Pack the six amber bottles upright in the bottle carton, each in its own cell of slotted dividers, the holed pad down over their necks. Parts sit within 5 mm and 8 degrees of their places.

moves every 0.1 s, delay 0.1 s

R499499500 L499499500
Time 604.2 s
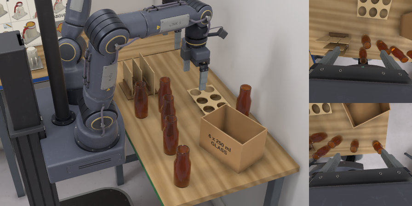C536 R530695548500600500535500406110e468626501 L514703628500600500536500407110e439628644

B498500505
B492501518
B484502536
B476503552
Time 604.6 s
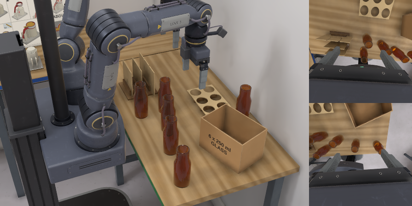C536 R529695550500600500537500407110e468626502 L512703630500600500537500407110e436628644

B472504561
B469504568
L499500500 B469504568
B472503563
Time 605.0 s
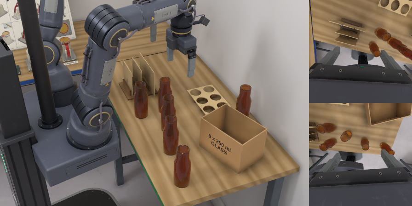C536 R518694568500600500555500416110e467626508 L485703643500600500555500416110e412628643

B477503551
B484502535
B492501518
hold
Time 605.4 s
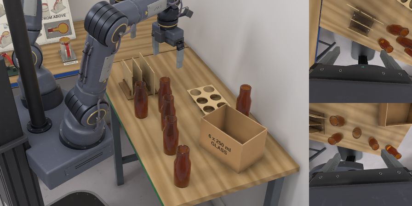C536 R509694578500600500565500424110e467626513 L467703648500600500565500424110e391628638

hold
hold
hold
hold
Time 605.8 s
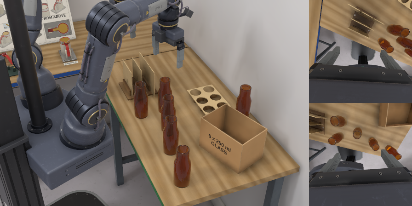C536 R509695579500600500565500424110e467626513 L466703649500600500566500424110e390628638

hold
hold
R499506501500498500460 L492499501
R499516502500495500460 L484499503
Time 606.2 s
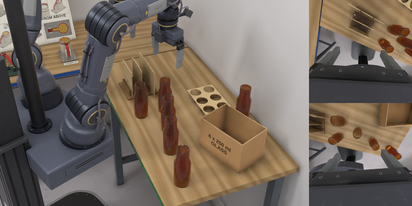C536 R509694579500600500565500424110e466626513 L466703648500600500565500424110e390628638

R500530504500492500460 L471500506
R500541507500488500500 L461500508
R500548508500486500500 L453499510
R501550508500486499464 L451499511
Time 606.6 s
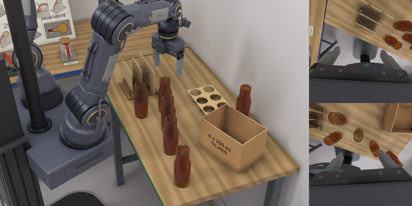C536 R509706581499600500574500432094e470627516 L455703651500600500565500424110e380626637

R501549508500486499500 L451499511
R501545507501486500500 L451499511
R500534505501490500500 L450499511
R499521503500494500500 L450500510
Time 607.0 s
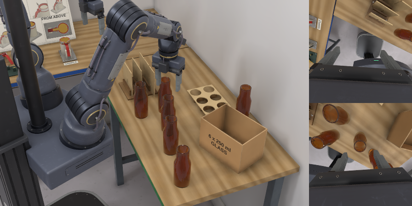C536 R510727584500600500586500449070e479629524 L435703656500600500565500424110e363626632

R499509502500497499500 L453500509
L456499509
L467499507
R500499499 L479499504
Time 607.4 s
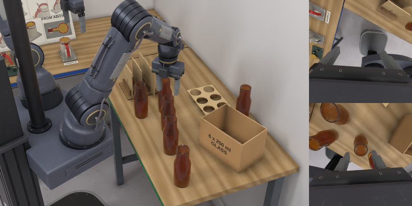C536 R510733585500600500589500454058e482631526 L414703661500600500565500424110e348628623

L489500502
hold
hold
hold
hold
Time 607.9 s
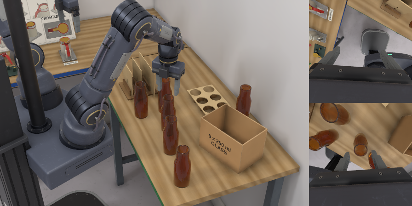C536 R510733585500600500589500454058e482631526 L410703662500600500565500424110e345628621

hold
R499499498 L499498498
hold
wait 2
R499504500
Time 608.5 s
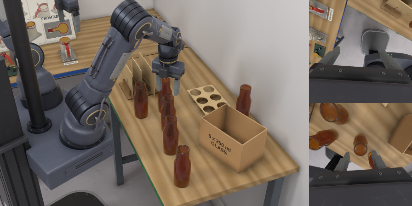C536 R510733585500600500589500454058e482631526 L410702662500600500565500424110e345628621

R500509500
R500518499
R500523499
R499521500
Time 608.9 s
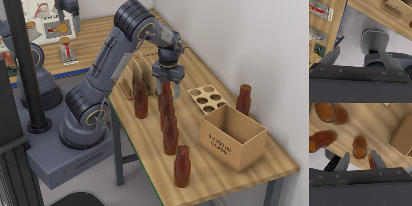C536 R510737585500600500589500454058e484632528 L410702662500600500565500424110e345628621

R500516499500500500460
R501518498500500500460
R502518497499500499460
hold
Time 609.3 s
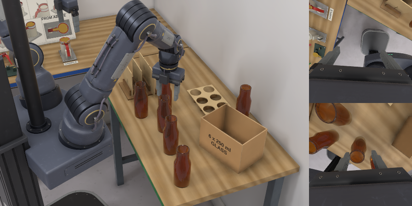C536 R509739586497600502589504455059e486633529 L409703662500600500565500424110e345628621

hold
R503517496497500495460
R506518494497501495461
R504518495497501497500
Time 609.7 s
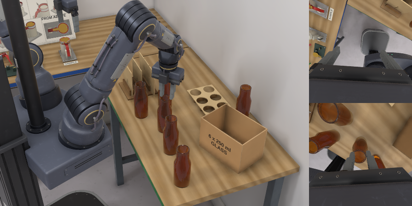C536 R509739586497600503589504455030e486633528 L409703662500600500566500424110e345628621

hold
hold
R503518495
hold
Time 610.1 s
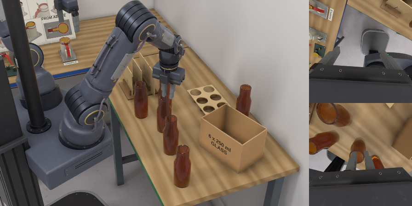C536 R510739586498600503589503455020e486633528 L409703662500600500565500424110e345628621

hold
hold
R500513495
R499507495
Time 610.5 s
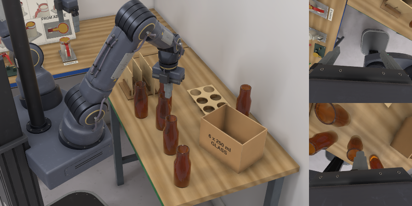C536 R510739586500600501589500454000e486632529 L409703662500600500566500424110e345628621

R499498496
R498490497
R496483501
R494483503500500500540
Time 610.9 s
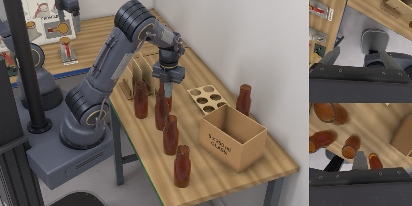C536 R510737585499600500589501454000e484632528 L410702662500600500565500424110e345629621

R491488505500500499540
R490494505500500500540
R491497505500500500540
R494499504500500500539
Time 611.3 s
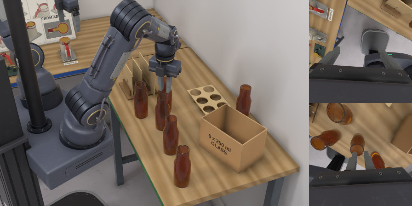C536 R507732587500600500589500454019e482631527 L410702662500600500565500424110e345628621

R496500501
R498500500
hold
hold
R498504500
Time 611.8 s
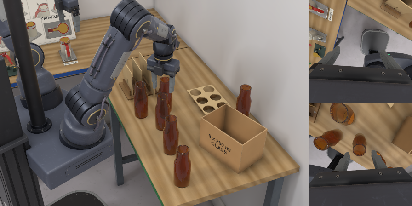C536 R505732588500600500589500454058e482630527 L410702662500600500565500424110e345628621

R497511500
R497519500
R498524499
R499522499
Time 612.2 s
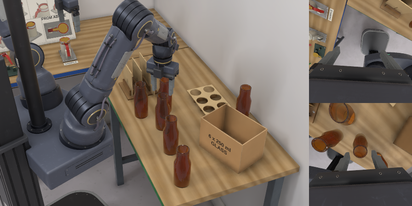C536 R505736589500600500589500454058e484631529 L410702662500600500565500424110e345628621

R499516499500500500460
R499508499501500500460
R499503499501500500460 L499500499
R500500499500500500460
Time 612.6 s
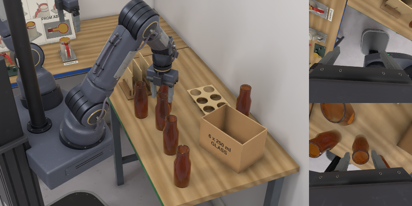C536 R504744589500600500589500454051e487633533 L410702662500600500565500424110e345628621

R500500500500500500490
R500500499500500500490
R499500499500500499490
hold
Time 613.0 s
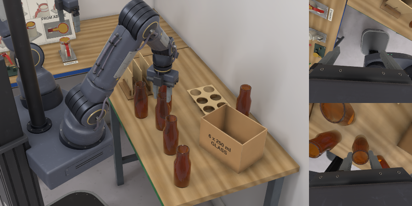C536 R505744589499600500589501454042e487633533 L410703662500600500565500424110e345628621

hold
hold
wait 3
R500492499
R501483499
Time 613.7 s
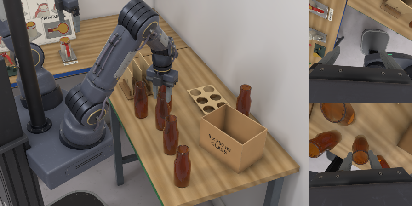C536 R504744589500600500589500454042e487633533 L410703662500600500565500424110e345628621

R504468497500499500500
R507457494500498500500
R514453490500496500500
R521455486500494500500
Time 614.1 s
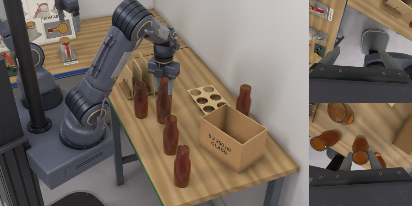C536 R506735588500600500589500455042e482630527 L410703662500600500565500424110e345628621

R529460482500492500500
R534464478500491500500
R538471475500490500500
R540476474500490499500
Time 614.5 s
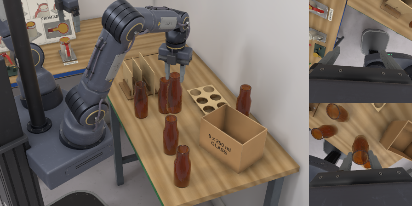C536 R518715581499600500594501465042e477629520 L410703662500600500565500424110e345628621

R541480473500489499500
R542482473500489499500
R543482473500489500500
R541484474500489500500
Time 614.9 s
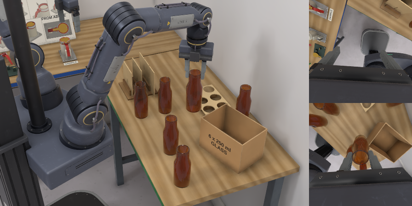C536 R533707571500600500598500479042e478630519 L410703662500600500565500424110e345628621

R535492477500490499500
R526502482500492499500
R515509490
R506513496
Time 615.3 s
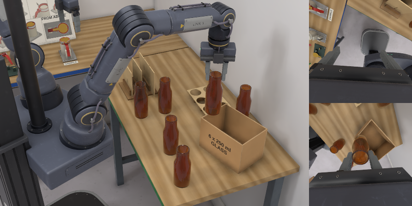C536 R550703560500600500600500495042e484632519 L410703662500600500565500424110e345628621

R500509498
R499502499
hold
R499499500500499500500
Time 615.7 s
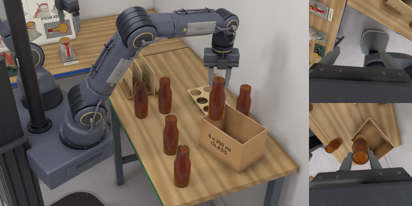C536 R552707559500600500600500495042e485633520 L410703662500600500565500424110e345628621

hold
hold
R499506500
R498516500501500500500
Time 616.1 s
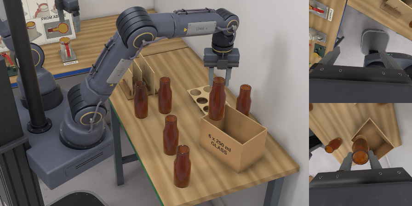C536 R552707559500600500600500496042e486633520 L410702662500600500565500424110e345628621

R497529500
R496539500e510507499
R496548500e515510500
R497550500
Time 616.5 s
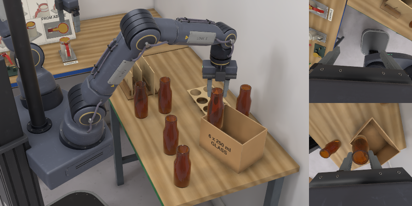C536 R551719559500600501600500496042e488635520 L410703662500600500566500424110e345628621

R498546500
R499537499
R499526499
R499516499500500500512
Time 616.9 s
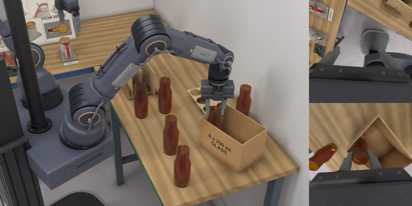C536 R551740559499600501600501496042e495640521 L410703662500600500565500424110e345628621

R499506500
hold
hold
hold
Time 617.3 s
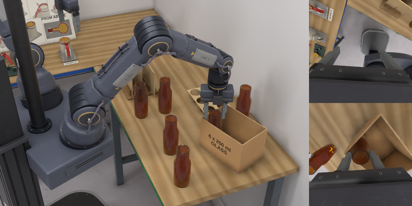C536 R551743559500600501600500496051e497641522 L410703662500600500565500424110e345628621

hold
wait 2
R499492499
R499483500500501500500
R502473503500503500500
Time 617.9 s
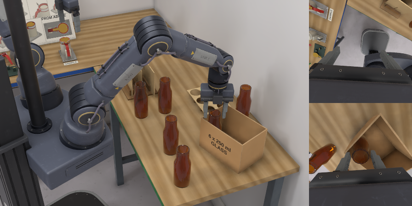C536 R551742559499600501600501496054e496641522 L410703662500600500565500424110e345628621

R505468508501505500504
R511473515502510500500
R517482521503515499500
R521492525503518499500
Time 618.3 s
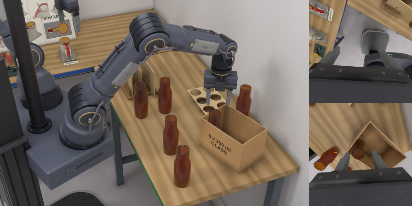C536 R554730564500600503599501485058e494639522 L410703662500600500565500424110e345628621

R521497526503518499500
R521500526503518499500
R521502526503518499500
R521503526503518498500
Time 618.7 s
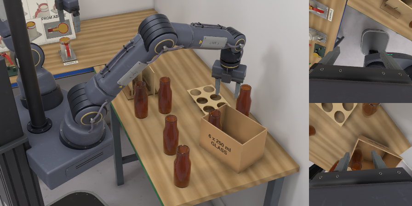C536 R564729574502600506592501460058e500643529 L410703662500600500566500424110e345628621

R521503526503518498500
R521503525503518498500
R522503526502518498500
R522503526502518497500
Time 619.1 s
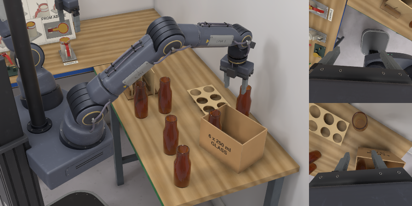C536 R573731586506599509578501437058e506649538 L410702662500600500565500424110e345628621

R521503525502518497500
R520503524502517497500
R519503523502516497500
R515502517502512498500
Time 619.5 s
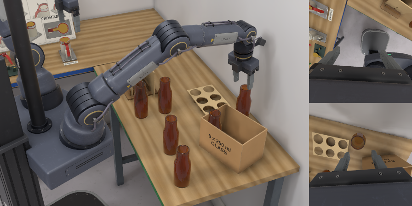C536 R582732596512599509560500420058e510657548 L410703662500600500565500424110e345628621

R509500511501508498500
hold
R500499501
R500500499500500500500
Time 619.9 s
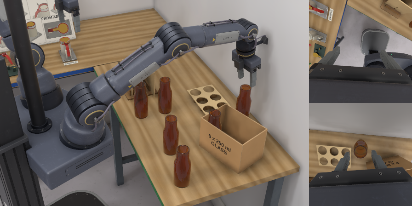C536 R586733600515598509551500414058e512662554 L410703662500600500565500424110e345629621

hold
R499499499
R499499499
R499503499
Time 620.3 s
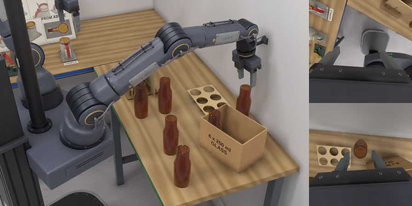C536 R586733600515598509551500414058e512662554 L410703662500600500565500424110e345629621

R499510500
R499519500
R499523499
R499520499
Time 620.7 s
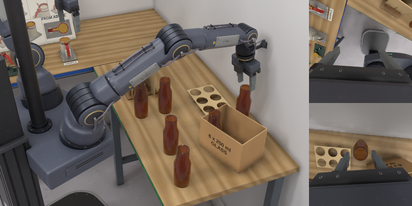C536 R586739601515598509551500414058e513663554 L410703662500600500566500424110e345628621

R499513499501500500460
R499507500501500500460
R499502500500500500460
R499500500
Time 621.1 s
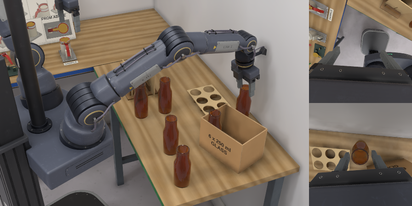C536 R586744600515598509551501414054e514665554 L410703662500600500565500424110e345628621

R499499499500500500460
R499499499500500500490
R499499499500500500490
R499499499500500500490
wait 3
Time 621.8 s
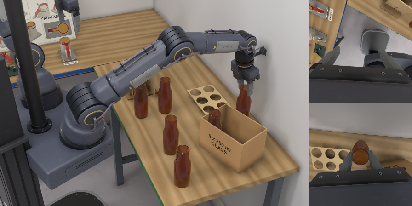C536 R586744600515598509551500414042e514665554 L410703662500600500565500424110e345629621

R499491499
R499481498
R500466496500499499500
R499454493
R498449486500497500500
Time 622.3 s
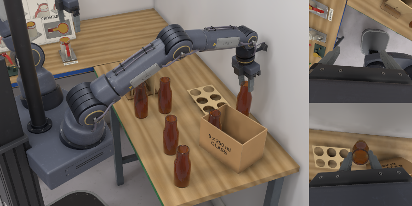C536 R586739600515599509551500414042e513662553 L410703662500600500565500424110e345629621

R498449479500495500500
R498455469500493500500
R498459463501492500500
R497469457501491500500
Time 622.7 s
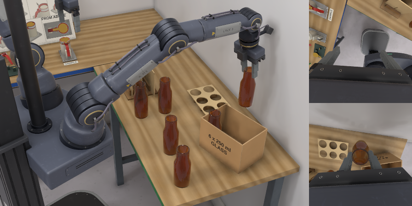C536 R586717591514598510557500418042e509655547 L410703662500600500565500424110e345629621

R497475452500490500500
R496481449499489500500
R496484447500488500500
R496486448500488500500
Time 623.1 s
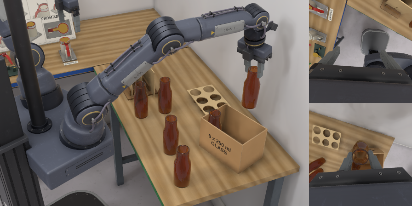C536 R585707575513598512567500426042e505648534 L410703662500600500565500424110e345628621

R497488448500488500500
R497495455500490499500
R497504464500492500500
R498510478499495500500
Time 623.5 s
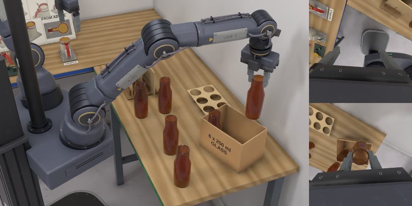C536 R583702551511598515580500440042e501644523 L410702662500600500565500424110e345628621

R499513490
R498509498
R498503499
hold
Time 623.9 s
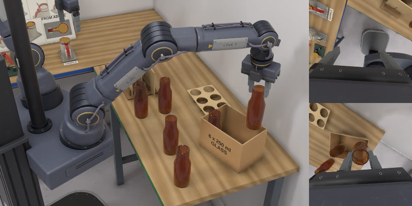C536 R583707545510598514582500443042e500644520 L410703662500600500566500424110e345628621

hold
R499506500
R499516500
R500529499
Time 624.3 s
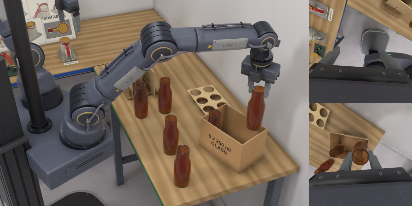C536 R583707545510598514582500443042e501644520 L410702662500600500565500424110e345628621

R501539499
R501546499
R500549500
R499546499e513515496
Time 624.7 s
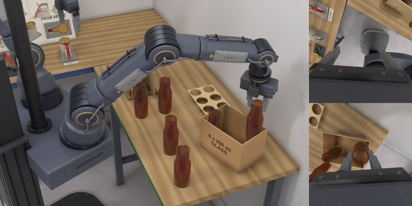C536 R584724545510598514582500443042e503647520 L410702662500600500565500424110e345628621

R499539500e512514496
R499526500501500500500e508510498
R499516500501499500512
R499506499500500500500
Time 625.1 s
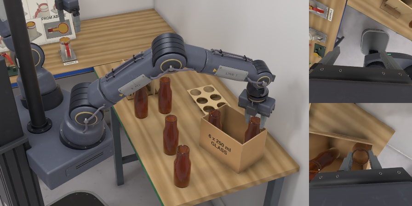C536 R584741545510598515582500443042e508653519 L410702662500600500565500424110e345628621

R499500500
hold
hold
hold
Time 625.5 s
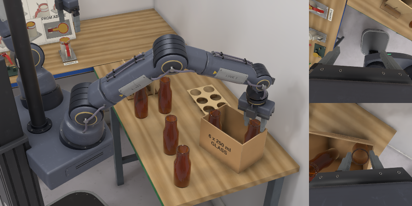C536 R584743545510598515582500443053e509654519 L410702662500600500566500424110e345629621

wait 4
R498499500
hold
hold
hold
R499491500
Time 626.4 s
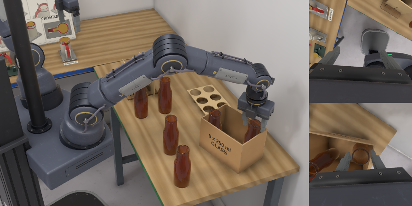C536 R584743545510598515582500443054e508653519 L410702662500600500565500424110e345629621

R499482500
R498470501
R496464503500499500468
R487468514500496500500
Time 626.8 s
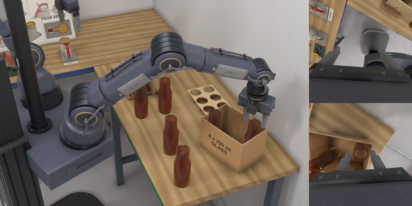C536 R584736545510598515582500443054e507651519 L410702662500600500565500424110e345629621

R477481525499493500500
R469492535498492501500
R466499540498491501500
R464503541498490501500
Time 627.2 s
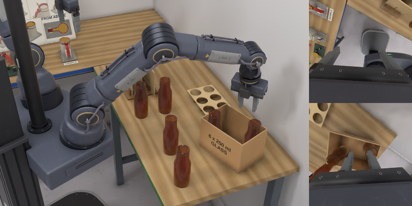C536 R576727554508599514587500450031e501645521 L410702662500600500566500424110e345629621

R463503541499490501500
R462503542499489501500
R464503542499490501500
R463503542498490501500
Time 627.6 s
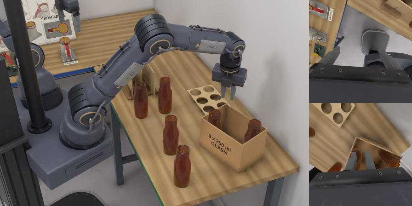C536 R563729570505599513592500461022e497641525 L410703662500600500565500424110e345629621

R463503542498490501500
R464503541498490500500
R464503541499490500500
R464503542499489500500
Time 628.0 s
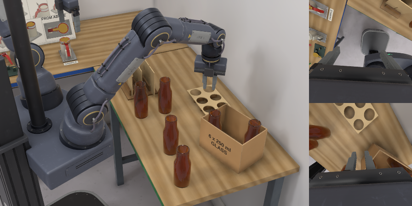C536 R547731590503599510597500477022e496639532 L410703662500600500565500424110e345629621

R464503541498490501500
R465503540498490500500
R465503540498490500500
R464503541498490500500
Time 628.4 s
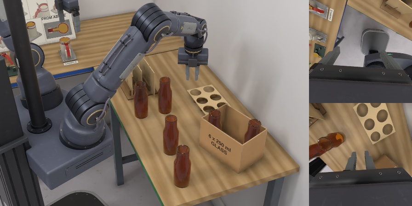C536 R532732608501600508600500492022e495640542 L410703662500600500565500424110e345629621

R464503542499490500500
R465503541499490500500
R464502541499490500500
R464503540498490500500
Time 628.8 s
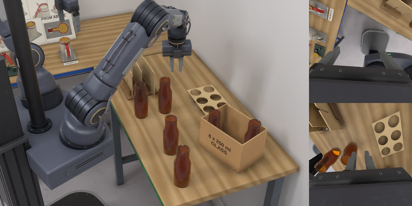C536 R517734626500600505600500507022e495643555 L410703662500600500565500424110e345629621

R465503540498490500500e495514535
R465503540499490500500
R466503540499490499500
R466503538499490499500
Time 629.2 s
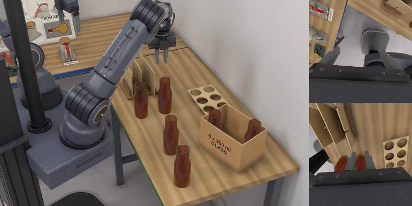C536 R504735641499600503598500520022e492648569 L410703662500600500565500424110e345628621

R471502533499492500500
R477501526499494500500
R483501519500495500500
R491500509500497499500
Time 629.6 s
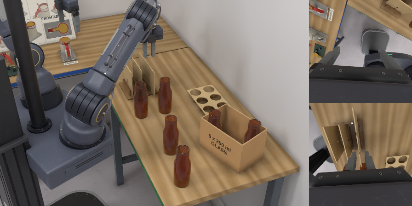C536 R490736658500600500594500533022e486654583 L410703662500600500565500424110e345628621

R497500502
hold
hold
hold
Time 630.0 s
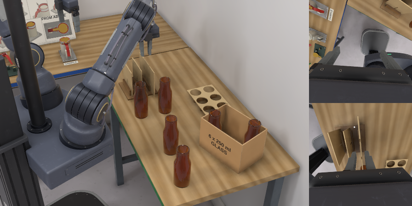C536 R488737661501600500593499536022e485656586 L410703662500600500565500424110e345628621

hold
R501499498
hold
R501499498
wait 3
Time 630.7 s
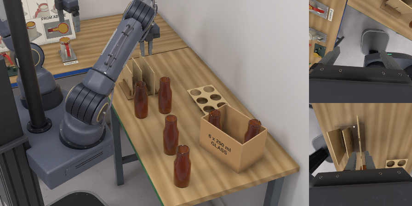C536 R488737660501600500593500536022e485655585 L410703662500600500565500424110e345628621

R500506498
R501514497
R501525496
R500532496500500501500
R500528498
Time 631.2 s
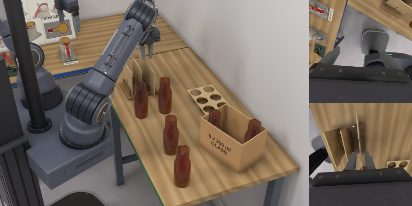C536 R489743660501600500593500536022e486657586 L410703662500600500565500424110e345628621

R500519499501500500478
R500508499
R500503498
R500501499500500500500
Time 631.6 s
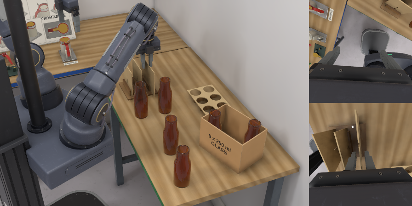C536 R489751660500600500593500536022e487660588 L410703662500600500565500424110e345628621

R500500499
hold
hold
hold
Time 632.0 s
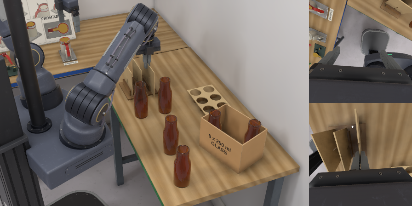C536 R489752660500600500593500536002e487661588 L410703662500600500565500424110e345628621

hold
R500491499
R500481499
R500465499
R500454498
R500447497
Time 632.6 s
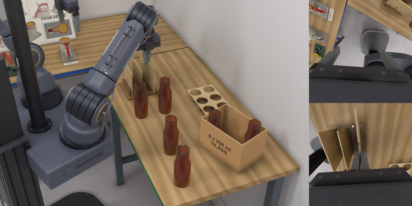C536 R489744660500600500593500536002e486657586 L410703662500600500565500424110e345628621

R501444495
R506446490500499500500
R512449484
R519457474500498500500
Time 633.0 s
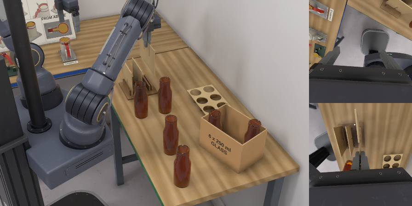C536 R490722658500600501593500536002e484650580 L410703662500600500565500424110e345628621

R525466465500497500500e512484467
R529479459500496501500
R532490456500496501500
R533496454500496500500
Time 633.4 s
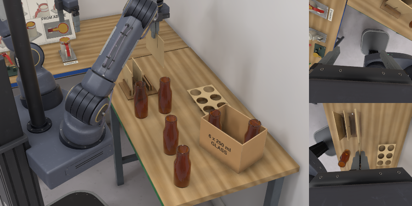C536 R499707645500600501592500540002e487643567 L410703662500600500565500424110e345628621

R533497454500496500500
R533496454500496500500
R533496454501496500500
R532497454501496500500
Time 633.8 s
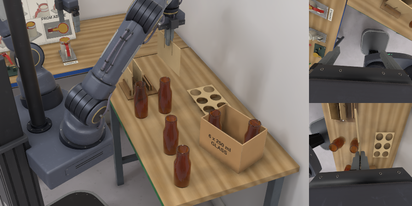C536 R514706626499600501589500545002e491638551 L410703662500600500565500424110e345628621

R532497455500497500500
R533497455500497500500
R533497455500496500500
R533497454500496500500
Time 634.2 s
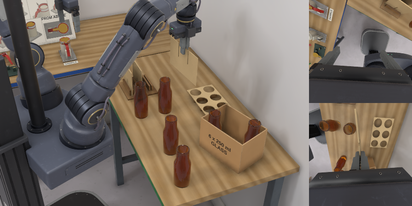C536 R527705607499600502587500550002e491636537 L410703662500600500566500424110e345628621

R533496454500496500500
R533496454501496500500
R533497454501496500500
R532497455500496500500
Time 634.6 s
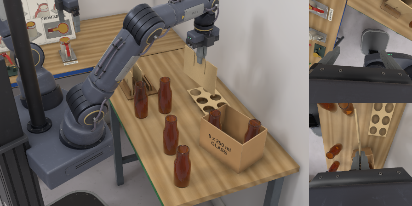C536 R539704590498600503584500554002e490635528 L410703662500600500565500424110e345628621

R532497455500496500500
R532497455500496500500
R532497455500496500500
R531501457500496500500
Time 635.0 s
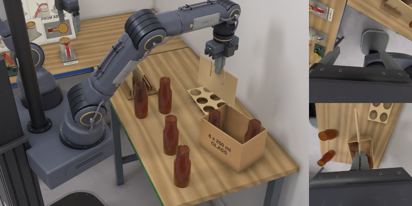C536 R555703569498600504580500560002e492637522 L410703662500600500565500424110e345628621

R528507461500497500500
R520522472500498500500
R512534483500499500500
R505534491
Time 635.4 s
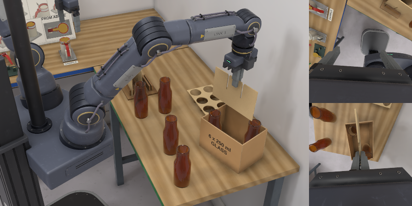C536 R566707553497600504577500563002e497641520 L410702662500600500565500424110e345628621

R501524497
R498511500
hold
hold
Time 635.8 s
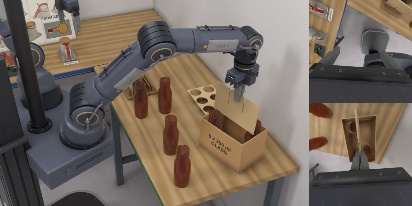C536 R568718551497600504577500564002e499643519 L410702662500600500565500424110e345628621

hold
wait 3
R498499501
hold
hold
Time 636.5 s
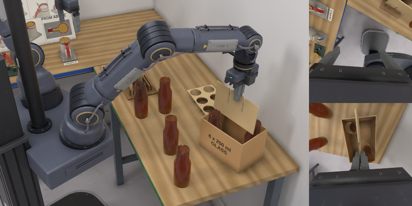C536 R568718551497600504577500564002e499643519 L410702662500600500565500424110e345628621

hold
R499500500
R499502500
R500504500
R500504499
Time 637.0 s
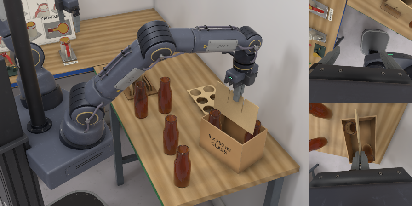C536 R568718552497600504577500564002e499643519 L410703662500600500565500424110e345628621

R500504498
R499504499500500499500
R499504500499500499500
R498504501498500498500
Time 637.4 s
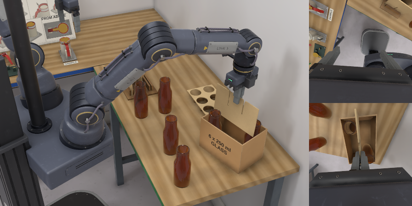C536 R568720551497600504577500564002e499644519 L410702662500600500565500424110e345628621

R498504502498500498500
R497505502498500498500
R500499499500500500500
hold
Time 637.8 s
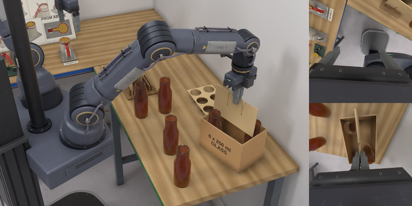C536 R567721552499600502577500564002e499643519 L410702662500600500565500424110e345628621

hold
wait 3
R499497499
R499493500
R499490500
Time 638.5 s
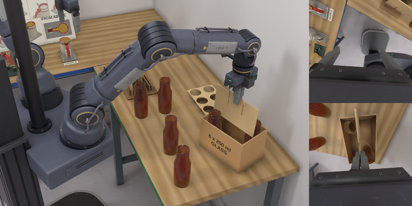C536 R568721551498600502577500564002e499643519 L410703662500600500566500424110e345628621

R498490500
hold
R499497500501500501500
hold
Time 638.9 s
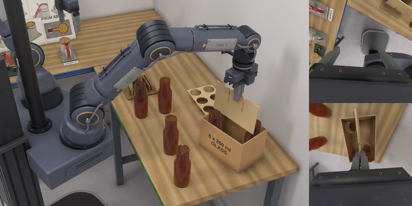C536 R568718551498600502577500564002e498643519 L410702662500600500566500424110e345628621

R499499499500500500500
hold
R499500500
R499502500
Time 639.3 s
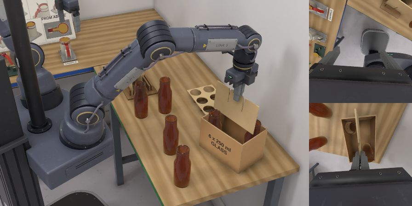C536 R568718551498600503577500564002e499643519 L410702662500600500565500424110e345628621

R499503500
R499504499
R500504498
R500504498
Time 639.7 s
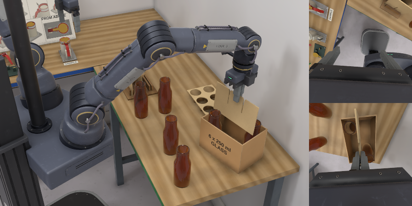C536 R568719552498600503577500564002e499643519 L410702662500600500565500424110e345628621

R499504499500500499500
R498504500499500499500
R498504501498500498500
R497504502498500498500
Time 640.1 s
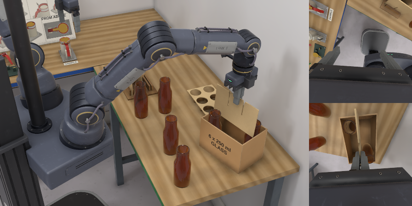C536 R568721551498600502577500564002e499643519 L410702662500600500565500424110e345628621

R499499500500500500500
R500500499500500500500
hold
hold
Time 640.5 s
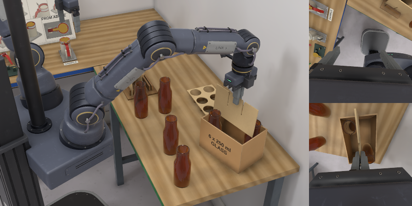C536 R568721551499600502577500564002e499643519 L410703662500600500565500424110e345628621

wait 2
R499501499499500499500
R499506499
R499512500498500498500
R499518500497501498500
R498525501496501497500
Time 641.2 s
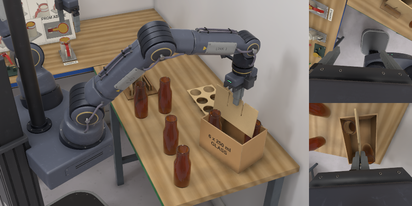C536 R568722551499600503577499564002e499643519 L410702662500600500565500424110e345628621

R498529501496500497500
R498531501
R499539500
R499553499
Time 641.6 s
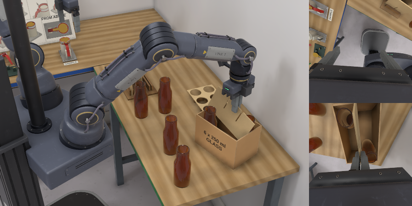C536 R568730552501600500577499563003e501645520 L410702662500600500565500424110e345628621

R500557498
R502501500500500500500
hold
hold
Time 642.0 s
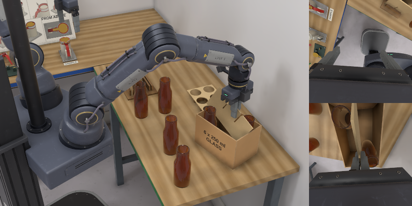C536 R568736552502600499577499563002e503646521 L410703662500600500566500424110e345628621

hold
hold
R501497497499500499500 L499500499
R501493496497500498500
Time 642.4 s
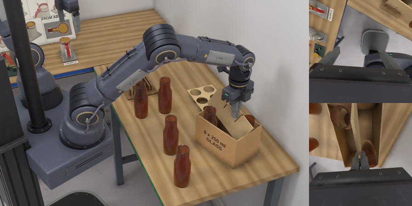C536 R568736552502600499577499563002e503646521 L410702662500600500565500424110e345628621

R501490496495500496500
R500488497493500494500
R500487498491500493500
R500486498490500492500
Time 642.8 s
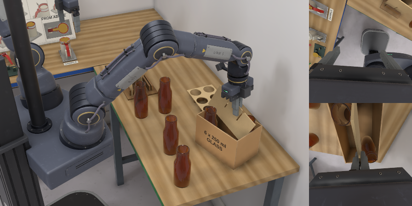C536 R569733551508599491577499563002e501644522 L410703662500600500566500424110e345628621

R499486499490500491500
R497486501490500491500
R496486502489500491500
R496487502490501492500
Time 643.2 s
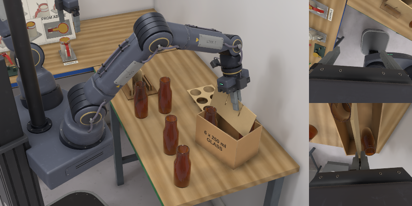C536 R569727551520595476577499564002e497640525 L410703662500600500565500424110e345628621

R497489502493500494500
R498492501496500496500
hold
hold
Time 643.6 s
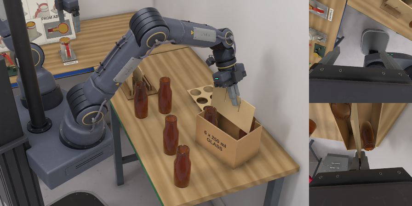C536 R568723552528590468577499563002e494638528 L410703662500600500565500424110e345628621

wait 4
R499500499
hold
hold
hold
R498500500499500500500
R499501500498500500500
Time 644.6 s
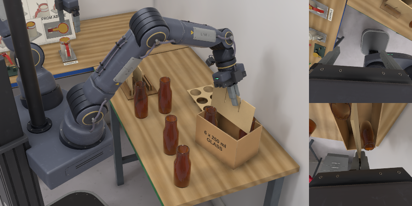C536 R568723552528590468577499563002e494638528 L410703662500600500565500424110e345628621

R499502501497500499500
R499502501498500498500
R498503501498500498500
R498503500498500499500
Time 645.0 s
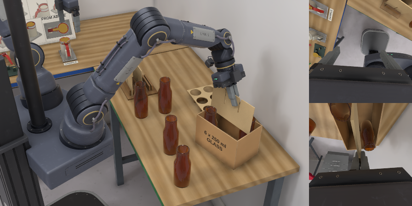C536 R568724552529589465577500563002e495638530 L410703662500600500566500424110e345628621

R498504500498499499500
R498503501499500498500
R498503501499500498500
R498503501498500499500
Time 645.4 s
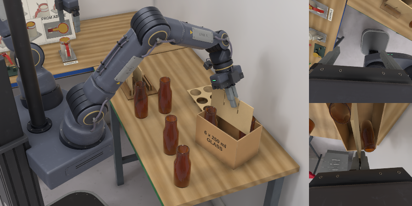C536 R567726553531587462577500563002e495638531 L410703662500600500565500424110e345628621

hold
R499501500
hold
hold
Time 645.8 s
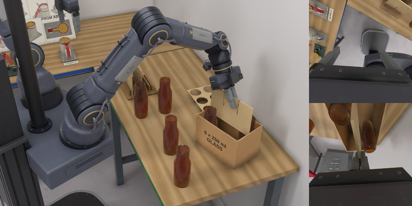C536 R567727553531587461577501564002e495639532 L410703662500600500565500424110e345628621

hold
R499505500
R499511500501500499500
R499518499
R499523499
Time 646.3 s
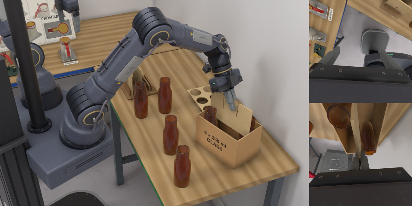C536 R567730553532587462577500563002e496639532 L410703662500600500565500424110e345628621

R499531500
R499534500
R499530499
R499520499
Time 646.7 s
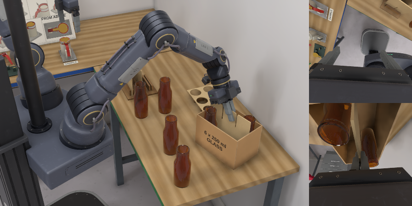C536 R567744553532587461577500563002e501643536 L410703662500600500565500424110e345628621

R499509499
hold
hold
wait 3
R500498500
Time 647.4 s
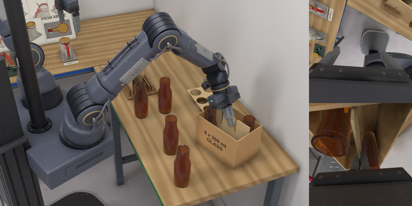C536 R567747553532587462577500564002e503646537 L410703662500600500565500424110e345628621

hold
hold
hold
R499501499502500502508
R498502500504500504500
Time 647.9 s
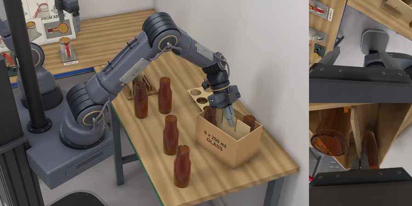C536 R567747553532587462577500563002e503645537 L410703662500600500565500424110e345628621

R498503500507500506500
R497506502510500508500
R497508501512500510508
R498507501510500508500
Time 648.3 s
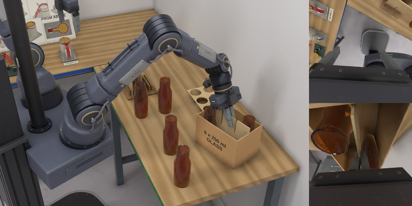C536 R567749554525592469577500564003e503646533 L410703662500600500565500424110e345628621

R498507501509500507500
R498506501509500507500
R498506501509500507500
R499506500508500507500
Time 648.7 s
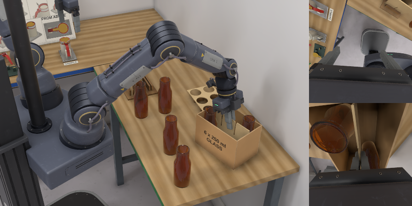C536 R566751554516597480577500564003e506648528 L410703662500600500565500424110e345628621

R499507500508500507500
R498506501507500506500
R498505501507500505500
R498505501507500505500
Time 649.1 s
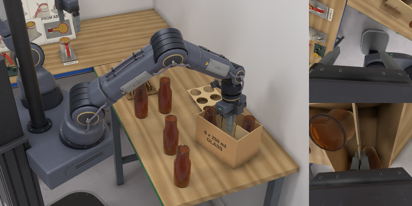C536 R566754555506600493577500564003e508652524 L410703662500600500565500424110e345628621

R498504500505500504500
R498503500503500503500
R499501500
hold
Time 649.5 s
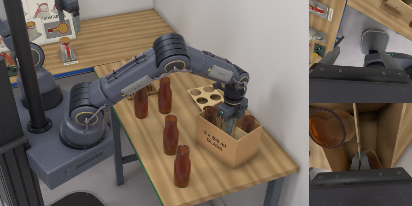C536 R565756555500600500577500564003e509654521 L410703662500600500565500424110e345628621

hold
R499500499500500500513
hold
hold
hold
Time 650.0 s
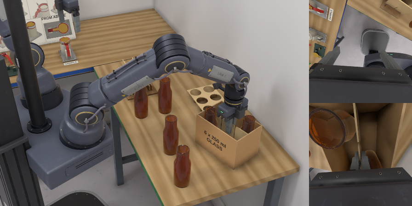C536 R565756555500600500577500564011e510654521 L410703662500600500565500424110e345628621

hold
hold
hold
hold
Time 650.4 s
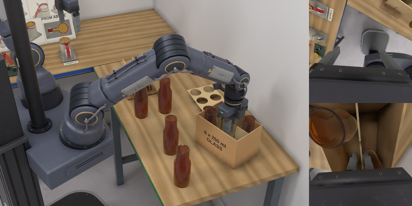C536 R565756555500600500577500564016e510654521 L410703662500600500565500424110e345628621

R499490500
R499479500
R499463500
R499451500500500500506
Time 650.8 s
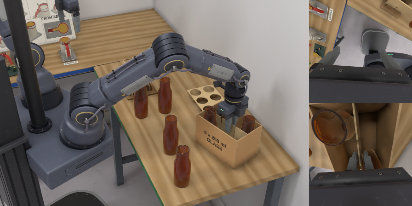C536 R565753555500600500577500564016e508652520 L410703662500600500565500424110e345628621

R496446504
R491450509500501500500
R480467521500502500500
R470483533500503500500
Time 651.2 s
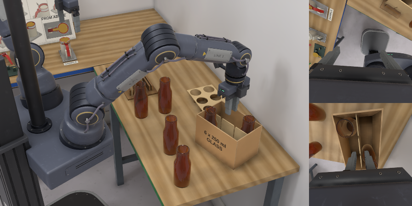C536 R564732557500600500578500563022e501645520 L410703662500600500566500424110e345628621

R464496541500503500500
R462501543500504500500
R462503543500504500500
R462503543500504500500
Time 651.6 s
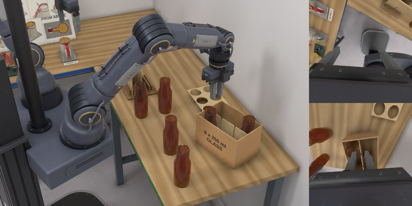C536 R553728571501600500580499560022e496640524 L410703662500600500566500424110e345628621

R461504544500504500500
R461504544500504501500
R462503544501504501500
R462503543501504500500e502503523
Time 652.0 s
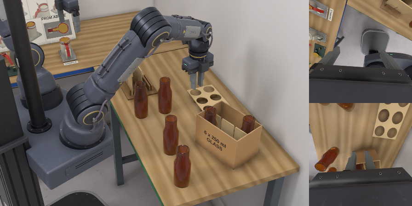C536 R535730592500600500584500555022e495639532 L410703662500600500565500424110e345628621

R461504543500504500500
R461504543500504500500
R462503543500504500500
R461503544501503500500
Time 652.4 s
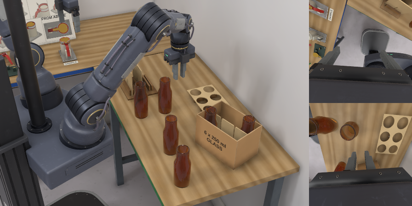C536 R519732610500600500587500549022e496640543 L410703662500600500565500424110e345628621

R461503544501503500500
R462503544500504500500
R463503543500504500500
R462504543501504500500
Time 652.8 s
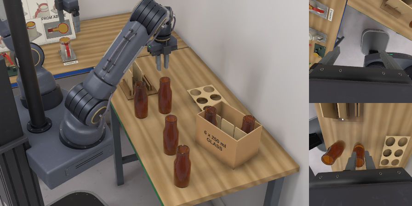C536 R505733627500600500589500546022e493643558 L410703662500600500565500424110e345628621

R462504543501504500500
R461503543500504500500
R464503540500504500500
R466503537501503500500
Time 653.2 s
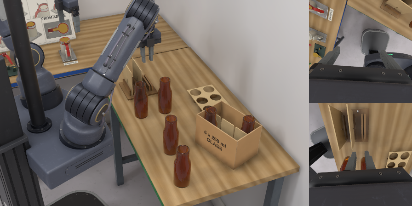C536 R488735648501600499592500539022e487648575 L410703662500600500565500424110e345628621

R474502529501502500500
R482501520501502501500
R491500510
hold
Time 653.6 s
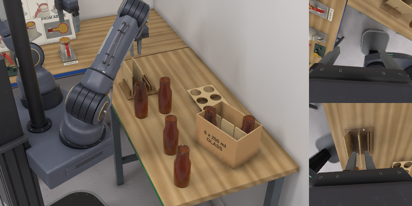C536 R476737661500600500593500536022e480653587 L410703662500600500565500424110e345628621

hold
hold
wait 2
R500500498
hold
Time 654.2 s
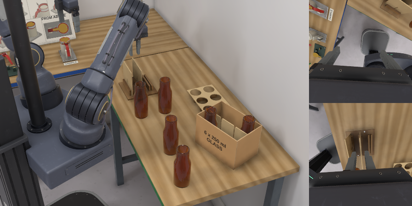C536 R476737662500600500594500535022e480654587 L410703662500600500566500424110e345628621

hold
hold
R501506498
R501514498
R501525498
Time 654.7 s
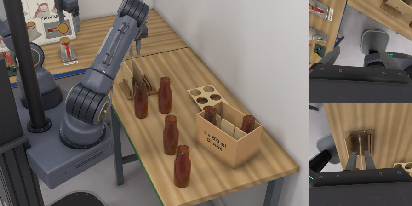C536 R476738662500600500594500535022e480654587 L410703662500600500565500424110e345628621

R501531498500500499500
R500527498
R499519499500500500478
R500509499
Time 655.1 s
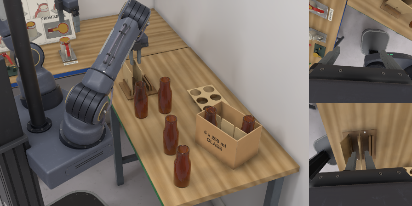C536 R476748662501600500593500536022e481658590 L410703662500600500565500424110e345628621

hold
hold
R500499499
hold
hold
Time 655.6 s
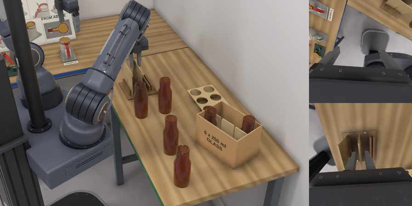C536 R476752662500600500593500535022e481659591 L410703662500600500565500424110e345628621

hold
hold
hold
hold
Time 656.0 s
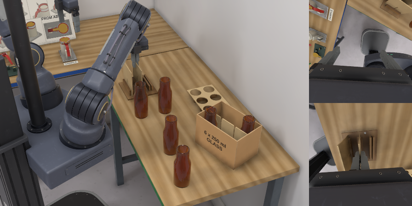C536 R476752662500600500593500536002e481659591 L410703662500600500566500424110e345628621

R500491498e503498497
R500481498
R500465499
R500453499
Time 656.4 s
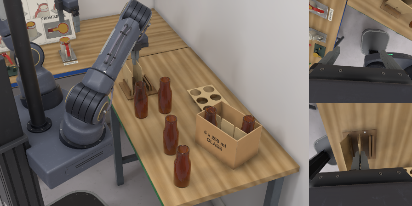C536 R476747661500600500593500535002e482658590 L410703662500600500565500424110e345628621

R502445496500501500500
R505446492500503500500
R513450484500505500500
R522455476499508500500
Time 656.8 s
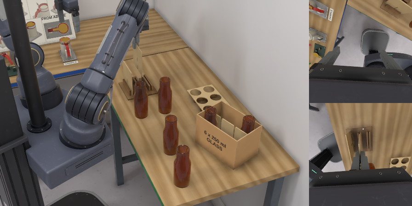C536 R478725660500600500594500533002e480650584 L410703662500600500565500424110e345628621

R530468468499512500500
R535478463499514500500
R538487459499515500500
R538493458499515500500
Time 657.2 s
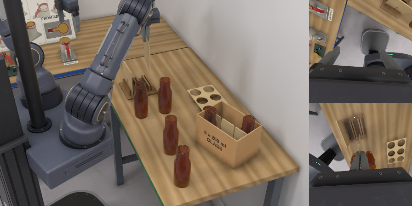C536 R490712646500600499599500516002e483642571 L410703662500600500565500424110e345628621

R538495458499516500500
R539494458499516500500
R539494459498515500500
R539494458498515500500
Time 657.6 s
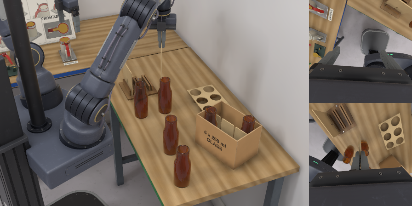C536 R507710629500600498600500493002e486637557 L410703662500600500565500424110e345628621

R538494458499516500500
R538494458499516500500
R539494458499516500500
R539494459499515500500
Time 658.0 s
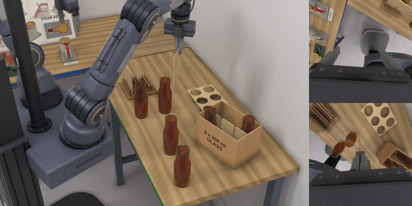C536 R523708612499600496596500471002e487635547 L410703662500600500565500424110e345628621

R538494459499515500500
R537494459499515500500
R538494459499516500500
R539494459499516500500
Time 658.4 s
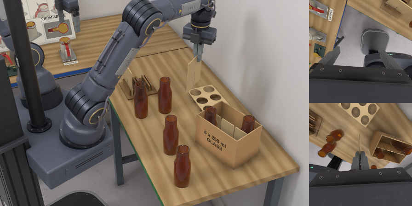C536 R539705594497600496587500450002e489635539 L410703662500600500565500424110e345628621

R538495459499515500500
R537495459499515500500
R535498461499515501500e515511493
R533504464499514501500
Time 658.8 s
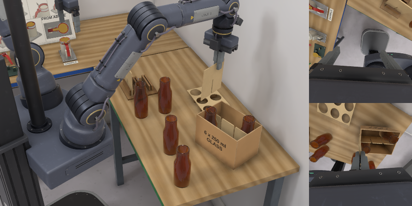C536 R555703577496600495573500432002e493637536 L410703662500600500565500424110e345628621

R525520473499510500500
R514533484500506499500
R506533493
R501524498500501500500
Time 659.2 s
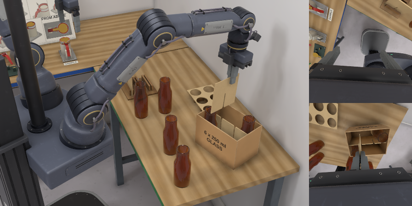C536 R564711568494600495564500423002e499641534 L410703662500600500565500424110e345628621

R499511500
hold
hold
hold
hold
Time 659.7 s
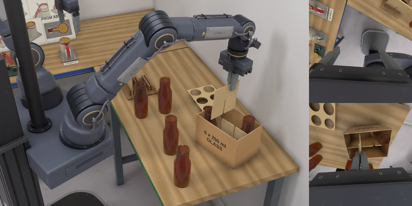C536 R565718567494600495563500423002e500643534 L410703662500600500565500424110e345628621

hold
R498499501
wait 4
R499501499
R498503499
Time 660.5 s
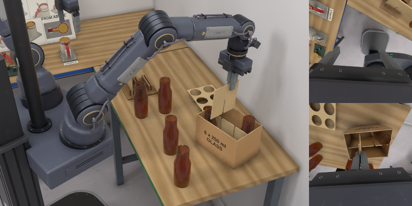C536 R564718568494600495563500423002e500643534 L410703662500600500565500424110e345628621

R499504499
R500504500
R500504500501500499500
R499504500
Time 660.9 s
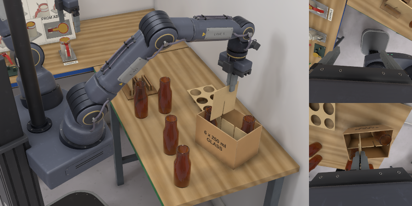C536 R564720568494600495563500423002e500643534 L410703662500600500565500424110e345628621

R498503499501500498500
R497504498502500498500
R497503497502500497500
R497503498502500497500
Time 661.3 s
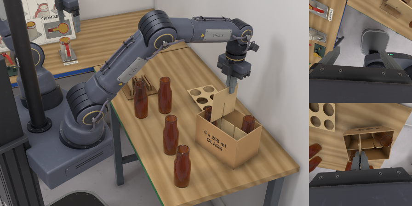C536 R564722568496600497563500423002e500642533 L410703662500600500565500424110e345628621

R497503498502500498500
R497503498502500499500
R498501498501500499500
hold
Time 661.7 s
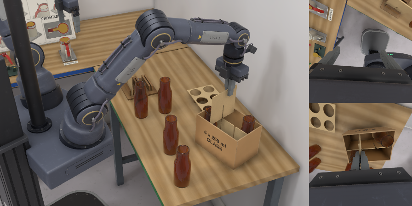C536 R563723567499600500563500423002e498641531 L410703662500600500565500424110e345628621

hold
hold
R499506500
R499514500
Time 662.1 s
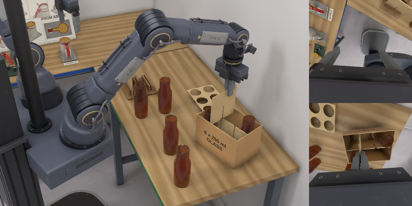C536 R563723567500600500563500423002e498640531 L410703662500600500565500424110e345628621

R499524499
R500531499
R499529500
R500523500
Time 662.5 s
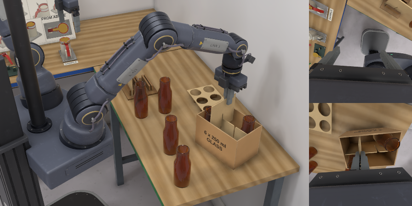C536 R563735567500600500563500423002e500643532 L410703662500600500565500424110e345628621

R499521500
R499524499
R499526499
R499526500
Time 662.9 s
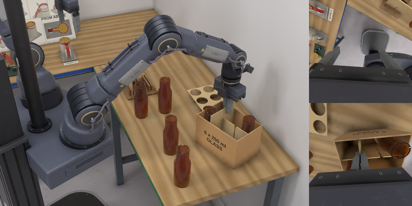C536 R563744567500600500563500423002e504646533 L410703662500600500565500424110e345628621

R499520500
R499513500500500500514
R499506499
hold
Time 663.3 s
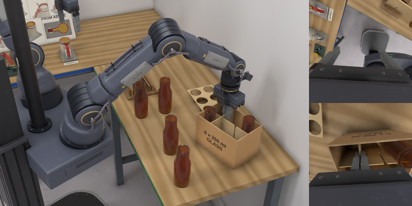C536 R563751567500600500563500423002e506649535 L410703662500600500565500424110e345628621

hold
hold
hold
hold
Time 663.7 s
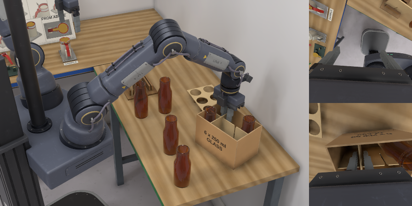C536 R563753567499600500563500423016e507650535 L410703662500600500566500424110e345628621

hold
R499490500
R499480500
R498464501500499499500
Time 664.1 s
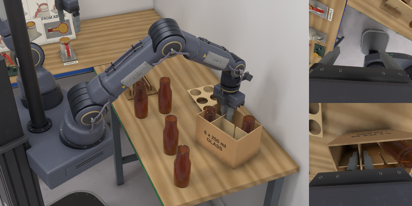C536 R563750567500600500563500423016e506649535 L410703662500600500565500424110e345628621

R495453503500498500506
R484453512500494500500
R472461522500490500500
R462477530500486500500
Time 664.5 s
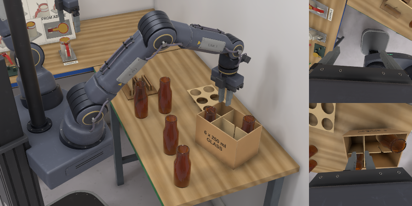C536 R559733570500600500568500427022e500642533 L410703662500600500565500424110e345628621

R457490535500484500500
R455500536500484500500
R455503537500484500500
R455504536500483500500
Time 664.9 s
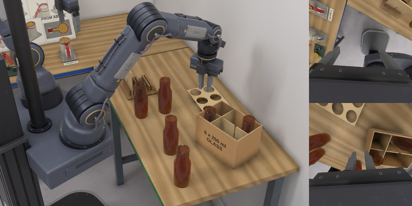C536 R541729585501600500583499444022e492636534 L410703662500600500566500424110e345628621

R455504536500483501500
R454504537500483501500
R454505537500483500500
R455504537500483500500
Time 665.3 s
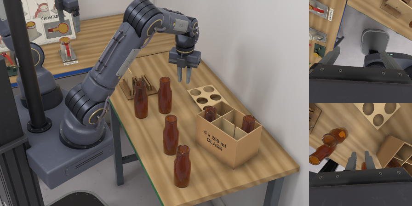C536 R525731599500600500593500463022e490635540 L410703662500600500565500424110e345628621

R455504536500483500500
R455504536501483500500e499505523
R455504536501483500500e499506525
R456504536500484501500e497507528
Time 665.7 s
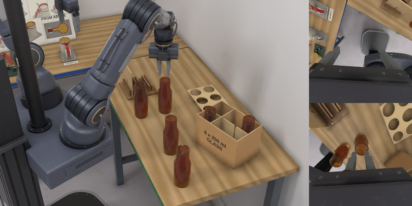C536 R504733617501600500600499490022e489636549 L410703662500600500565500424110e345628621

R455504537500484500500e495508531
R455504536500483500500e493509532
R454504536501483500500
R456504535501484500500
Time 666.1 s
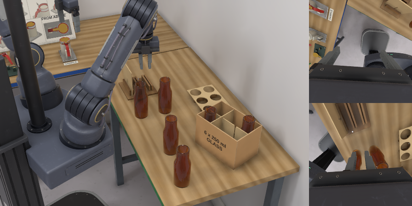C536 R488735631501600499599500511022e487639562 L410703662500600500565500424110e345628621

R459504533500485500500
R468502525500488501500
R479501516501492501500
R490500507501496500500
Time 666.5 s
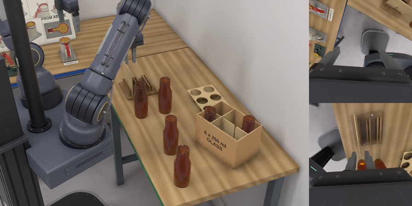C536 R472736645500600499595500532022e482644575 L410703662500600500565500424110e345628621

hold
hold
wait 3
R501500498
hold
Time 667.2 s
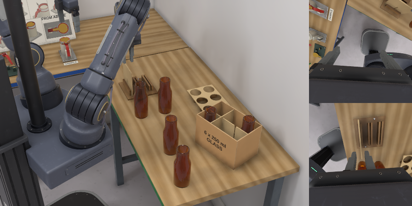C536 R469737647500600500593500536022e481645577 L410703662500600500566500424110e345628621

R501499498
hold
hold
R500506499
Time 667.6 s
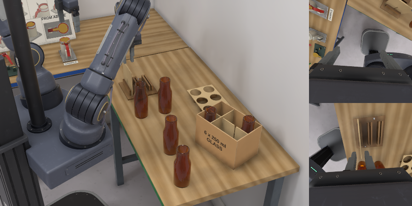C536 R469737647500600500593500536022e481645576 L410703662500600500565500424110e345628621

R500514499
R501526498
R501531498
R501528498
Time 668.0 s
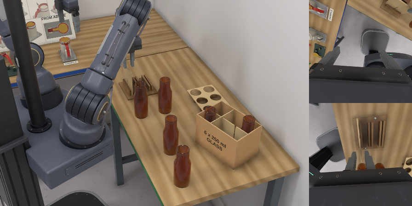C536 R470742647500600500593500536022e482647579 L410703662500600500565500424110e345628621

R500518499500500500478
R500509499
R500503499
R500500499
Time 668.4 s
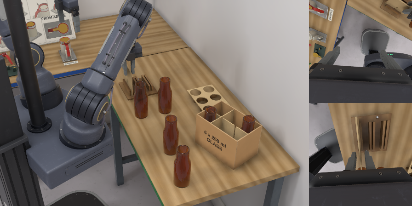C536 R470751647500600500593500536022e483650582 L410703662500600500565500424110e345628621

hold
hold
hold
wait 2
R500491499
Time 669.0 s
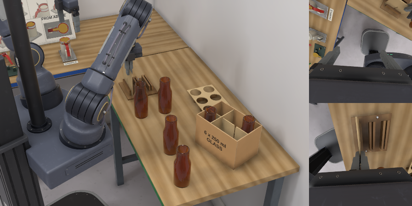C536 R470752647500600500593500536002e483650582 L410703662500600500565500424110e345628621

R500480499
R500464499
R500452498
R502444495501501500500
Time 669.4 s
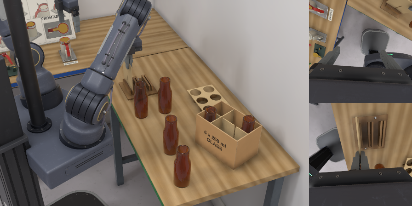C536 R470744647500600500593500536002e482647579 L410703662500600500565500424110e345628621

R506444491500503500500
R515448483500506500500
R522457475500508500500
R531469466501511501500
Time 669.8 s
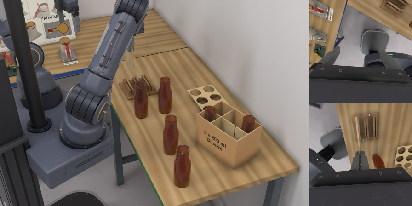C536 R474719642500600501595499530002e480639568 L410703662500600500565500424110e345628621

R536481460501514501500
R539489457500515500500
R539493457500515500500
R539495457500515500500
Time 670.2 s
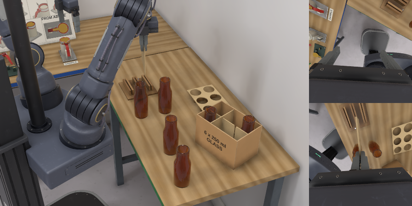C536 R489712626500600502599500511002e482633551 L410703662500600500565500424110e345628621

R540495457501515500500
R539494458501515500500
R539494458501515500500
R539494457500515499500
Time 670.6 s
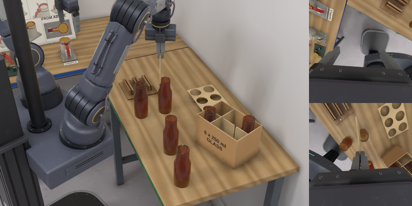C536 R505710608500600503599500489002e481630536 L410703662500600500565500424110e345628621

R540494457500515499500
R539494458500515499500
R539494458501515500500
R539495457501515500500
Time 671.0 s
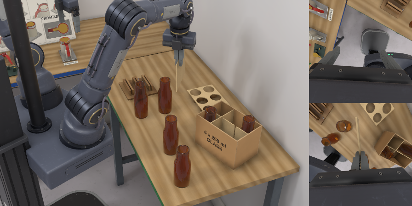C536 R522707590501600504595500467002e478628527 L410703662500600500565500424110e345628621

R539495457501515499500
R539494457500515499500
R539493457500515499500
R538495458501515499500
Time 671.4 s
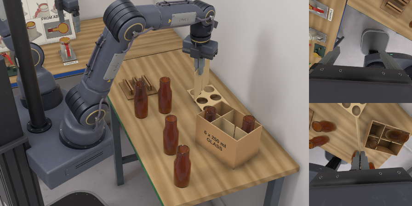C536 R537706574502600505586500450002e478629522 L410703662500600500565500424110e345628621

R539496459501515499500
R538498459500515499500
R537504459500514499500
R530519466500512499500
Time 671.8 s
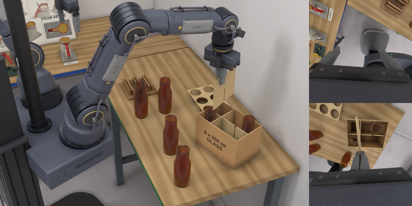C536 R555704555504600505572500430002e481630521 L410703662500600500565500424110e345628621

R522531476500509499500
R512532486500505499500
R504524495
R500511499
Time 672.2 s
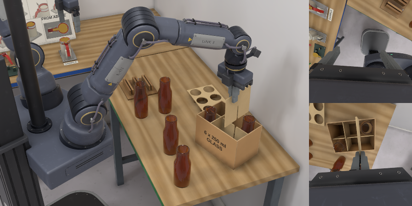C536 R563716546506600504564500423002e488634521 L410703662500600500565500424110e345628621

R498504500500500500500
hold
R499499500
hold
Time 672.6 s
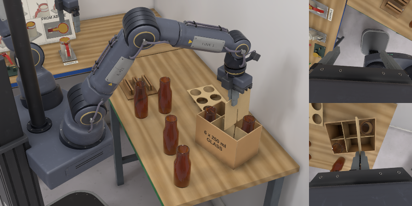C536 R563718546506600504564500423002e489635522 L410703662500600500565500424110e345628621

R499501499e501501496
R498503499
R498504500
R498504500
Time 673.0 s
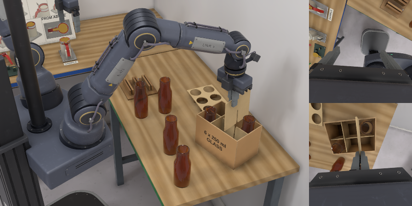C536 R563719546505600504564500423002e489635521 L410703662500600500565500424110e345628621

R498504500
R498504499499500501500
R499504500499500502500
R500503501498500502500
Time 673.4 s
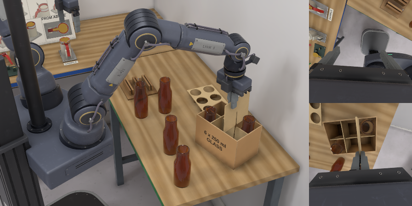C536 R563721546504600504564500423002e490635521 L410703662500600500566500424110e345628621

R500503501498500502500
R501503501498500502500
R501503501499500502500
R501503501499500502500
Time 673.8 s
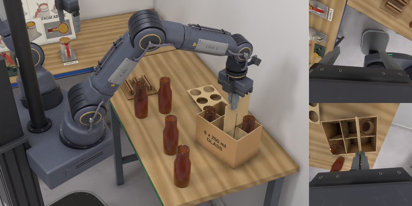C536 R564723546501600501564500423002e492637523 L410703662500600500566500424110e345628621

R500502501
hold
hold
hold
hold
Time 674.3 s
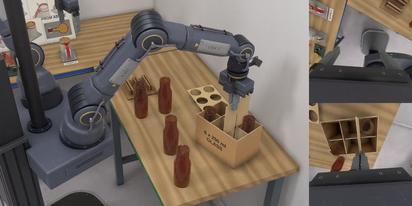C536 R564724547500600500564500423002e494638524 L410703662500600500565500424110e345628621

hold
R498499500
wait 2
R499499500
hold
R499500500
R499506500
R500513499
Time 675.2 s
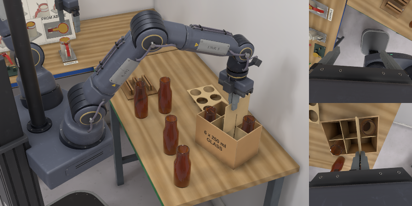C536 R564724547500600500564500423002e494638524 L410703662500600500565500424110e345628621

R500523499
R500531499
R500529499
R500523499
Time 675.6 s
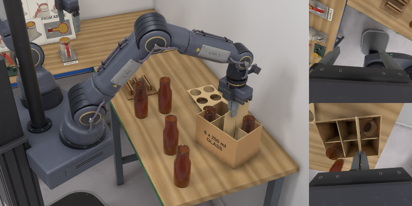C536 R564733547500600500564500423002e497640524 L410703662500600500565500424110e345628621

R499521500
R499523500
R499525500499500500500
R499526500
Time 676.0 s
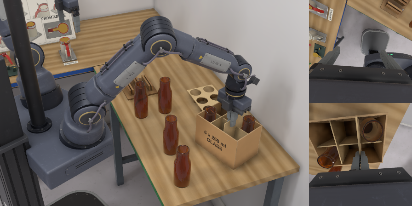C536 R564743547500600500564500423002e501644526 L410703662500600500565500424110e345628621

R499521500
R499513499500500500514
R499505499
R499501500
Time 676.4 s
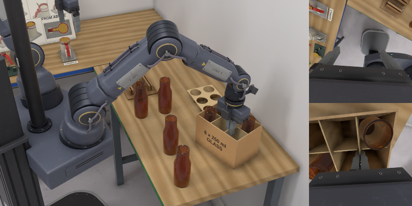C536 R564752547499600499564500423002e504647527 L410703662500600500565500424110e345628621

hold
hold
hold
R499492499
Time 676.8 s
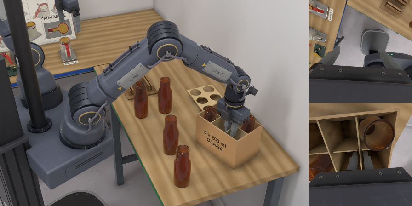C536 R564753547499600499564500423016e505647527 L410703662500600500565500424110e345628621

R499483499
R499468500
R496457501501500499540
R486455502501500500540
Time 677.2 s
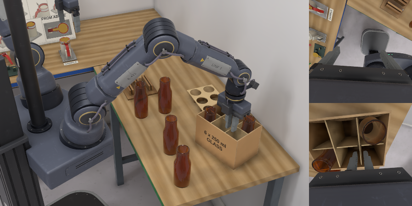C536 R564744547500600500564500423016e502645526 L410703662500600500565500424110e345628621

R474461502500500500540
R462473504500500500540
R452485504500500500534
R448497505
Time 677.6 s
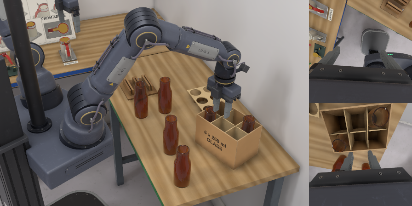C536 R552730548500600500564500423046e490635522 L410703662500600500565500424110e345628621

R447502506
R446505506
R448505505
R450505504
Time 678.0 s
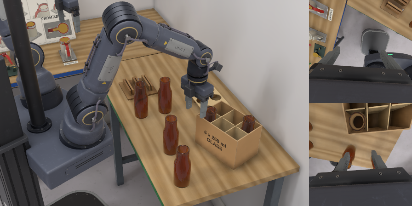C536 R530731551500600500564500423058e476629517 L410703662500600500565500424110e345628621

R453504504
R464503504
R476502503
R488501501
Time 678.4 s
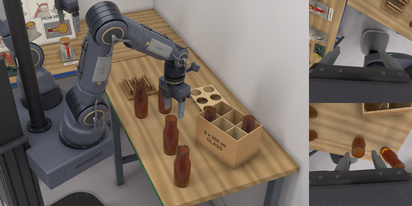C536 R513733553500600500564500423058e467626512 L410703662500600500566500424110e345628621

hold
hold
hold
hold
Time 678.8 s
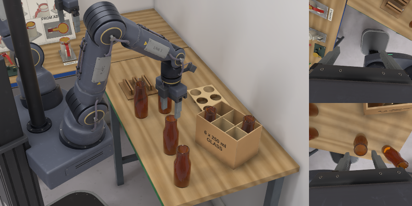C536 R511733553500600500564500423058e466626512 L410703662500600500565500424110e345628621

R500505499
R500511499
R500518500
R500523500
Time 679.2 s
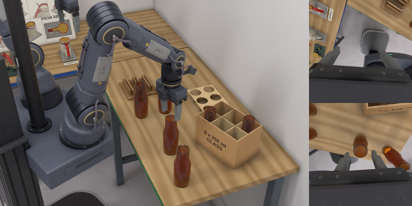C536 R511736553500600500564500423058e467626513 L410703662500600500565500424110e345628621

R500521500
R500514500500500500460
R500507500500500500460
R499503499500500499460
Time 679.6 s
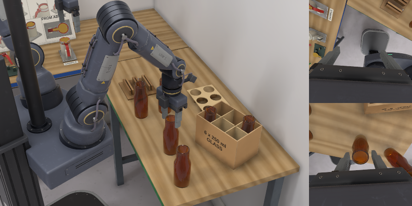C536 R512743553500600500564500423058e473627516 L410703662500600500565500424110e345628621

hold
R499499499500500500460
R500499500500500500490
R500499500500500500490
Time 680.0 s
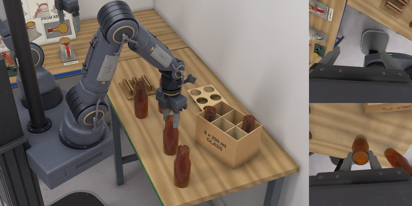C536 R512744553500600500564500423041e474628517 L410703662500600500565500424110e345628621

R500499500500500500490
hold
hold
R499499499
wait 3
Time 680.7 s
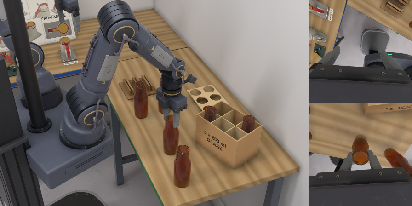C536 R512744553500600500564500423041e474628517 L410703662500600500565500424110e345628621

R499491500
R500481500
R501465500
R502454500
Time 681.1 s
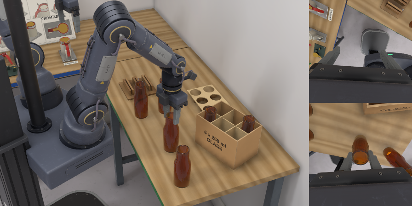C536 R512739553500600500563500423041e471627515 L410703662500600500565500424110e345628621

R505447500
R508445501
R513446502
R519449503
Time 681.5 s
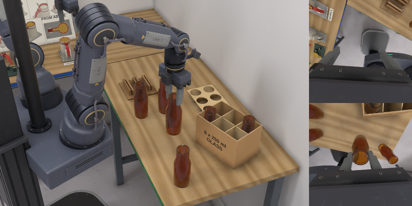C536 R514720554500600500564500423041e461626509 L410703662500600500565500424110e345628621

R528453505
R535461506
R544472507
R550483507
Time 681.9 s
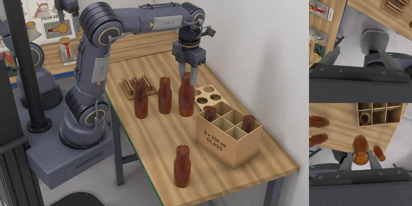C536 R527699556500600500564500423041e463626510 L410703662500600500565500424110e345628621

R553495508
R554502508
R555505508
R554506508
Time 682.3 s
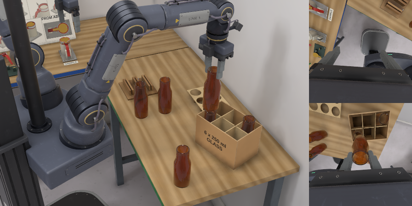C536 R550697559499600500564500423041e479629521 L410703662500600500565500424110e345628621

R546512507
R538517506
R523518503
R510517501
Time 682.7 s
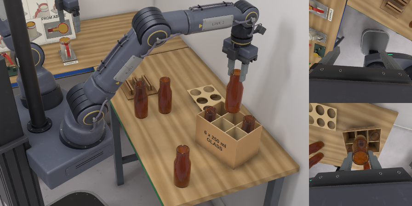C536 R567702562499600500564500423041e495639531 L410703662500600500565500424110e345628621

R502510500
hold
hold
hold
R498505499
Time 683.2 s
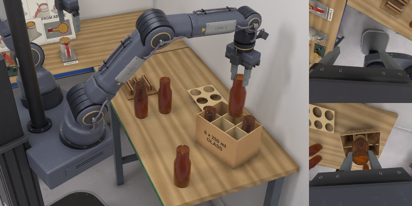C536 R570707562500600500564500423041e498641532 L410703662500600500565500424110e345628621

R498511498501500499500
R498516498
R499518499
R499526500
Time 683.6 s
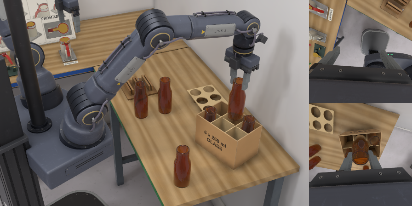C536 R570711562501600501564500423041e498641531 L410703662500600500565500424110e345628621

R499534500
R499542500
R499546500
R499542499
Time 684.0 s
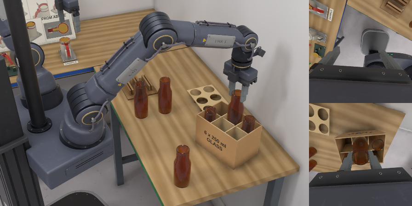C536 R570726562501600501564500423041e501643532 L410703662500600500565500424110e345628621

R498534499
R498523499e508509500
R499513500500500500513e506507499
R499506500
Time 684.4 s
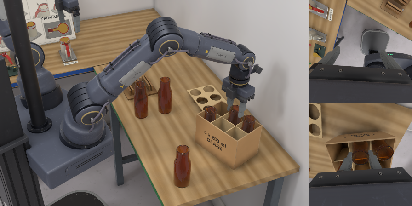C536 R570741562501600501563500423041e505648533 L410703662500600500565500424110e345628621

hold
hold
hold
hold
R499491500
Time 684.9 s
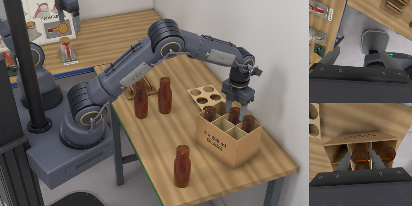C536 R570743562501600501564500423054e506649533 L410703662500600500565500424110e345628621

R499482500
R498470499
R496465496500499500504
R487469487500497500500
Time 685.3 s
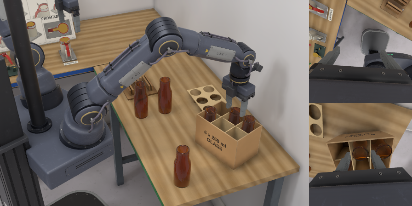C536 R570737562500600501564500423054e504646532 L410703662500600500565500424110e345628621

R476481477500495500500
R467493468500493500500
R462500463500492500500
R460504461499492500500
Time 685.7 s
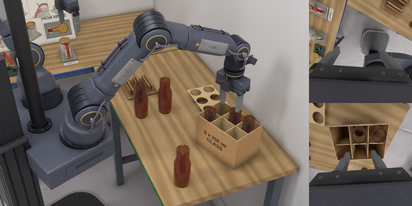C536 R561728554501600501569500427058e494638525 L410703662500600500565500424110e345628621

R460504461499491500500
R460504460500491501500
R461504460500492501500
R460504461500492500500
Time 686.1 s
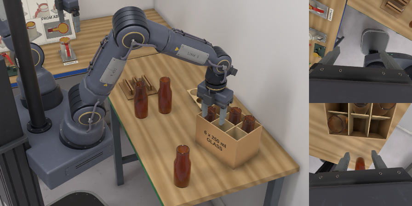C536 R545730537501600500577500437058e480631515 L410703662500600500565500424110e345628621

R461503463499491500500
R461503462499491501500
R464503465500492501500
R473503474500495500500
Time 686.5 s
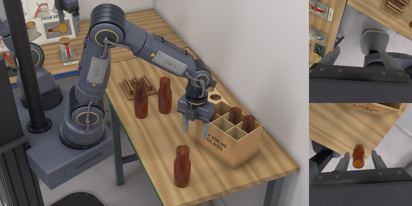C536 R528732521501600500585500447058e466627510 L410703662500600500566500424110e345628621

R482502483500496500500
R491501491
hold
hold
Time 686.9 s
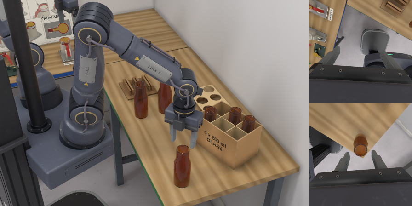C536 R520733513500600500588500452058e459625509 L410703662500600500566500424110e345628621

hold
hold
hold
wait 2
R500504500
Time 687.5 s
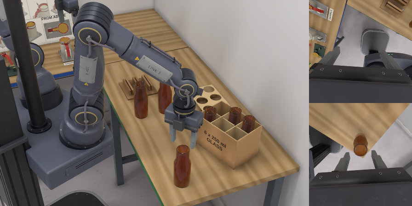C536 R520733513500600500588500452058e459625509 L410703662500600500565500424110e345628621

R500510500
R500519500
R500524500
R500521500
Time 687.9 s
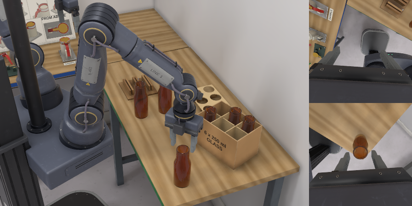C536 R520737513500600500588500452058e462626510 L410703662500600500565500424110e345628621

R499514500500500500460
R499507500500500500460
R499502499500500500460
R500500499
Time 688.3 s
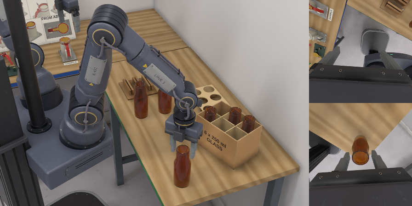C536 R520744514500600500588500452058e468627510 L410703662500600500565500424110e345628621

hold
R500500500500500500460
R499499500500500500490
R499499500500500500490
R499499500500500500490
hold
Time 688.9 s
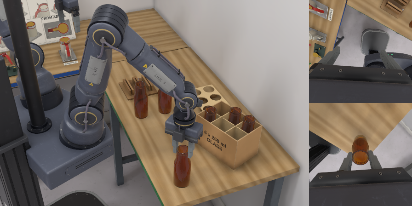C536 R520744513500600500588500452042e468627510 L410703662500600500565500424110e345628621

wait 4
R500492500
R500482501
R501467502
R502455504500499499500
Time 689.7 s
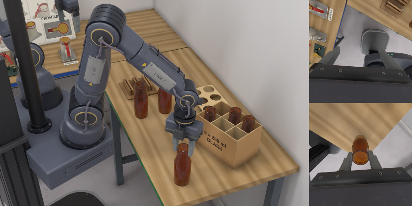C536 R520742513500600500588500452042e465627510 L410703662500600500565500424110e345628621

R505449509500498499500
R507448513500497500500
R511451519500496500500
R516455525500495500500
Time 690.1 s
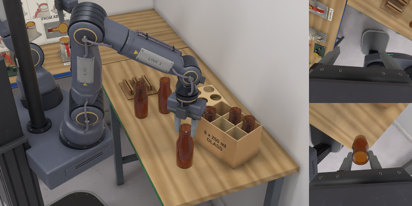C536 R522721517500600500589500454042e454625508 L410703662500600500566500424110e345628621

R519463531500494500500
R523469536500493500500
R525477540500492500500
R527483543500491499500
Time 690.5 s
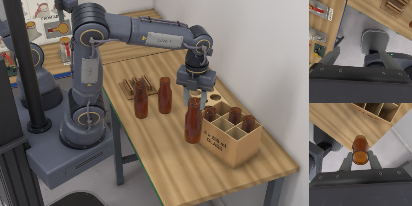C536 R530705529500600500593500462042e458625508 L410703662500600500565500424110e345628621

R527488544501491499500
R528489545501491500500
R528489545500491500500
R528489544500491499500
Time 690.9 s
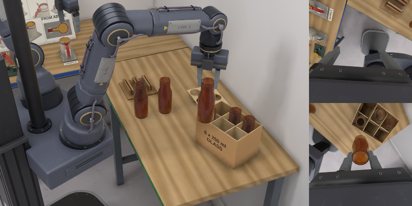C536 R542699548500600500597500475042e473628514 L410703662500600500565500424110e345628621

R528489545501490499500
R526491543501491500500
R522495537500492500500
R517501527500494499500
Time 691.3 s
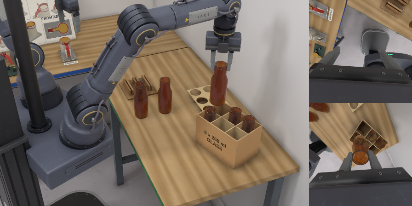C536 R555695567500600500599500488042e488634525 L410703662500600500565500424110e345628621

R510515515
R503528505e509507500
R500529500500500500500e507505497
R499521499
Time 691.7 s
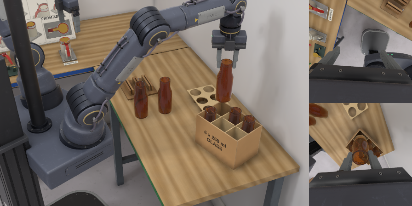C536 R560699574500600500600500493042e495638530 L410703662500600500565500424110e345628621

R499510500
hold
hold
R499498499
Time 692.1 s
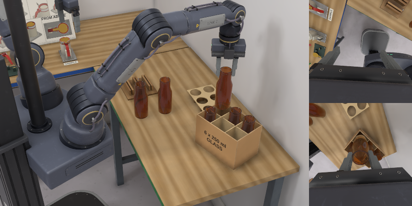C536 R560707575500600500600500494042e496639530 L410703662500600500566500424110e345628621

hold
hold
hold
R498498499
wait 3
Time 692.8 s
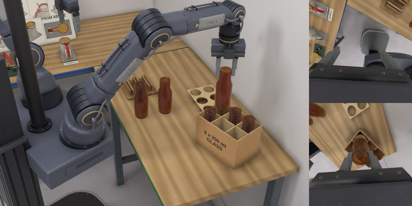C536 R560707574500600500600500494042e496639529 L410703662500600500565500424110e345628621

R499505499
R499511499501500500500
R499516499
R499518499
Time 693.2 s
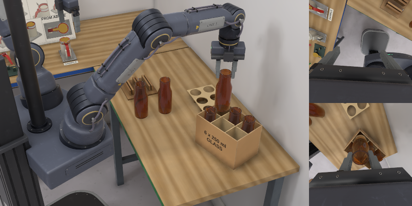C536 R560710574500600501600500494042e496639529 L410703662500600500565500424110e345628621

R499526499
R499534499
R499543499
R499546499
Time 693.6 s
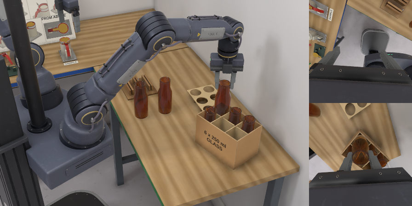C536 R560723574500600501600500493042e498641529 L410703662500600500565500424110e345628621

R499543499
R499534500
R499523500
R499514500500500500512
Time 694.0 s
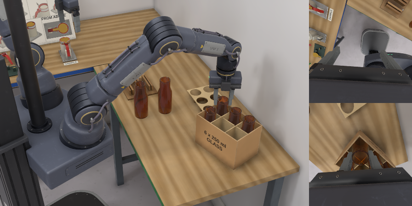C536 R560740574500600501600500494042e503646531 L410703662500600500565500424110e345628621

R499506499
hold
hold
hold
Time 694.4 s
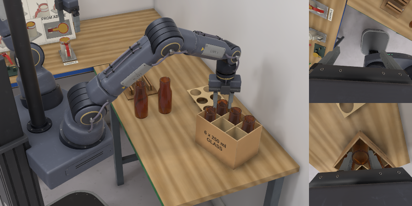C536 R560743574500600501600500494046e505647532 L410703662500600500566500424110e345628621

hold
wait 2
R499492500
R499483500
R498471500
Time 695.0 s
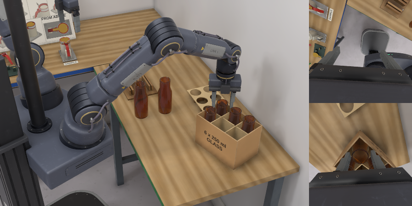C536 R560741574500600501600500494054e504647532 L410703662500600500565500424110e345628621

R496465502500499500504
R487470509500497500500
R476480518500495500500
R465493526500493500500
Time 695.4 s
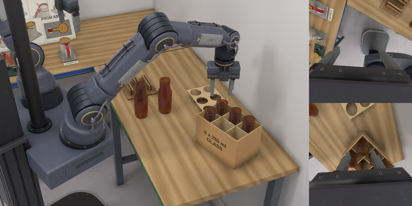C536 R557729577500600501600500496054e500642531 L410703662500600500566500424110e345628621

R459500530500492500500
R457503532500491500500
R457504533500491500500
R457504532500491500500
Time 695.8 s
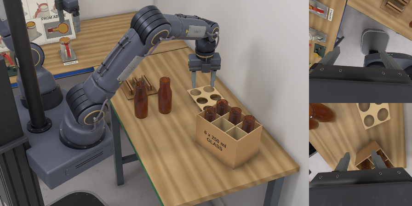C536 R540729590500600501600500508058e495639533 L410703662500600500566500424110e345628621

R457504532500491500500
R457504532500491500500
R457504533500491500500
R459504530500492500500
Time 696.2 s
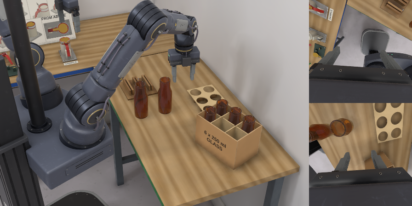C536 R523731604501600500598499521058e493637539 L410703662500600500565500424110e345628621

R462504528500492501500
R471503521500494501500
R481501514500496500500
R491500506
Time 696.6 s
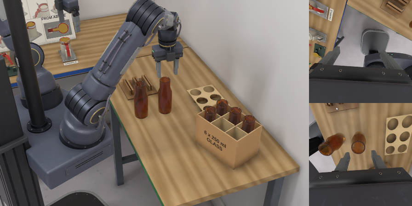C536 R509733615500600500595500531058e492638547 L410703662500600500565500424110e345628621

hold
hold
hold
hold
hold
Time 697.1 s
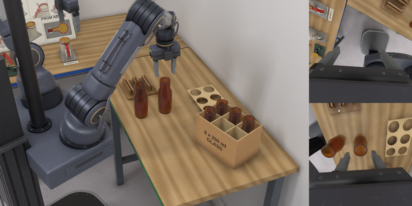C536 R508733616500600500595500532058e491638548 L410703662500600500566500424110e345628621

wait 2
R500504499
R500510499
R500519499
R500524499
R500521498
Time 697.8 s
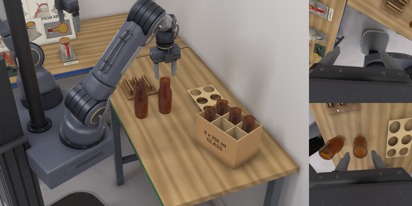C536 R508737616500600500595500532058e492639550 L410703662500600500565500424110e345628621

R499514499500500500460e507507503
R499507499500500500460e505505501
R499502499500500500460
R500500499
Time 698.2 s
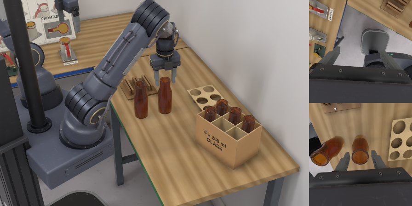C536 R508744616500600500595500532058e495642552 L410703662500600500566500424110e345628621

R500500499500500500460
R500500500500500500490
R500500499501500500490
R500500499501500500490
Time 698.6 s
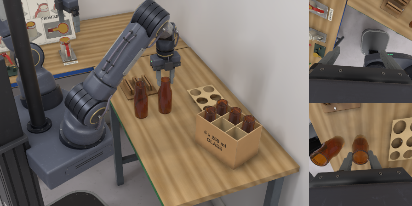C536 R508744616500600499595500532042e495642552 L410703662500600500565500424110e345628621

hold
R499500500
hold
hold
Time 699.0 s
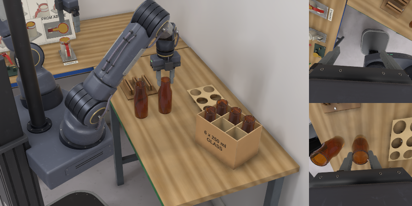C536 R508744615500600500595500532042e495642551 L410703662500600500565500424110e345628621

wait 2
R500492499
R500482499
R501466497
R503453495
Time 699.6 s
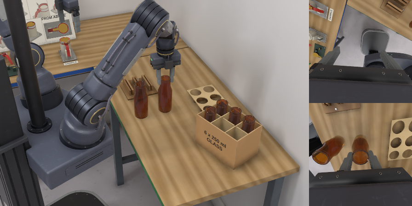C536 R508742616500600500595500532042e494641550 L410703662500600500565500424110e345628621

R506448491
R510449486
R515452480
R520456475
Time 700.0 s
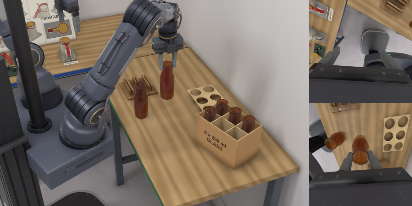C536 R511721612500600500595500532042e489635541 L410703662500600500565500424110e345628621

R525463468500499500500
R528471464
R531479459
R533486458499499499500
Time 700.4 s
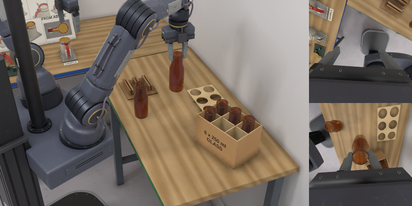C536 R519707602499600500595500532042e485632531 L410703662500600500565500424110e345628621

R534490457
R534491456
R533491458
R534491457500499500500
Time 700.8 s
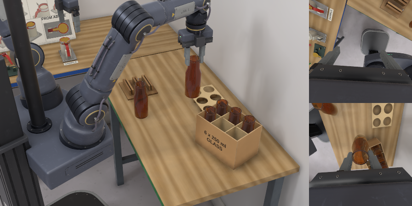C536 R534701582500600500594500533042e483631524 L410703662500600500565500424110e345628621

R533492457
R533492457
R532492458
R533492458500499499500
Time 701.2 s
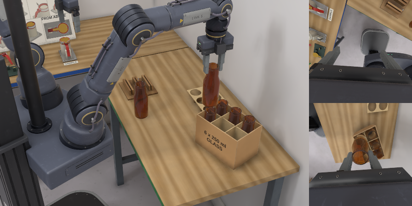C536 R549697564500600500594500534042e484632520 L410703662500600500565500424110e345628621

R533495457
R532500459
R526514466
R518525476
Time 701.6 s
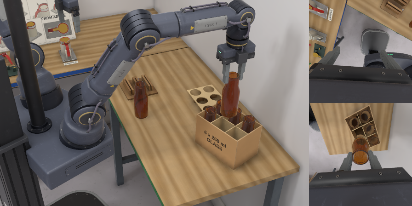C536 R563696546500600500594500535042e489635519 L410703662500600500565500424110e345628621

R509527486
R502519495
R499510499500499500500
hold
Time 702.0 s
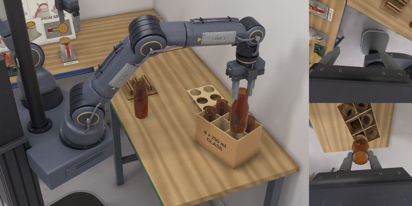C536 R568706539500600500594500535042e493638518 L410703662500600500566500424110e345628621

hold
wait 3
R498498501
hold
hold
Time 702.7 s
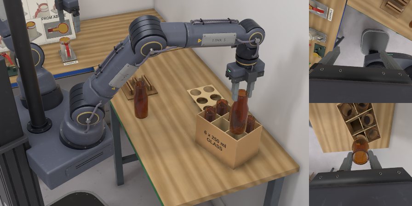C536 R568707539500600500593500536042e493638518 L410703662500600500565500424110e345628621

hold
R499505500
R499511501
R498516500
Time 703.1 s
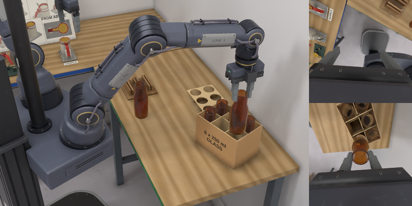C536 R568709539500600500593500536042e493639518 L410703662500600500565500424110e345628621

R499519500
R499526499
R499534500
R498543500
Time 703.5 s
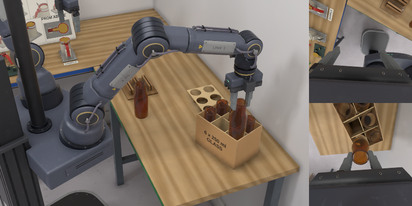C536 R568719540500600500593500536042e495640518 L410703662500600500565500424110e345628621

R499546500
R499543499
R499535499
R498523500
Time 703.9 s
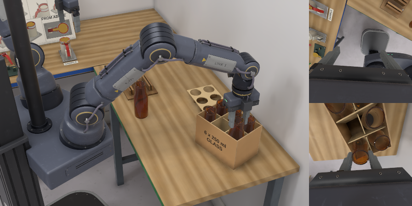C536 R568737540500600500593500536042e500644518 L410703662500600500565500424110e345628621

R498514500500500500512
R499506500
hold
hold
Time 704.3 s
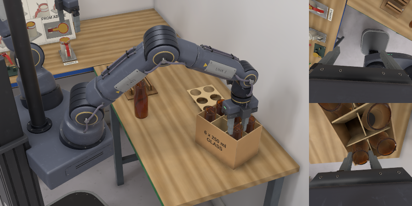C536 R568743540500600500593500536042e502646518 L410703662500600500565500424110e345628621

hold
hold
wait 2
R499491499
R498482500
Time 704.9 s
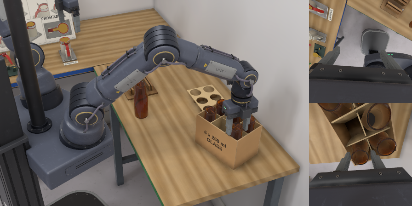C536 R568743540500600500593500536054e502647518 L410703662500600500565500424110e345628621

R494471504
R488466509500500500504
R476471518
R464481527
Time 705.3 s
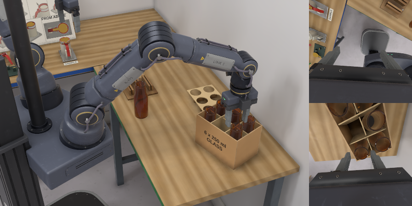C536 R566733541500600500593500536054e498642518 L410703662500600500565500424110e345628621

R457491533
R456498534
R457501533
R456502534
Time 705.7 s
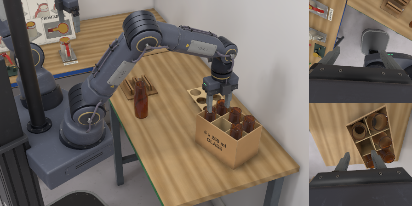C536 R552728552500600500593500536058e489635519 L410703662500600500566500424110e345628621

R455502534
R456502534
R456502534
R457502533
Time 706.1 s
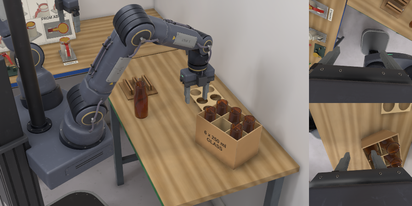C536 R532729569500600500593500536058e483632521 L410703662500600500565500424110e345628621

R457502533
R456502533
R456503533e503500512
R456503534
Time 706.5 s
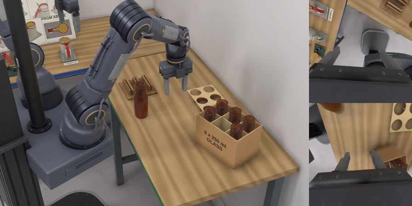C536 R514731583500600500593500536058e482630525 L410703662500600500565500424110e345628621

R457502533
R457502533
R458502532
R461502530
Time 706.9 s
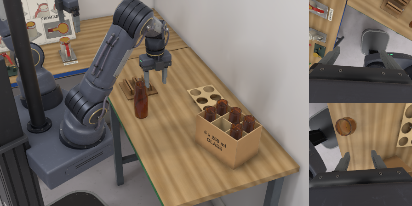C536 R496732598500600500593500536058e483631533 L410703662500600500565500424110e345628621

R469501523
R479501514
R490500506
hold
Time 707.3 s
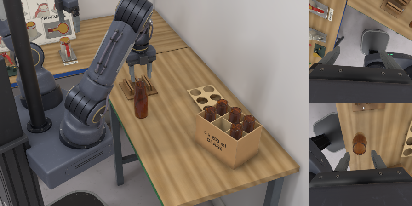C536 R483733608500600500593500536058e483632542 L410703662500600500565500424110e345628621

hold
hold
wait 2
R500500498
hold
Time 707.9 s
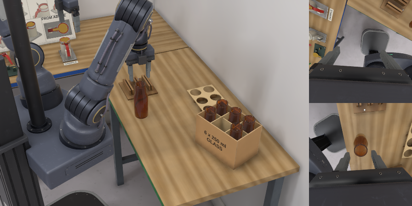C536 R483733609500600500593500536058e483632543 L410703662500600500566500424110e345628621

hold
hold
R500504499
R500510499
R500518498
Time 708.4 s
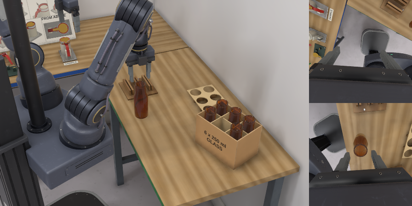C536 R483734608500600500593500536058e484632543 L410703662500600500565500424110e345628621

R500523498
R500521499
R500514499500500500460
R499507499500500500460
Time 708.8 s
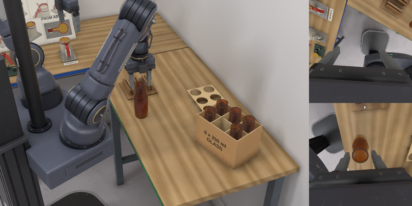C536 R483743608500600500593500536058e486634547 L410703662500600500565500424110e345628621

R500503499500500499460
R500500499
R500499499500500500460
R500499499500500500490
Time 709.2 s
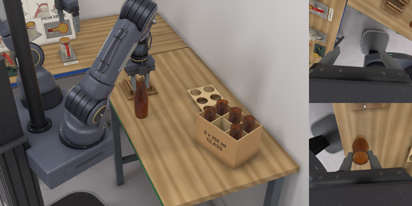C536 R483744608500600500593500536042e487635549 L410703662500600500565500424110e345628621

R499499499500500500490
R499499499500500500490
hold
hold
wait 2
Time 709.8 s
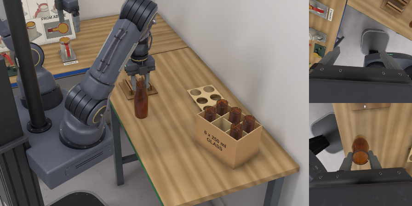C536 R483744608500600500593500536042e487635549 L410703662500600500565500424110e345628621

R500491499
R500481498
R503465497
R506454494
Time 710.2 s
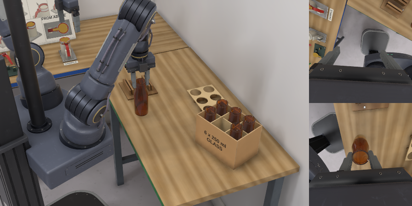C536 R483741608500600500593500536042e486634547 L410703662500600500565500424110e345628621

R513449490
R519451485
R526455479
R531463475
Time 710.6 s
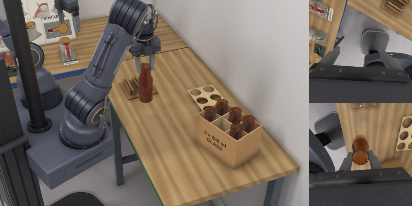C536 R490719603500600500593500536042e480629534 L410703662500600500565500424110e345628621

R537470471
R540477469
R543482467
R544486466
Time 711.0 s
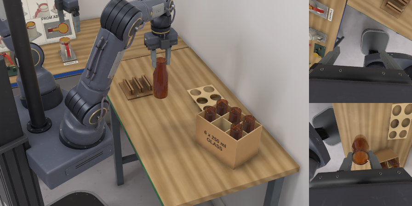C536 R506707591500600500593500536042e475628523 L410703662500600500565500424110e345628621

R543488467
R544488467
R544487466
R544487466
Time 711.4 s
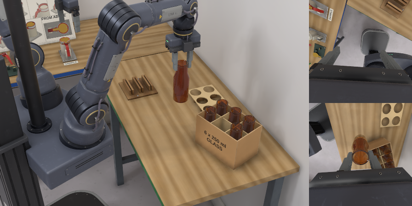C536 R524702577500600500593500536042e475628519 L410703662500600500565500424110e345628621

R544487466
R542488467
R543488467
R542489468
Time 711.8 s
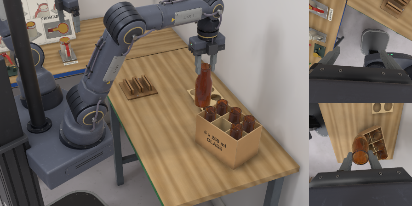C536 R540698565500600500593500536042e478629519 L410703662500600500565500424110e345628621

R535493472
R528499477
R517514486
R506528495
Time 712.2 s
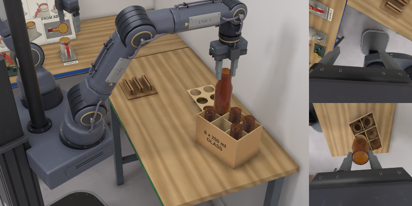C536 R556695553500600500593500536042e485633520 L410703662500600500565500424110e345628621

R500529499
R499522500
R499511500
hold
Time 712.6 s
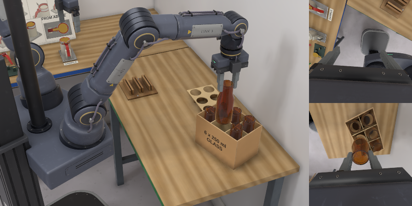C536 R558707552500600500593500536042e487634520 L410703662500600500565500424110e345628621

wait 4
R498498500
hold
hold
hold
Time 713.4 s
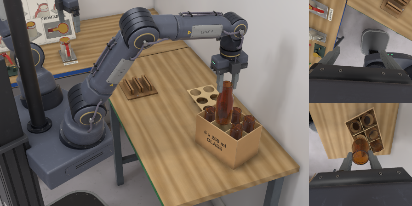C536 R558707552500600500593500536042e487634520 L410703662500600500565500424110e345628621

R499505500
R499511500
R499516499
R499518499501500500500
R499526500
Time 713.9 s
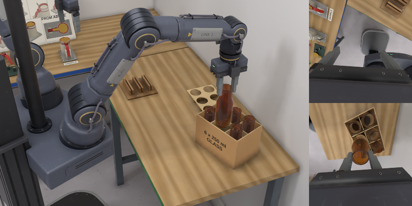C536 R558712552500600500593500536042e488635520 L410703662500600500565500424110e345628621

R499535500
R499543500
R499546499
R498543499
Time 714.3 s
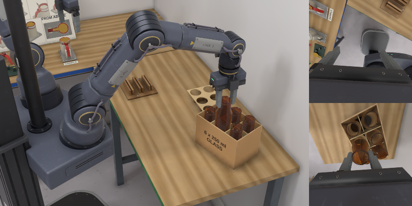C536 R558726552500600501593500536042e492637521 L410703662500600500565500424110e345628621

R499534499
R499522500
R499514500500500500512
R499506500
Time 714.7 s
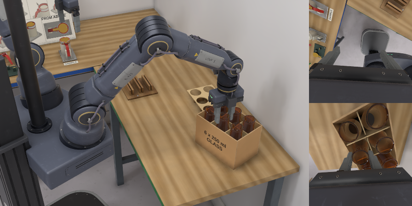C536 R558741552500600501593500536042e498641522 L410703662500600500565500424110e345628621

hold
hold
hold
hold
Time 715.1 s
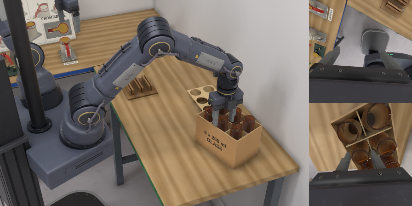C536 R558743552500600500593500536054e498642523 L410703662500600500565500424110e345628621

hold
R499490500
R499480500
R498469501
R498465506500500500474
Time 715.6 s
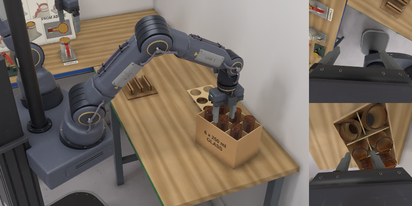C536 R558738552500600500593500536054e497641522 L410703662500600500565500424110e345628621

R498473520
R497488536
R497500548
R497507554
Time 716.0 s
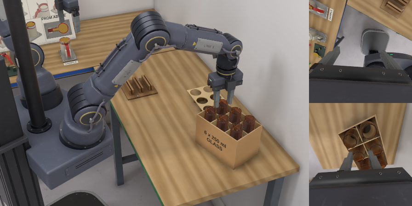C536 R557729562500600500593500536034e495639524 L410703662500600500566500424110e345628621

R496510557
R496510556e516516529
R496510555
R497511556
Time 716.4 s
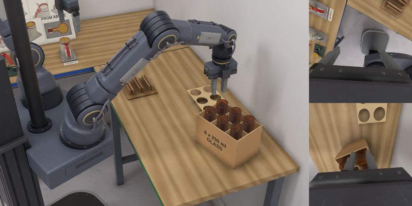C536 R556733586500600500593500536028e501644536 L410703662500600500566500424110e345628621

R496510556
R496510556
R496514555
R497519552
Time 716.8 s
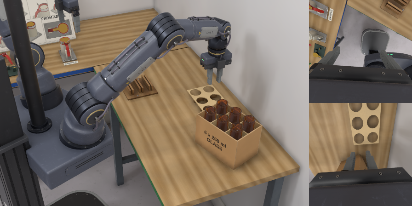C536 R555738610500600500593500536028e506653552 L410703662500600500565500424110e345628621

R498529540
R499538529
R499536516
R499524505
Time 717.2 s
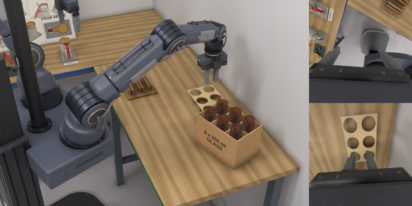C536 R555752626500600500593501536028e509666567 L410703662500600500565500424110e345628621

R500511499
hold
hold
hold
R499506500
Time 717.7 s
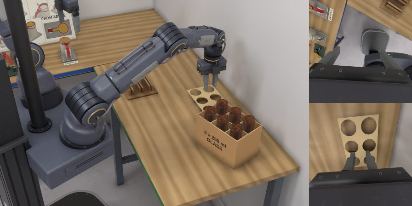C536 R555756627500600500593500536028e510669569 L410703662500600500565500424110e345628621

R499515500
R500527499
R500535498
R500531498
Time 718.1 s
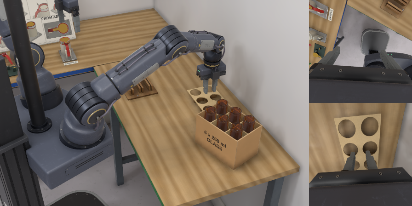C536 R555765627500600500593500536028e511672570 L410703662500600500566500424110e345628621

R500521499
R500508500500501499500
hold
R499499499500500500500
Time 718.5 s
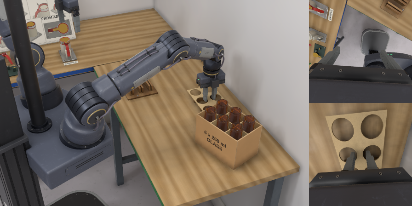C536 R555772627500600500594500535028e512678571 L410703662500600500565500424110e345628621

R499499499500500500497
hold
hold
R500499499
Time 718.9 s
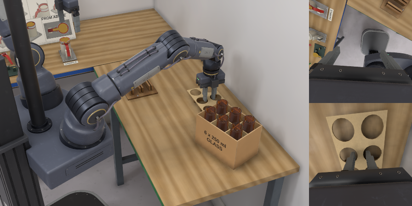C536 R555772627500600500594500535027e512677571 L410703662500600500565500424110e345628621

R500499499500500500497
hold
R499500499500500500497
hold
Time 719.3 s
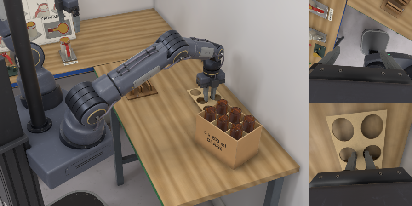C536 R555772627500600500594500535022e512677572 L410703662500600500565500424110e345628621

R499499500500500500497
R500499500
R500499499500500500497
hold
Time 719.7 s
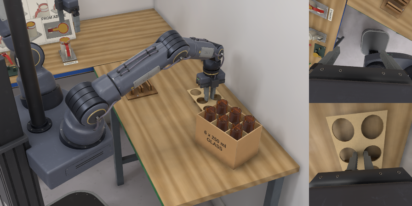C536 R555772627500600500594500535015e512678572 L410703662500600500565500424110e345628621

R499499499500500500497
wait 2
R499491499
R500480499
R500464497
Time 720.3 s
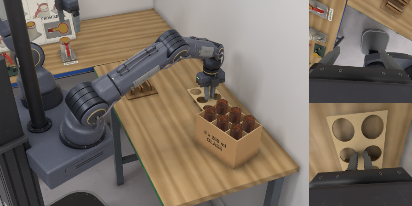C536 R555770627500600500594500535014e512677571 L410703662500600500565500424110e345628621

R500453495500499500500
R500446491
R501446486500498500500
R502446478500497500500
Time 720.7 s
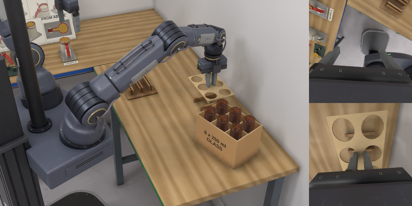C536 R555751624500600500593500536014e509667567 L410703662500600500565500424110e345628621

R503452471500496500500
R505461461500495500500
R506471453500494501500
R507484447500493501500
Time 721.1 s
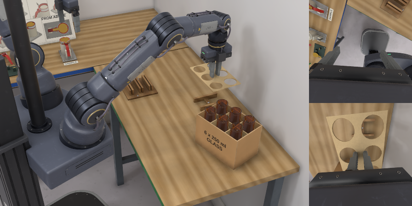C536 R557732611501600500591499542014e506654556 L410703662500600500565500424110e345628621

R507494444500493500500
R507501443500493500500
R507503443499493500500
R507504443499492500500
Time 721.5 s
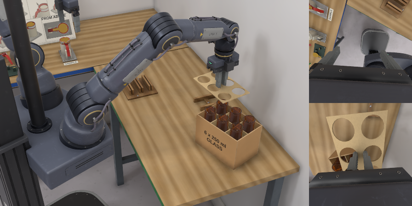C536 R559730590500600500586500550014e504647540 L410703662500600500565500424110e345628621

R507505443500492500500
R507504445500493500500
R506504451500494500500
R504506465500495500500
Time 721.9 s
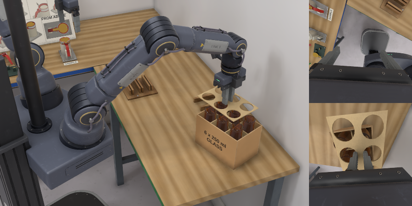C536 R563732564500600500580500560014e501644528 L410703662500600500566500424110e345628621

R502507481
R500504492
R499501497
hold
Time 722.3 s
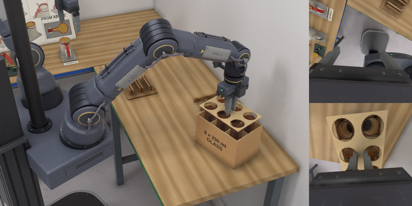C536 R564735557500600500578500563014e501644523 L410703662500600500566500424110e345628621

hold
R499502500
R499505500
R500506500499499500500
R500505500
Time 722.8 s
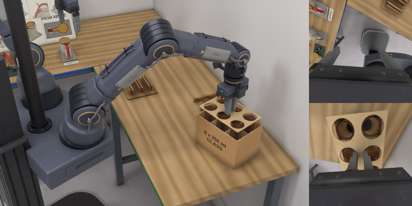C536 R564736557500600500578500563014e501644523 L410703662500600500565500424110e345628621

R499503500
hold
hold
hold
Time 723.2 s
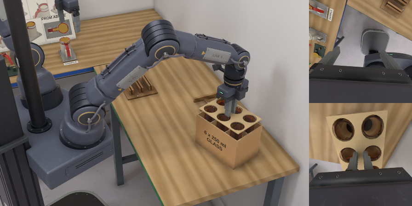C536 R564738557500600499577500564014e502645524 L410703662500600500565500424110e345628621

R499499500501500500510
hold
hold
hold
hold
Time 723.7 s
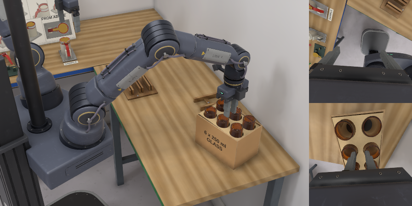C536 R564738557500600500577500564024e502645523 L410703662500600500565500424110e345628621

hold
R498495501500500500497
R496491503
R490492510
R485497516
R487505515500500499497
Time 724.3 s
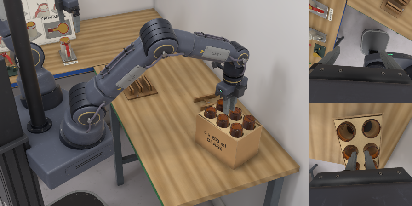C536 R562735559500600500577500563021e500644524 L410703662500600500565500424110e345628621

R493512508
R496517503500500500497
R499515500
R499509499500500500497
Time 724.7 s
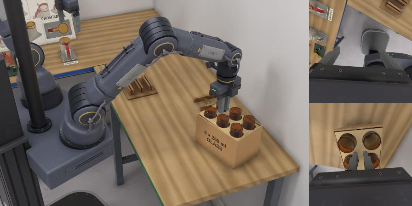C536 R559740563500600500577500564015e501644525 L410703662500600500565500424110e345628621

hold
R499499499500500500497
hold
R499499500500500500497
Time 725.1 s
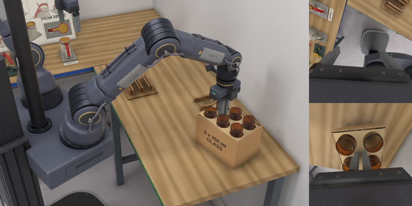C536 R559742563500600500577500564009e502645526 L410703662500600500565500424110e345628621

hold
R499499500500500500497
R499500499
R500502499
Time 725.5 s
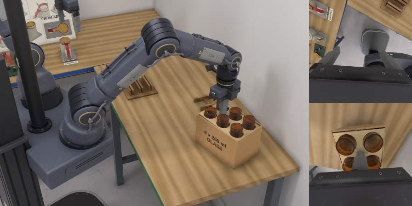C536 R559742563500600500577500564000e502645526 L410703662500600500565500424110e345628621

R499504500
R499504500
R499503500
R499503499
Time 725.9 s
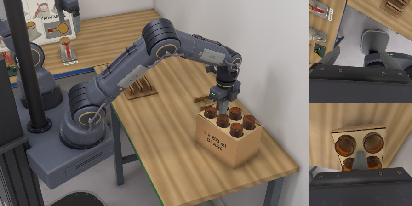C536 R559744563500600500577500564000e502645526 L410703662500600500565500424110e345628621

R499499500
hold
hold
hold
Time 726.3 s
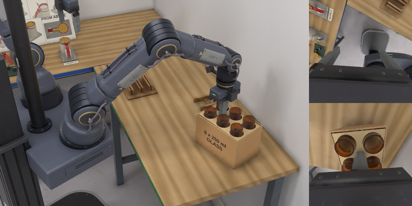C536 R559744563500600500577500564000e502645526 L410703662500600500565500424110e345628621

R499499499
hold
hold
R499500499
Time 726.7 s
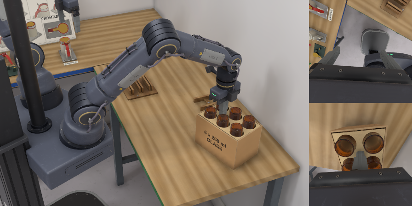C536 R559744563500600500577500564000e502645526 L410703662500600500565500424110e345628621

R499501499
hold
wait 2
R499500499
R499496499
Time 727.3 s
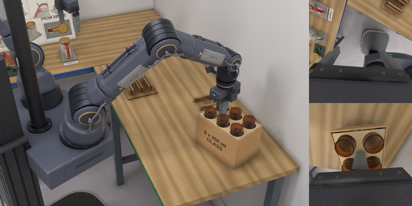C536 R559744563500600500577500564000e502645526 L410703662500600500566500424110e345628621

R499491499
R499482500
R499477500
R499480500
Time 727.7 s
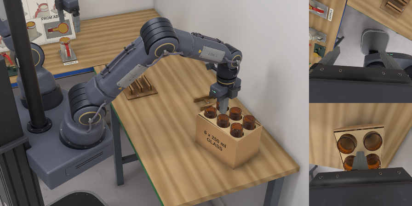C536 R559739563500600500577500563000e501644525 L410703662500600500565500424110e345628621

R499486500
R500493500
hold
hold
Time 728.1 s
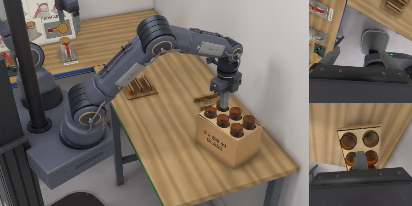C536 R559734563500600500577500563000e499642525 L410703662500600500565500424110e345628621

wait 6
R499499499500500500540
R499499499500500500540
R499499499500500500540
R499499499500500500540
R499500500500500500540
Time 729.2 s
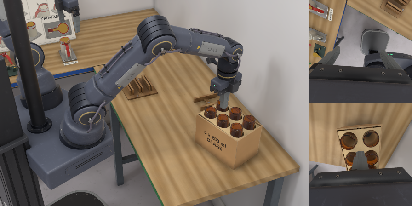C536 R559734563500600500577500564006e499642525 L410703662500600500565500424110e345628621

R499500500500500500540
R499499500500500499540
R499499499500500499540
R499499499500500500539
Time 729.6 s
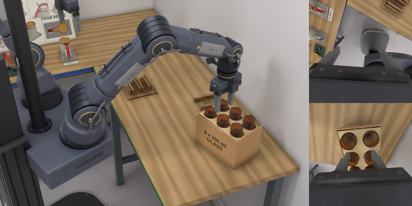C536 R559734563500600500577500564064e499642525 L410703662500600500565500424110e345628621

hold
hold
hold
R499500500
R499502500
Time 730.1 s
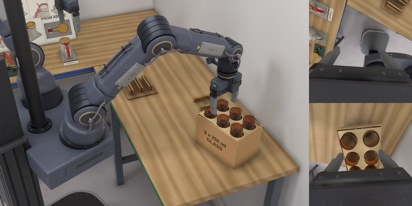C536 R559734563500600500577500564096e499642525 L410703662500600500565500424110e345628621

R499504500
R499505499
R499505499
R499505500
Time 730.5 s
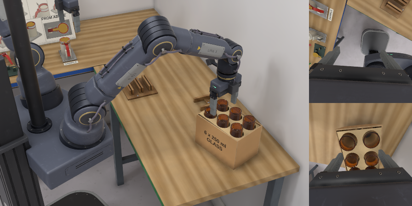C536 R559736563500600500577500564096e500643525 L410703662500600500565500424110e345628621

R499505500
R499505499
R499505499
R499505500
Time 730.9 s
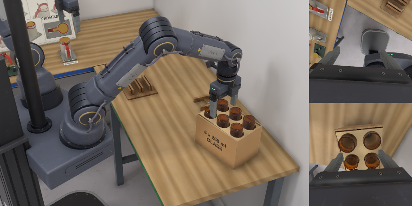C536 R559739563500600500577500564096e500643525 L410703662500600500565500424110e345628621

R499505500
R499505499
R499505499
R499504500
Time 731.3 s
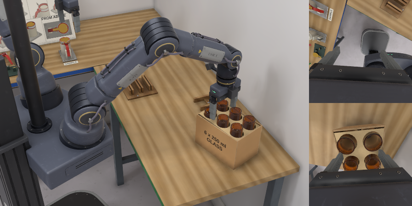C536 R559741563500600500577500563096e501644526 L410703662500600500565500424110e345628621

R499504500
R499505500
R499505499
R500505499
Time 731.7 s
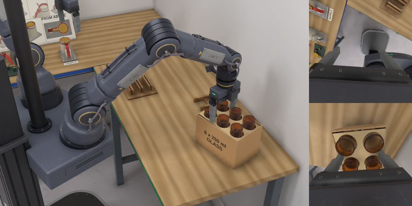C536 R559743563500600500577500564096e502645526 L410703662500600500565500424110e345628621

R500505499
R500507500
R500507500
R500500499500500500500
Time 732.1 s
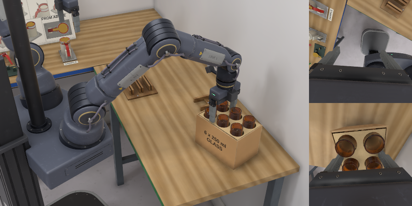C536 R559744563500600499577501563096e503645526 L410703662500600500565500424110e345628621

R500500499501500500500
hold
hold
hold
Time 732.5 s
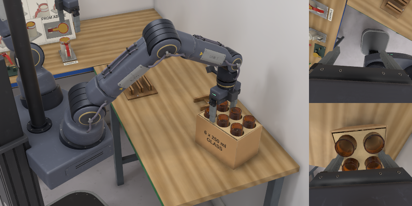C536 R559744563499600499577501563096e503646526 L410703662500600500566500424110e345628621

hold
R499492499501500498500
R499484499
R498476500501499499500
R496475501500499500497
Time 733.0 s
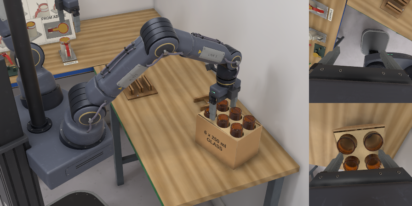C536 R559740563500600500577500563096e501644525 L410703662500600500565500424110e345628621

R486484501500500500500
R476493501
R474499501
R478500501500500500497
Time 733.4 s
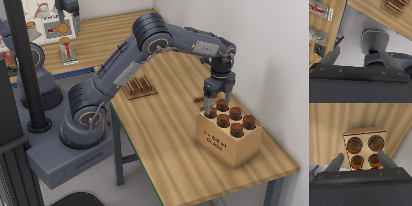C536 R554734563500600500577500563093e496640524 L410703662500600500565500424110e345628621

R487500500
R495499499500500500497
hold
R499500499500500500497
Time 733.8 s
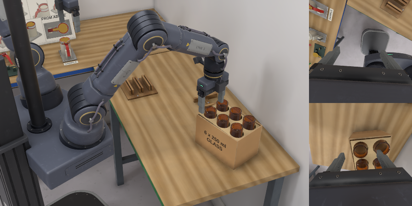C536 R548734564501600500577500563087e493637523 L410703662500600500565500424110e345628621

hold
R499499499500500500497
hold
R499499500500500500497
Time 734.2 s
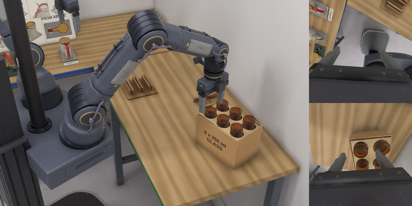C536 R548735564500600500577500563081e493637523 L410703662500600500565500424110e345628621

R499500500
R499500500500500500497
hold
R499499499500500500497
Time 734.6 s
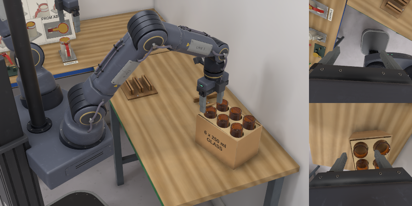C536 R548735564500600500577500563075e493637523 L410703662500600500565500424110e345628621

hold
R499499500500500500497
hold
R500499500500500500497
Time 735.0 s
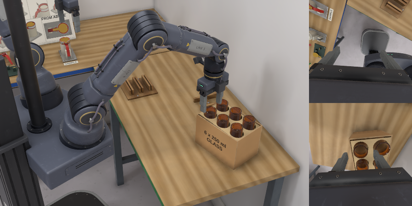C536 R548735564500600500577500563069e493637523 L410703662500600500565500424110e345628621

hold
R499500499500500500497
hold
R499499499500500500497
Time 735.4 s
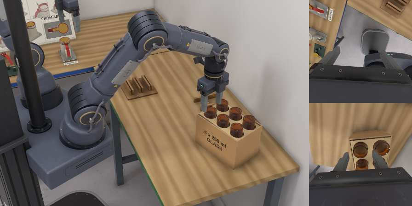C536 R548735564500600500577500563063e493637523 L410703662500600500565500424110e345628621

hold
R499499500500500500492
hold
R499501500
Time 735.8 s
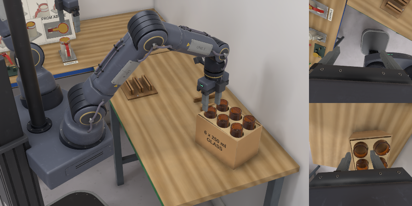C536 R548735564500600500577500563052e493637523 L410703662500600500565500424110e345628621

R499504499
R499508499
R500511500
R500512500
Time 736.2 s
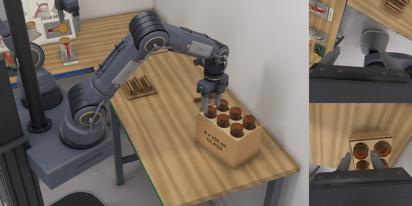C536 R548737564500600500577500563052e494638523 L410703662500600500565500424110e345628621

R499510499
R499508499501500500460
R499504500501500500460
R499501500500500500460
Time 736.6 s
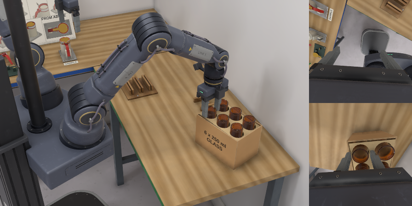C536 R548742564500600500577500563052e496640524 L410703662500600500565500424110e345628621

hold
R500499500500500500460
R500499500500500500490
R499499500500500499490
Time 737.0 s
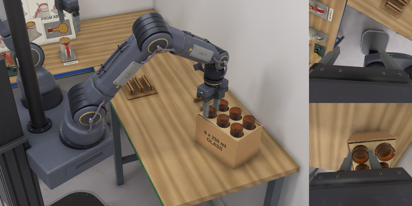C536 R548742564499600500577500563041e496640524 L410703662500600500565500424110e345628621

R499499499500500499490
hold
hold
hold
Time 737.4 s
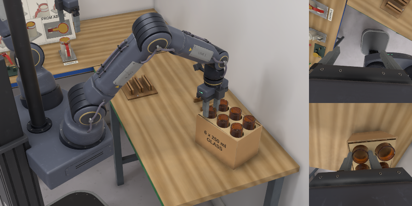C536 R548742564500600500577500563041e496640524 L410703662500600500565500424110e345628621

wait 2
R499498500
R499497500
hold
R498498501
hold
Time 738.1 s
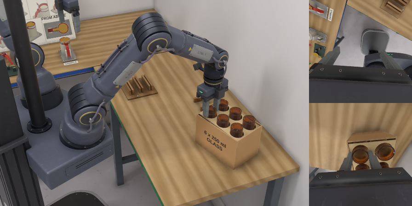C536 R548741564500600500577500563041e496639524 L410703662500600500565500424110e345628621

R498499501
hold
hold
R499500500
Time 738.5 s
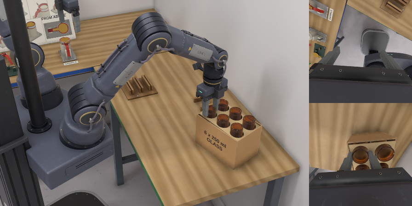C536 R547741564500600500577500563041e496639524 L410703662500600500565500424110e345628621

hold
hold
hold
R499499499500500500513
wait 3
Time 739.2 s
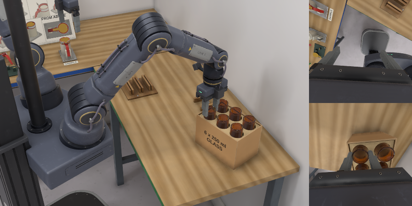C536 R547742564500600500577500563041e496640524 L410703662500600500566500424110e345628621

hold
hold
R499496500
R499489500
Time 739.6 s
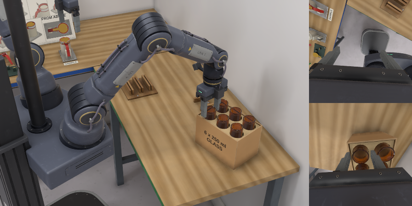C536 R547742564500600500577500563054e496639524 L410703662500600500565500424110e345628621

R501484500
R503482499
R511486498500500500540
R521494497500500500540
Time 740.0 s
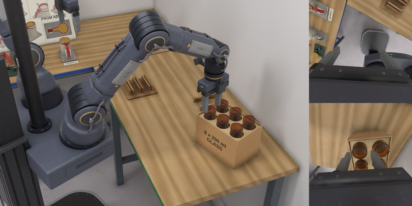C536 R549735564500600500577500564054e494638523 L410703662500600500565500424110e345628621

R524500497500500500540
R521502497500500500540
R513501498500500500533
R506500498
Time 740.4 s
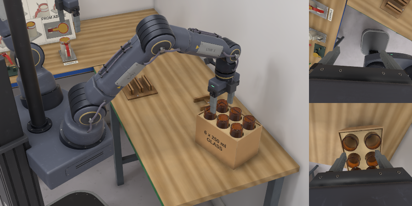C536 R558735563500600500577500564084e498642525 L410703662500600500566500424110e345628621

hold
hold
hold
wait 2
R499493500
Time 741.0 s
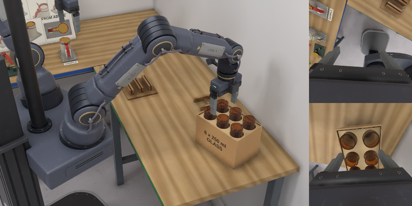C536 R559735563500600500577500563096e499642525 L410703662500600500565500424110e345628621

R499486500500500500504
R499475500
R499465500
R499459500
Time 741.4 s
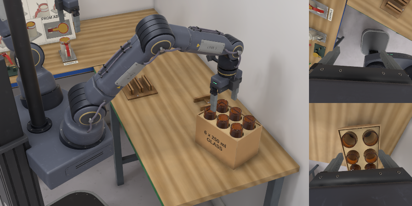C536 R559730563500600500577500563096e498641525 L410703662500600500565500424110e345628621

R498461500
R499470499
R499481499
R499491500
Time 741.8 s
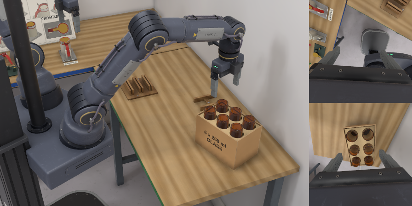C536 R559715563500600500577500563100e493638524 L410703662500600500565500424110e345628621

R499497500
hold
hold
hold
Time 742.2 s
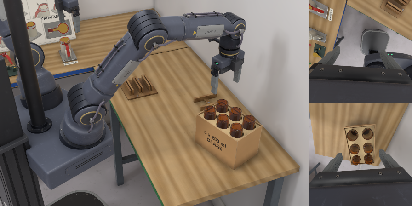C536 R559713563500600500577500563100e493637524 L410703662500600500565500424110e345628621

hold
hold
hold
hold
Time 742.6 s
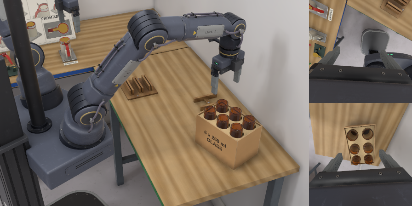C536 R559713563500600500577500563100e493637524 L410703662500600500565500424110e345628621

hold
hold
hold
hold
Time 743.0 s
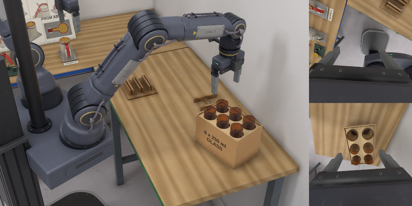C536 R559713563500600500577500563100e493637524 L410703662500600500565500424110e345628621

done
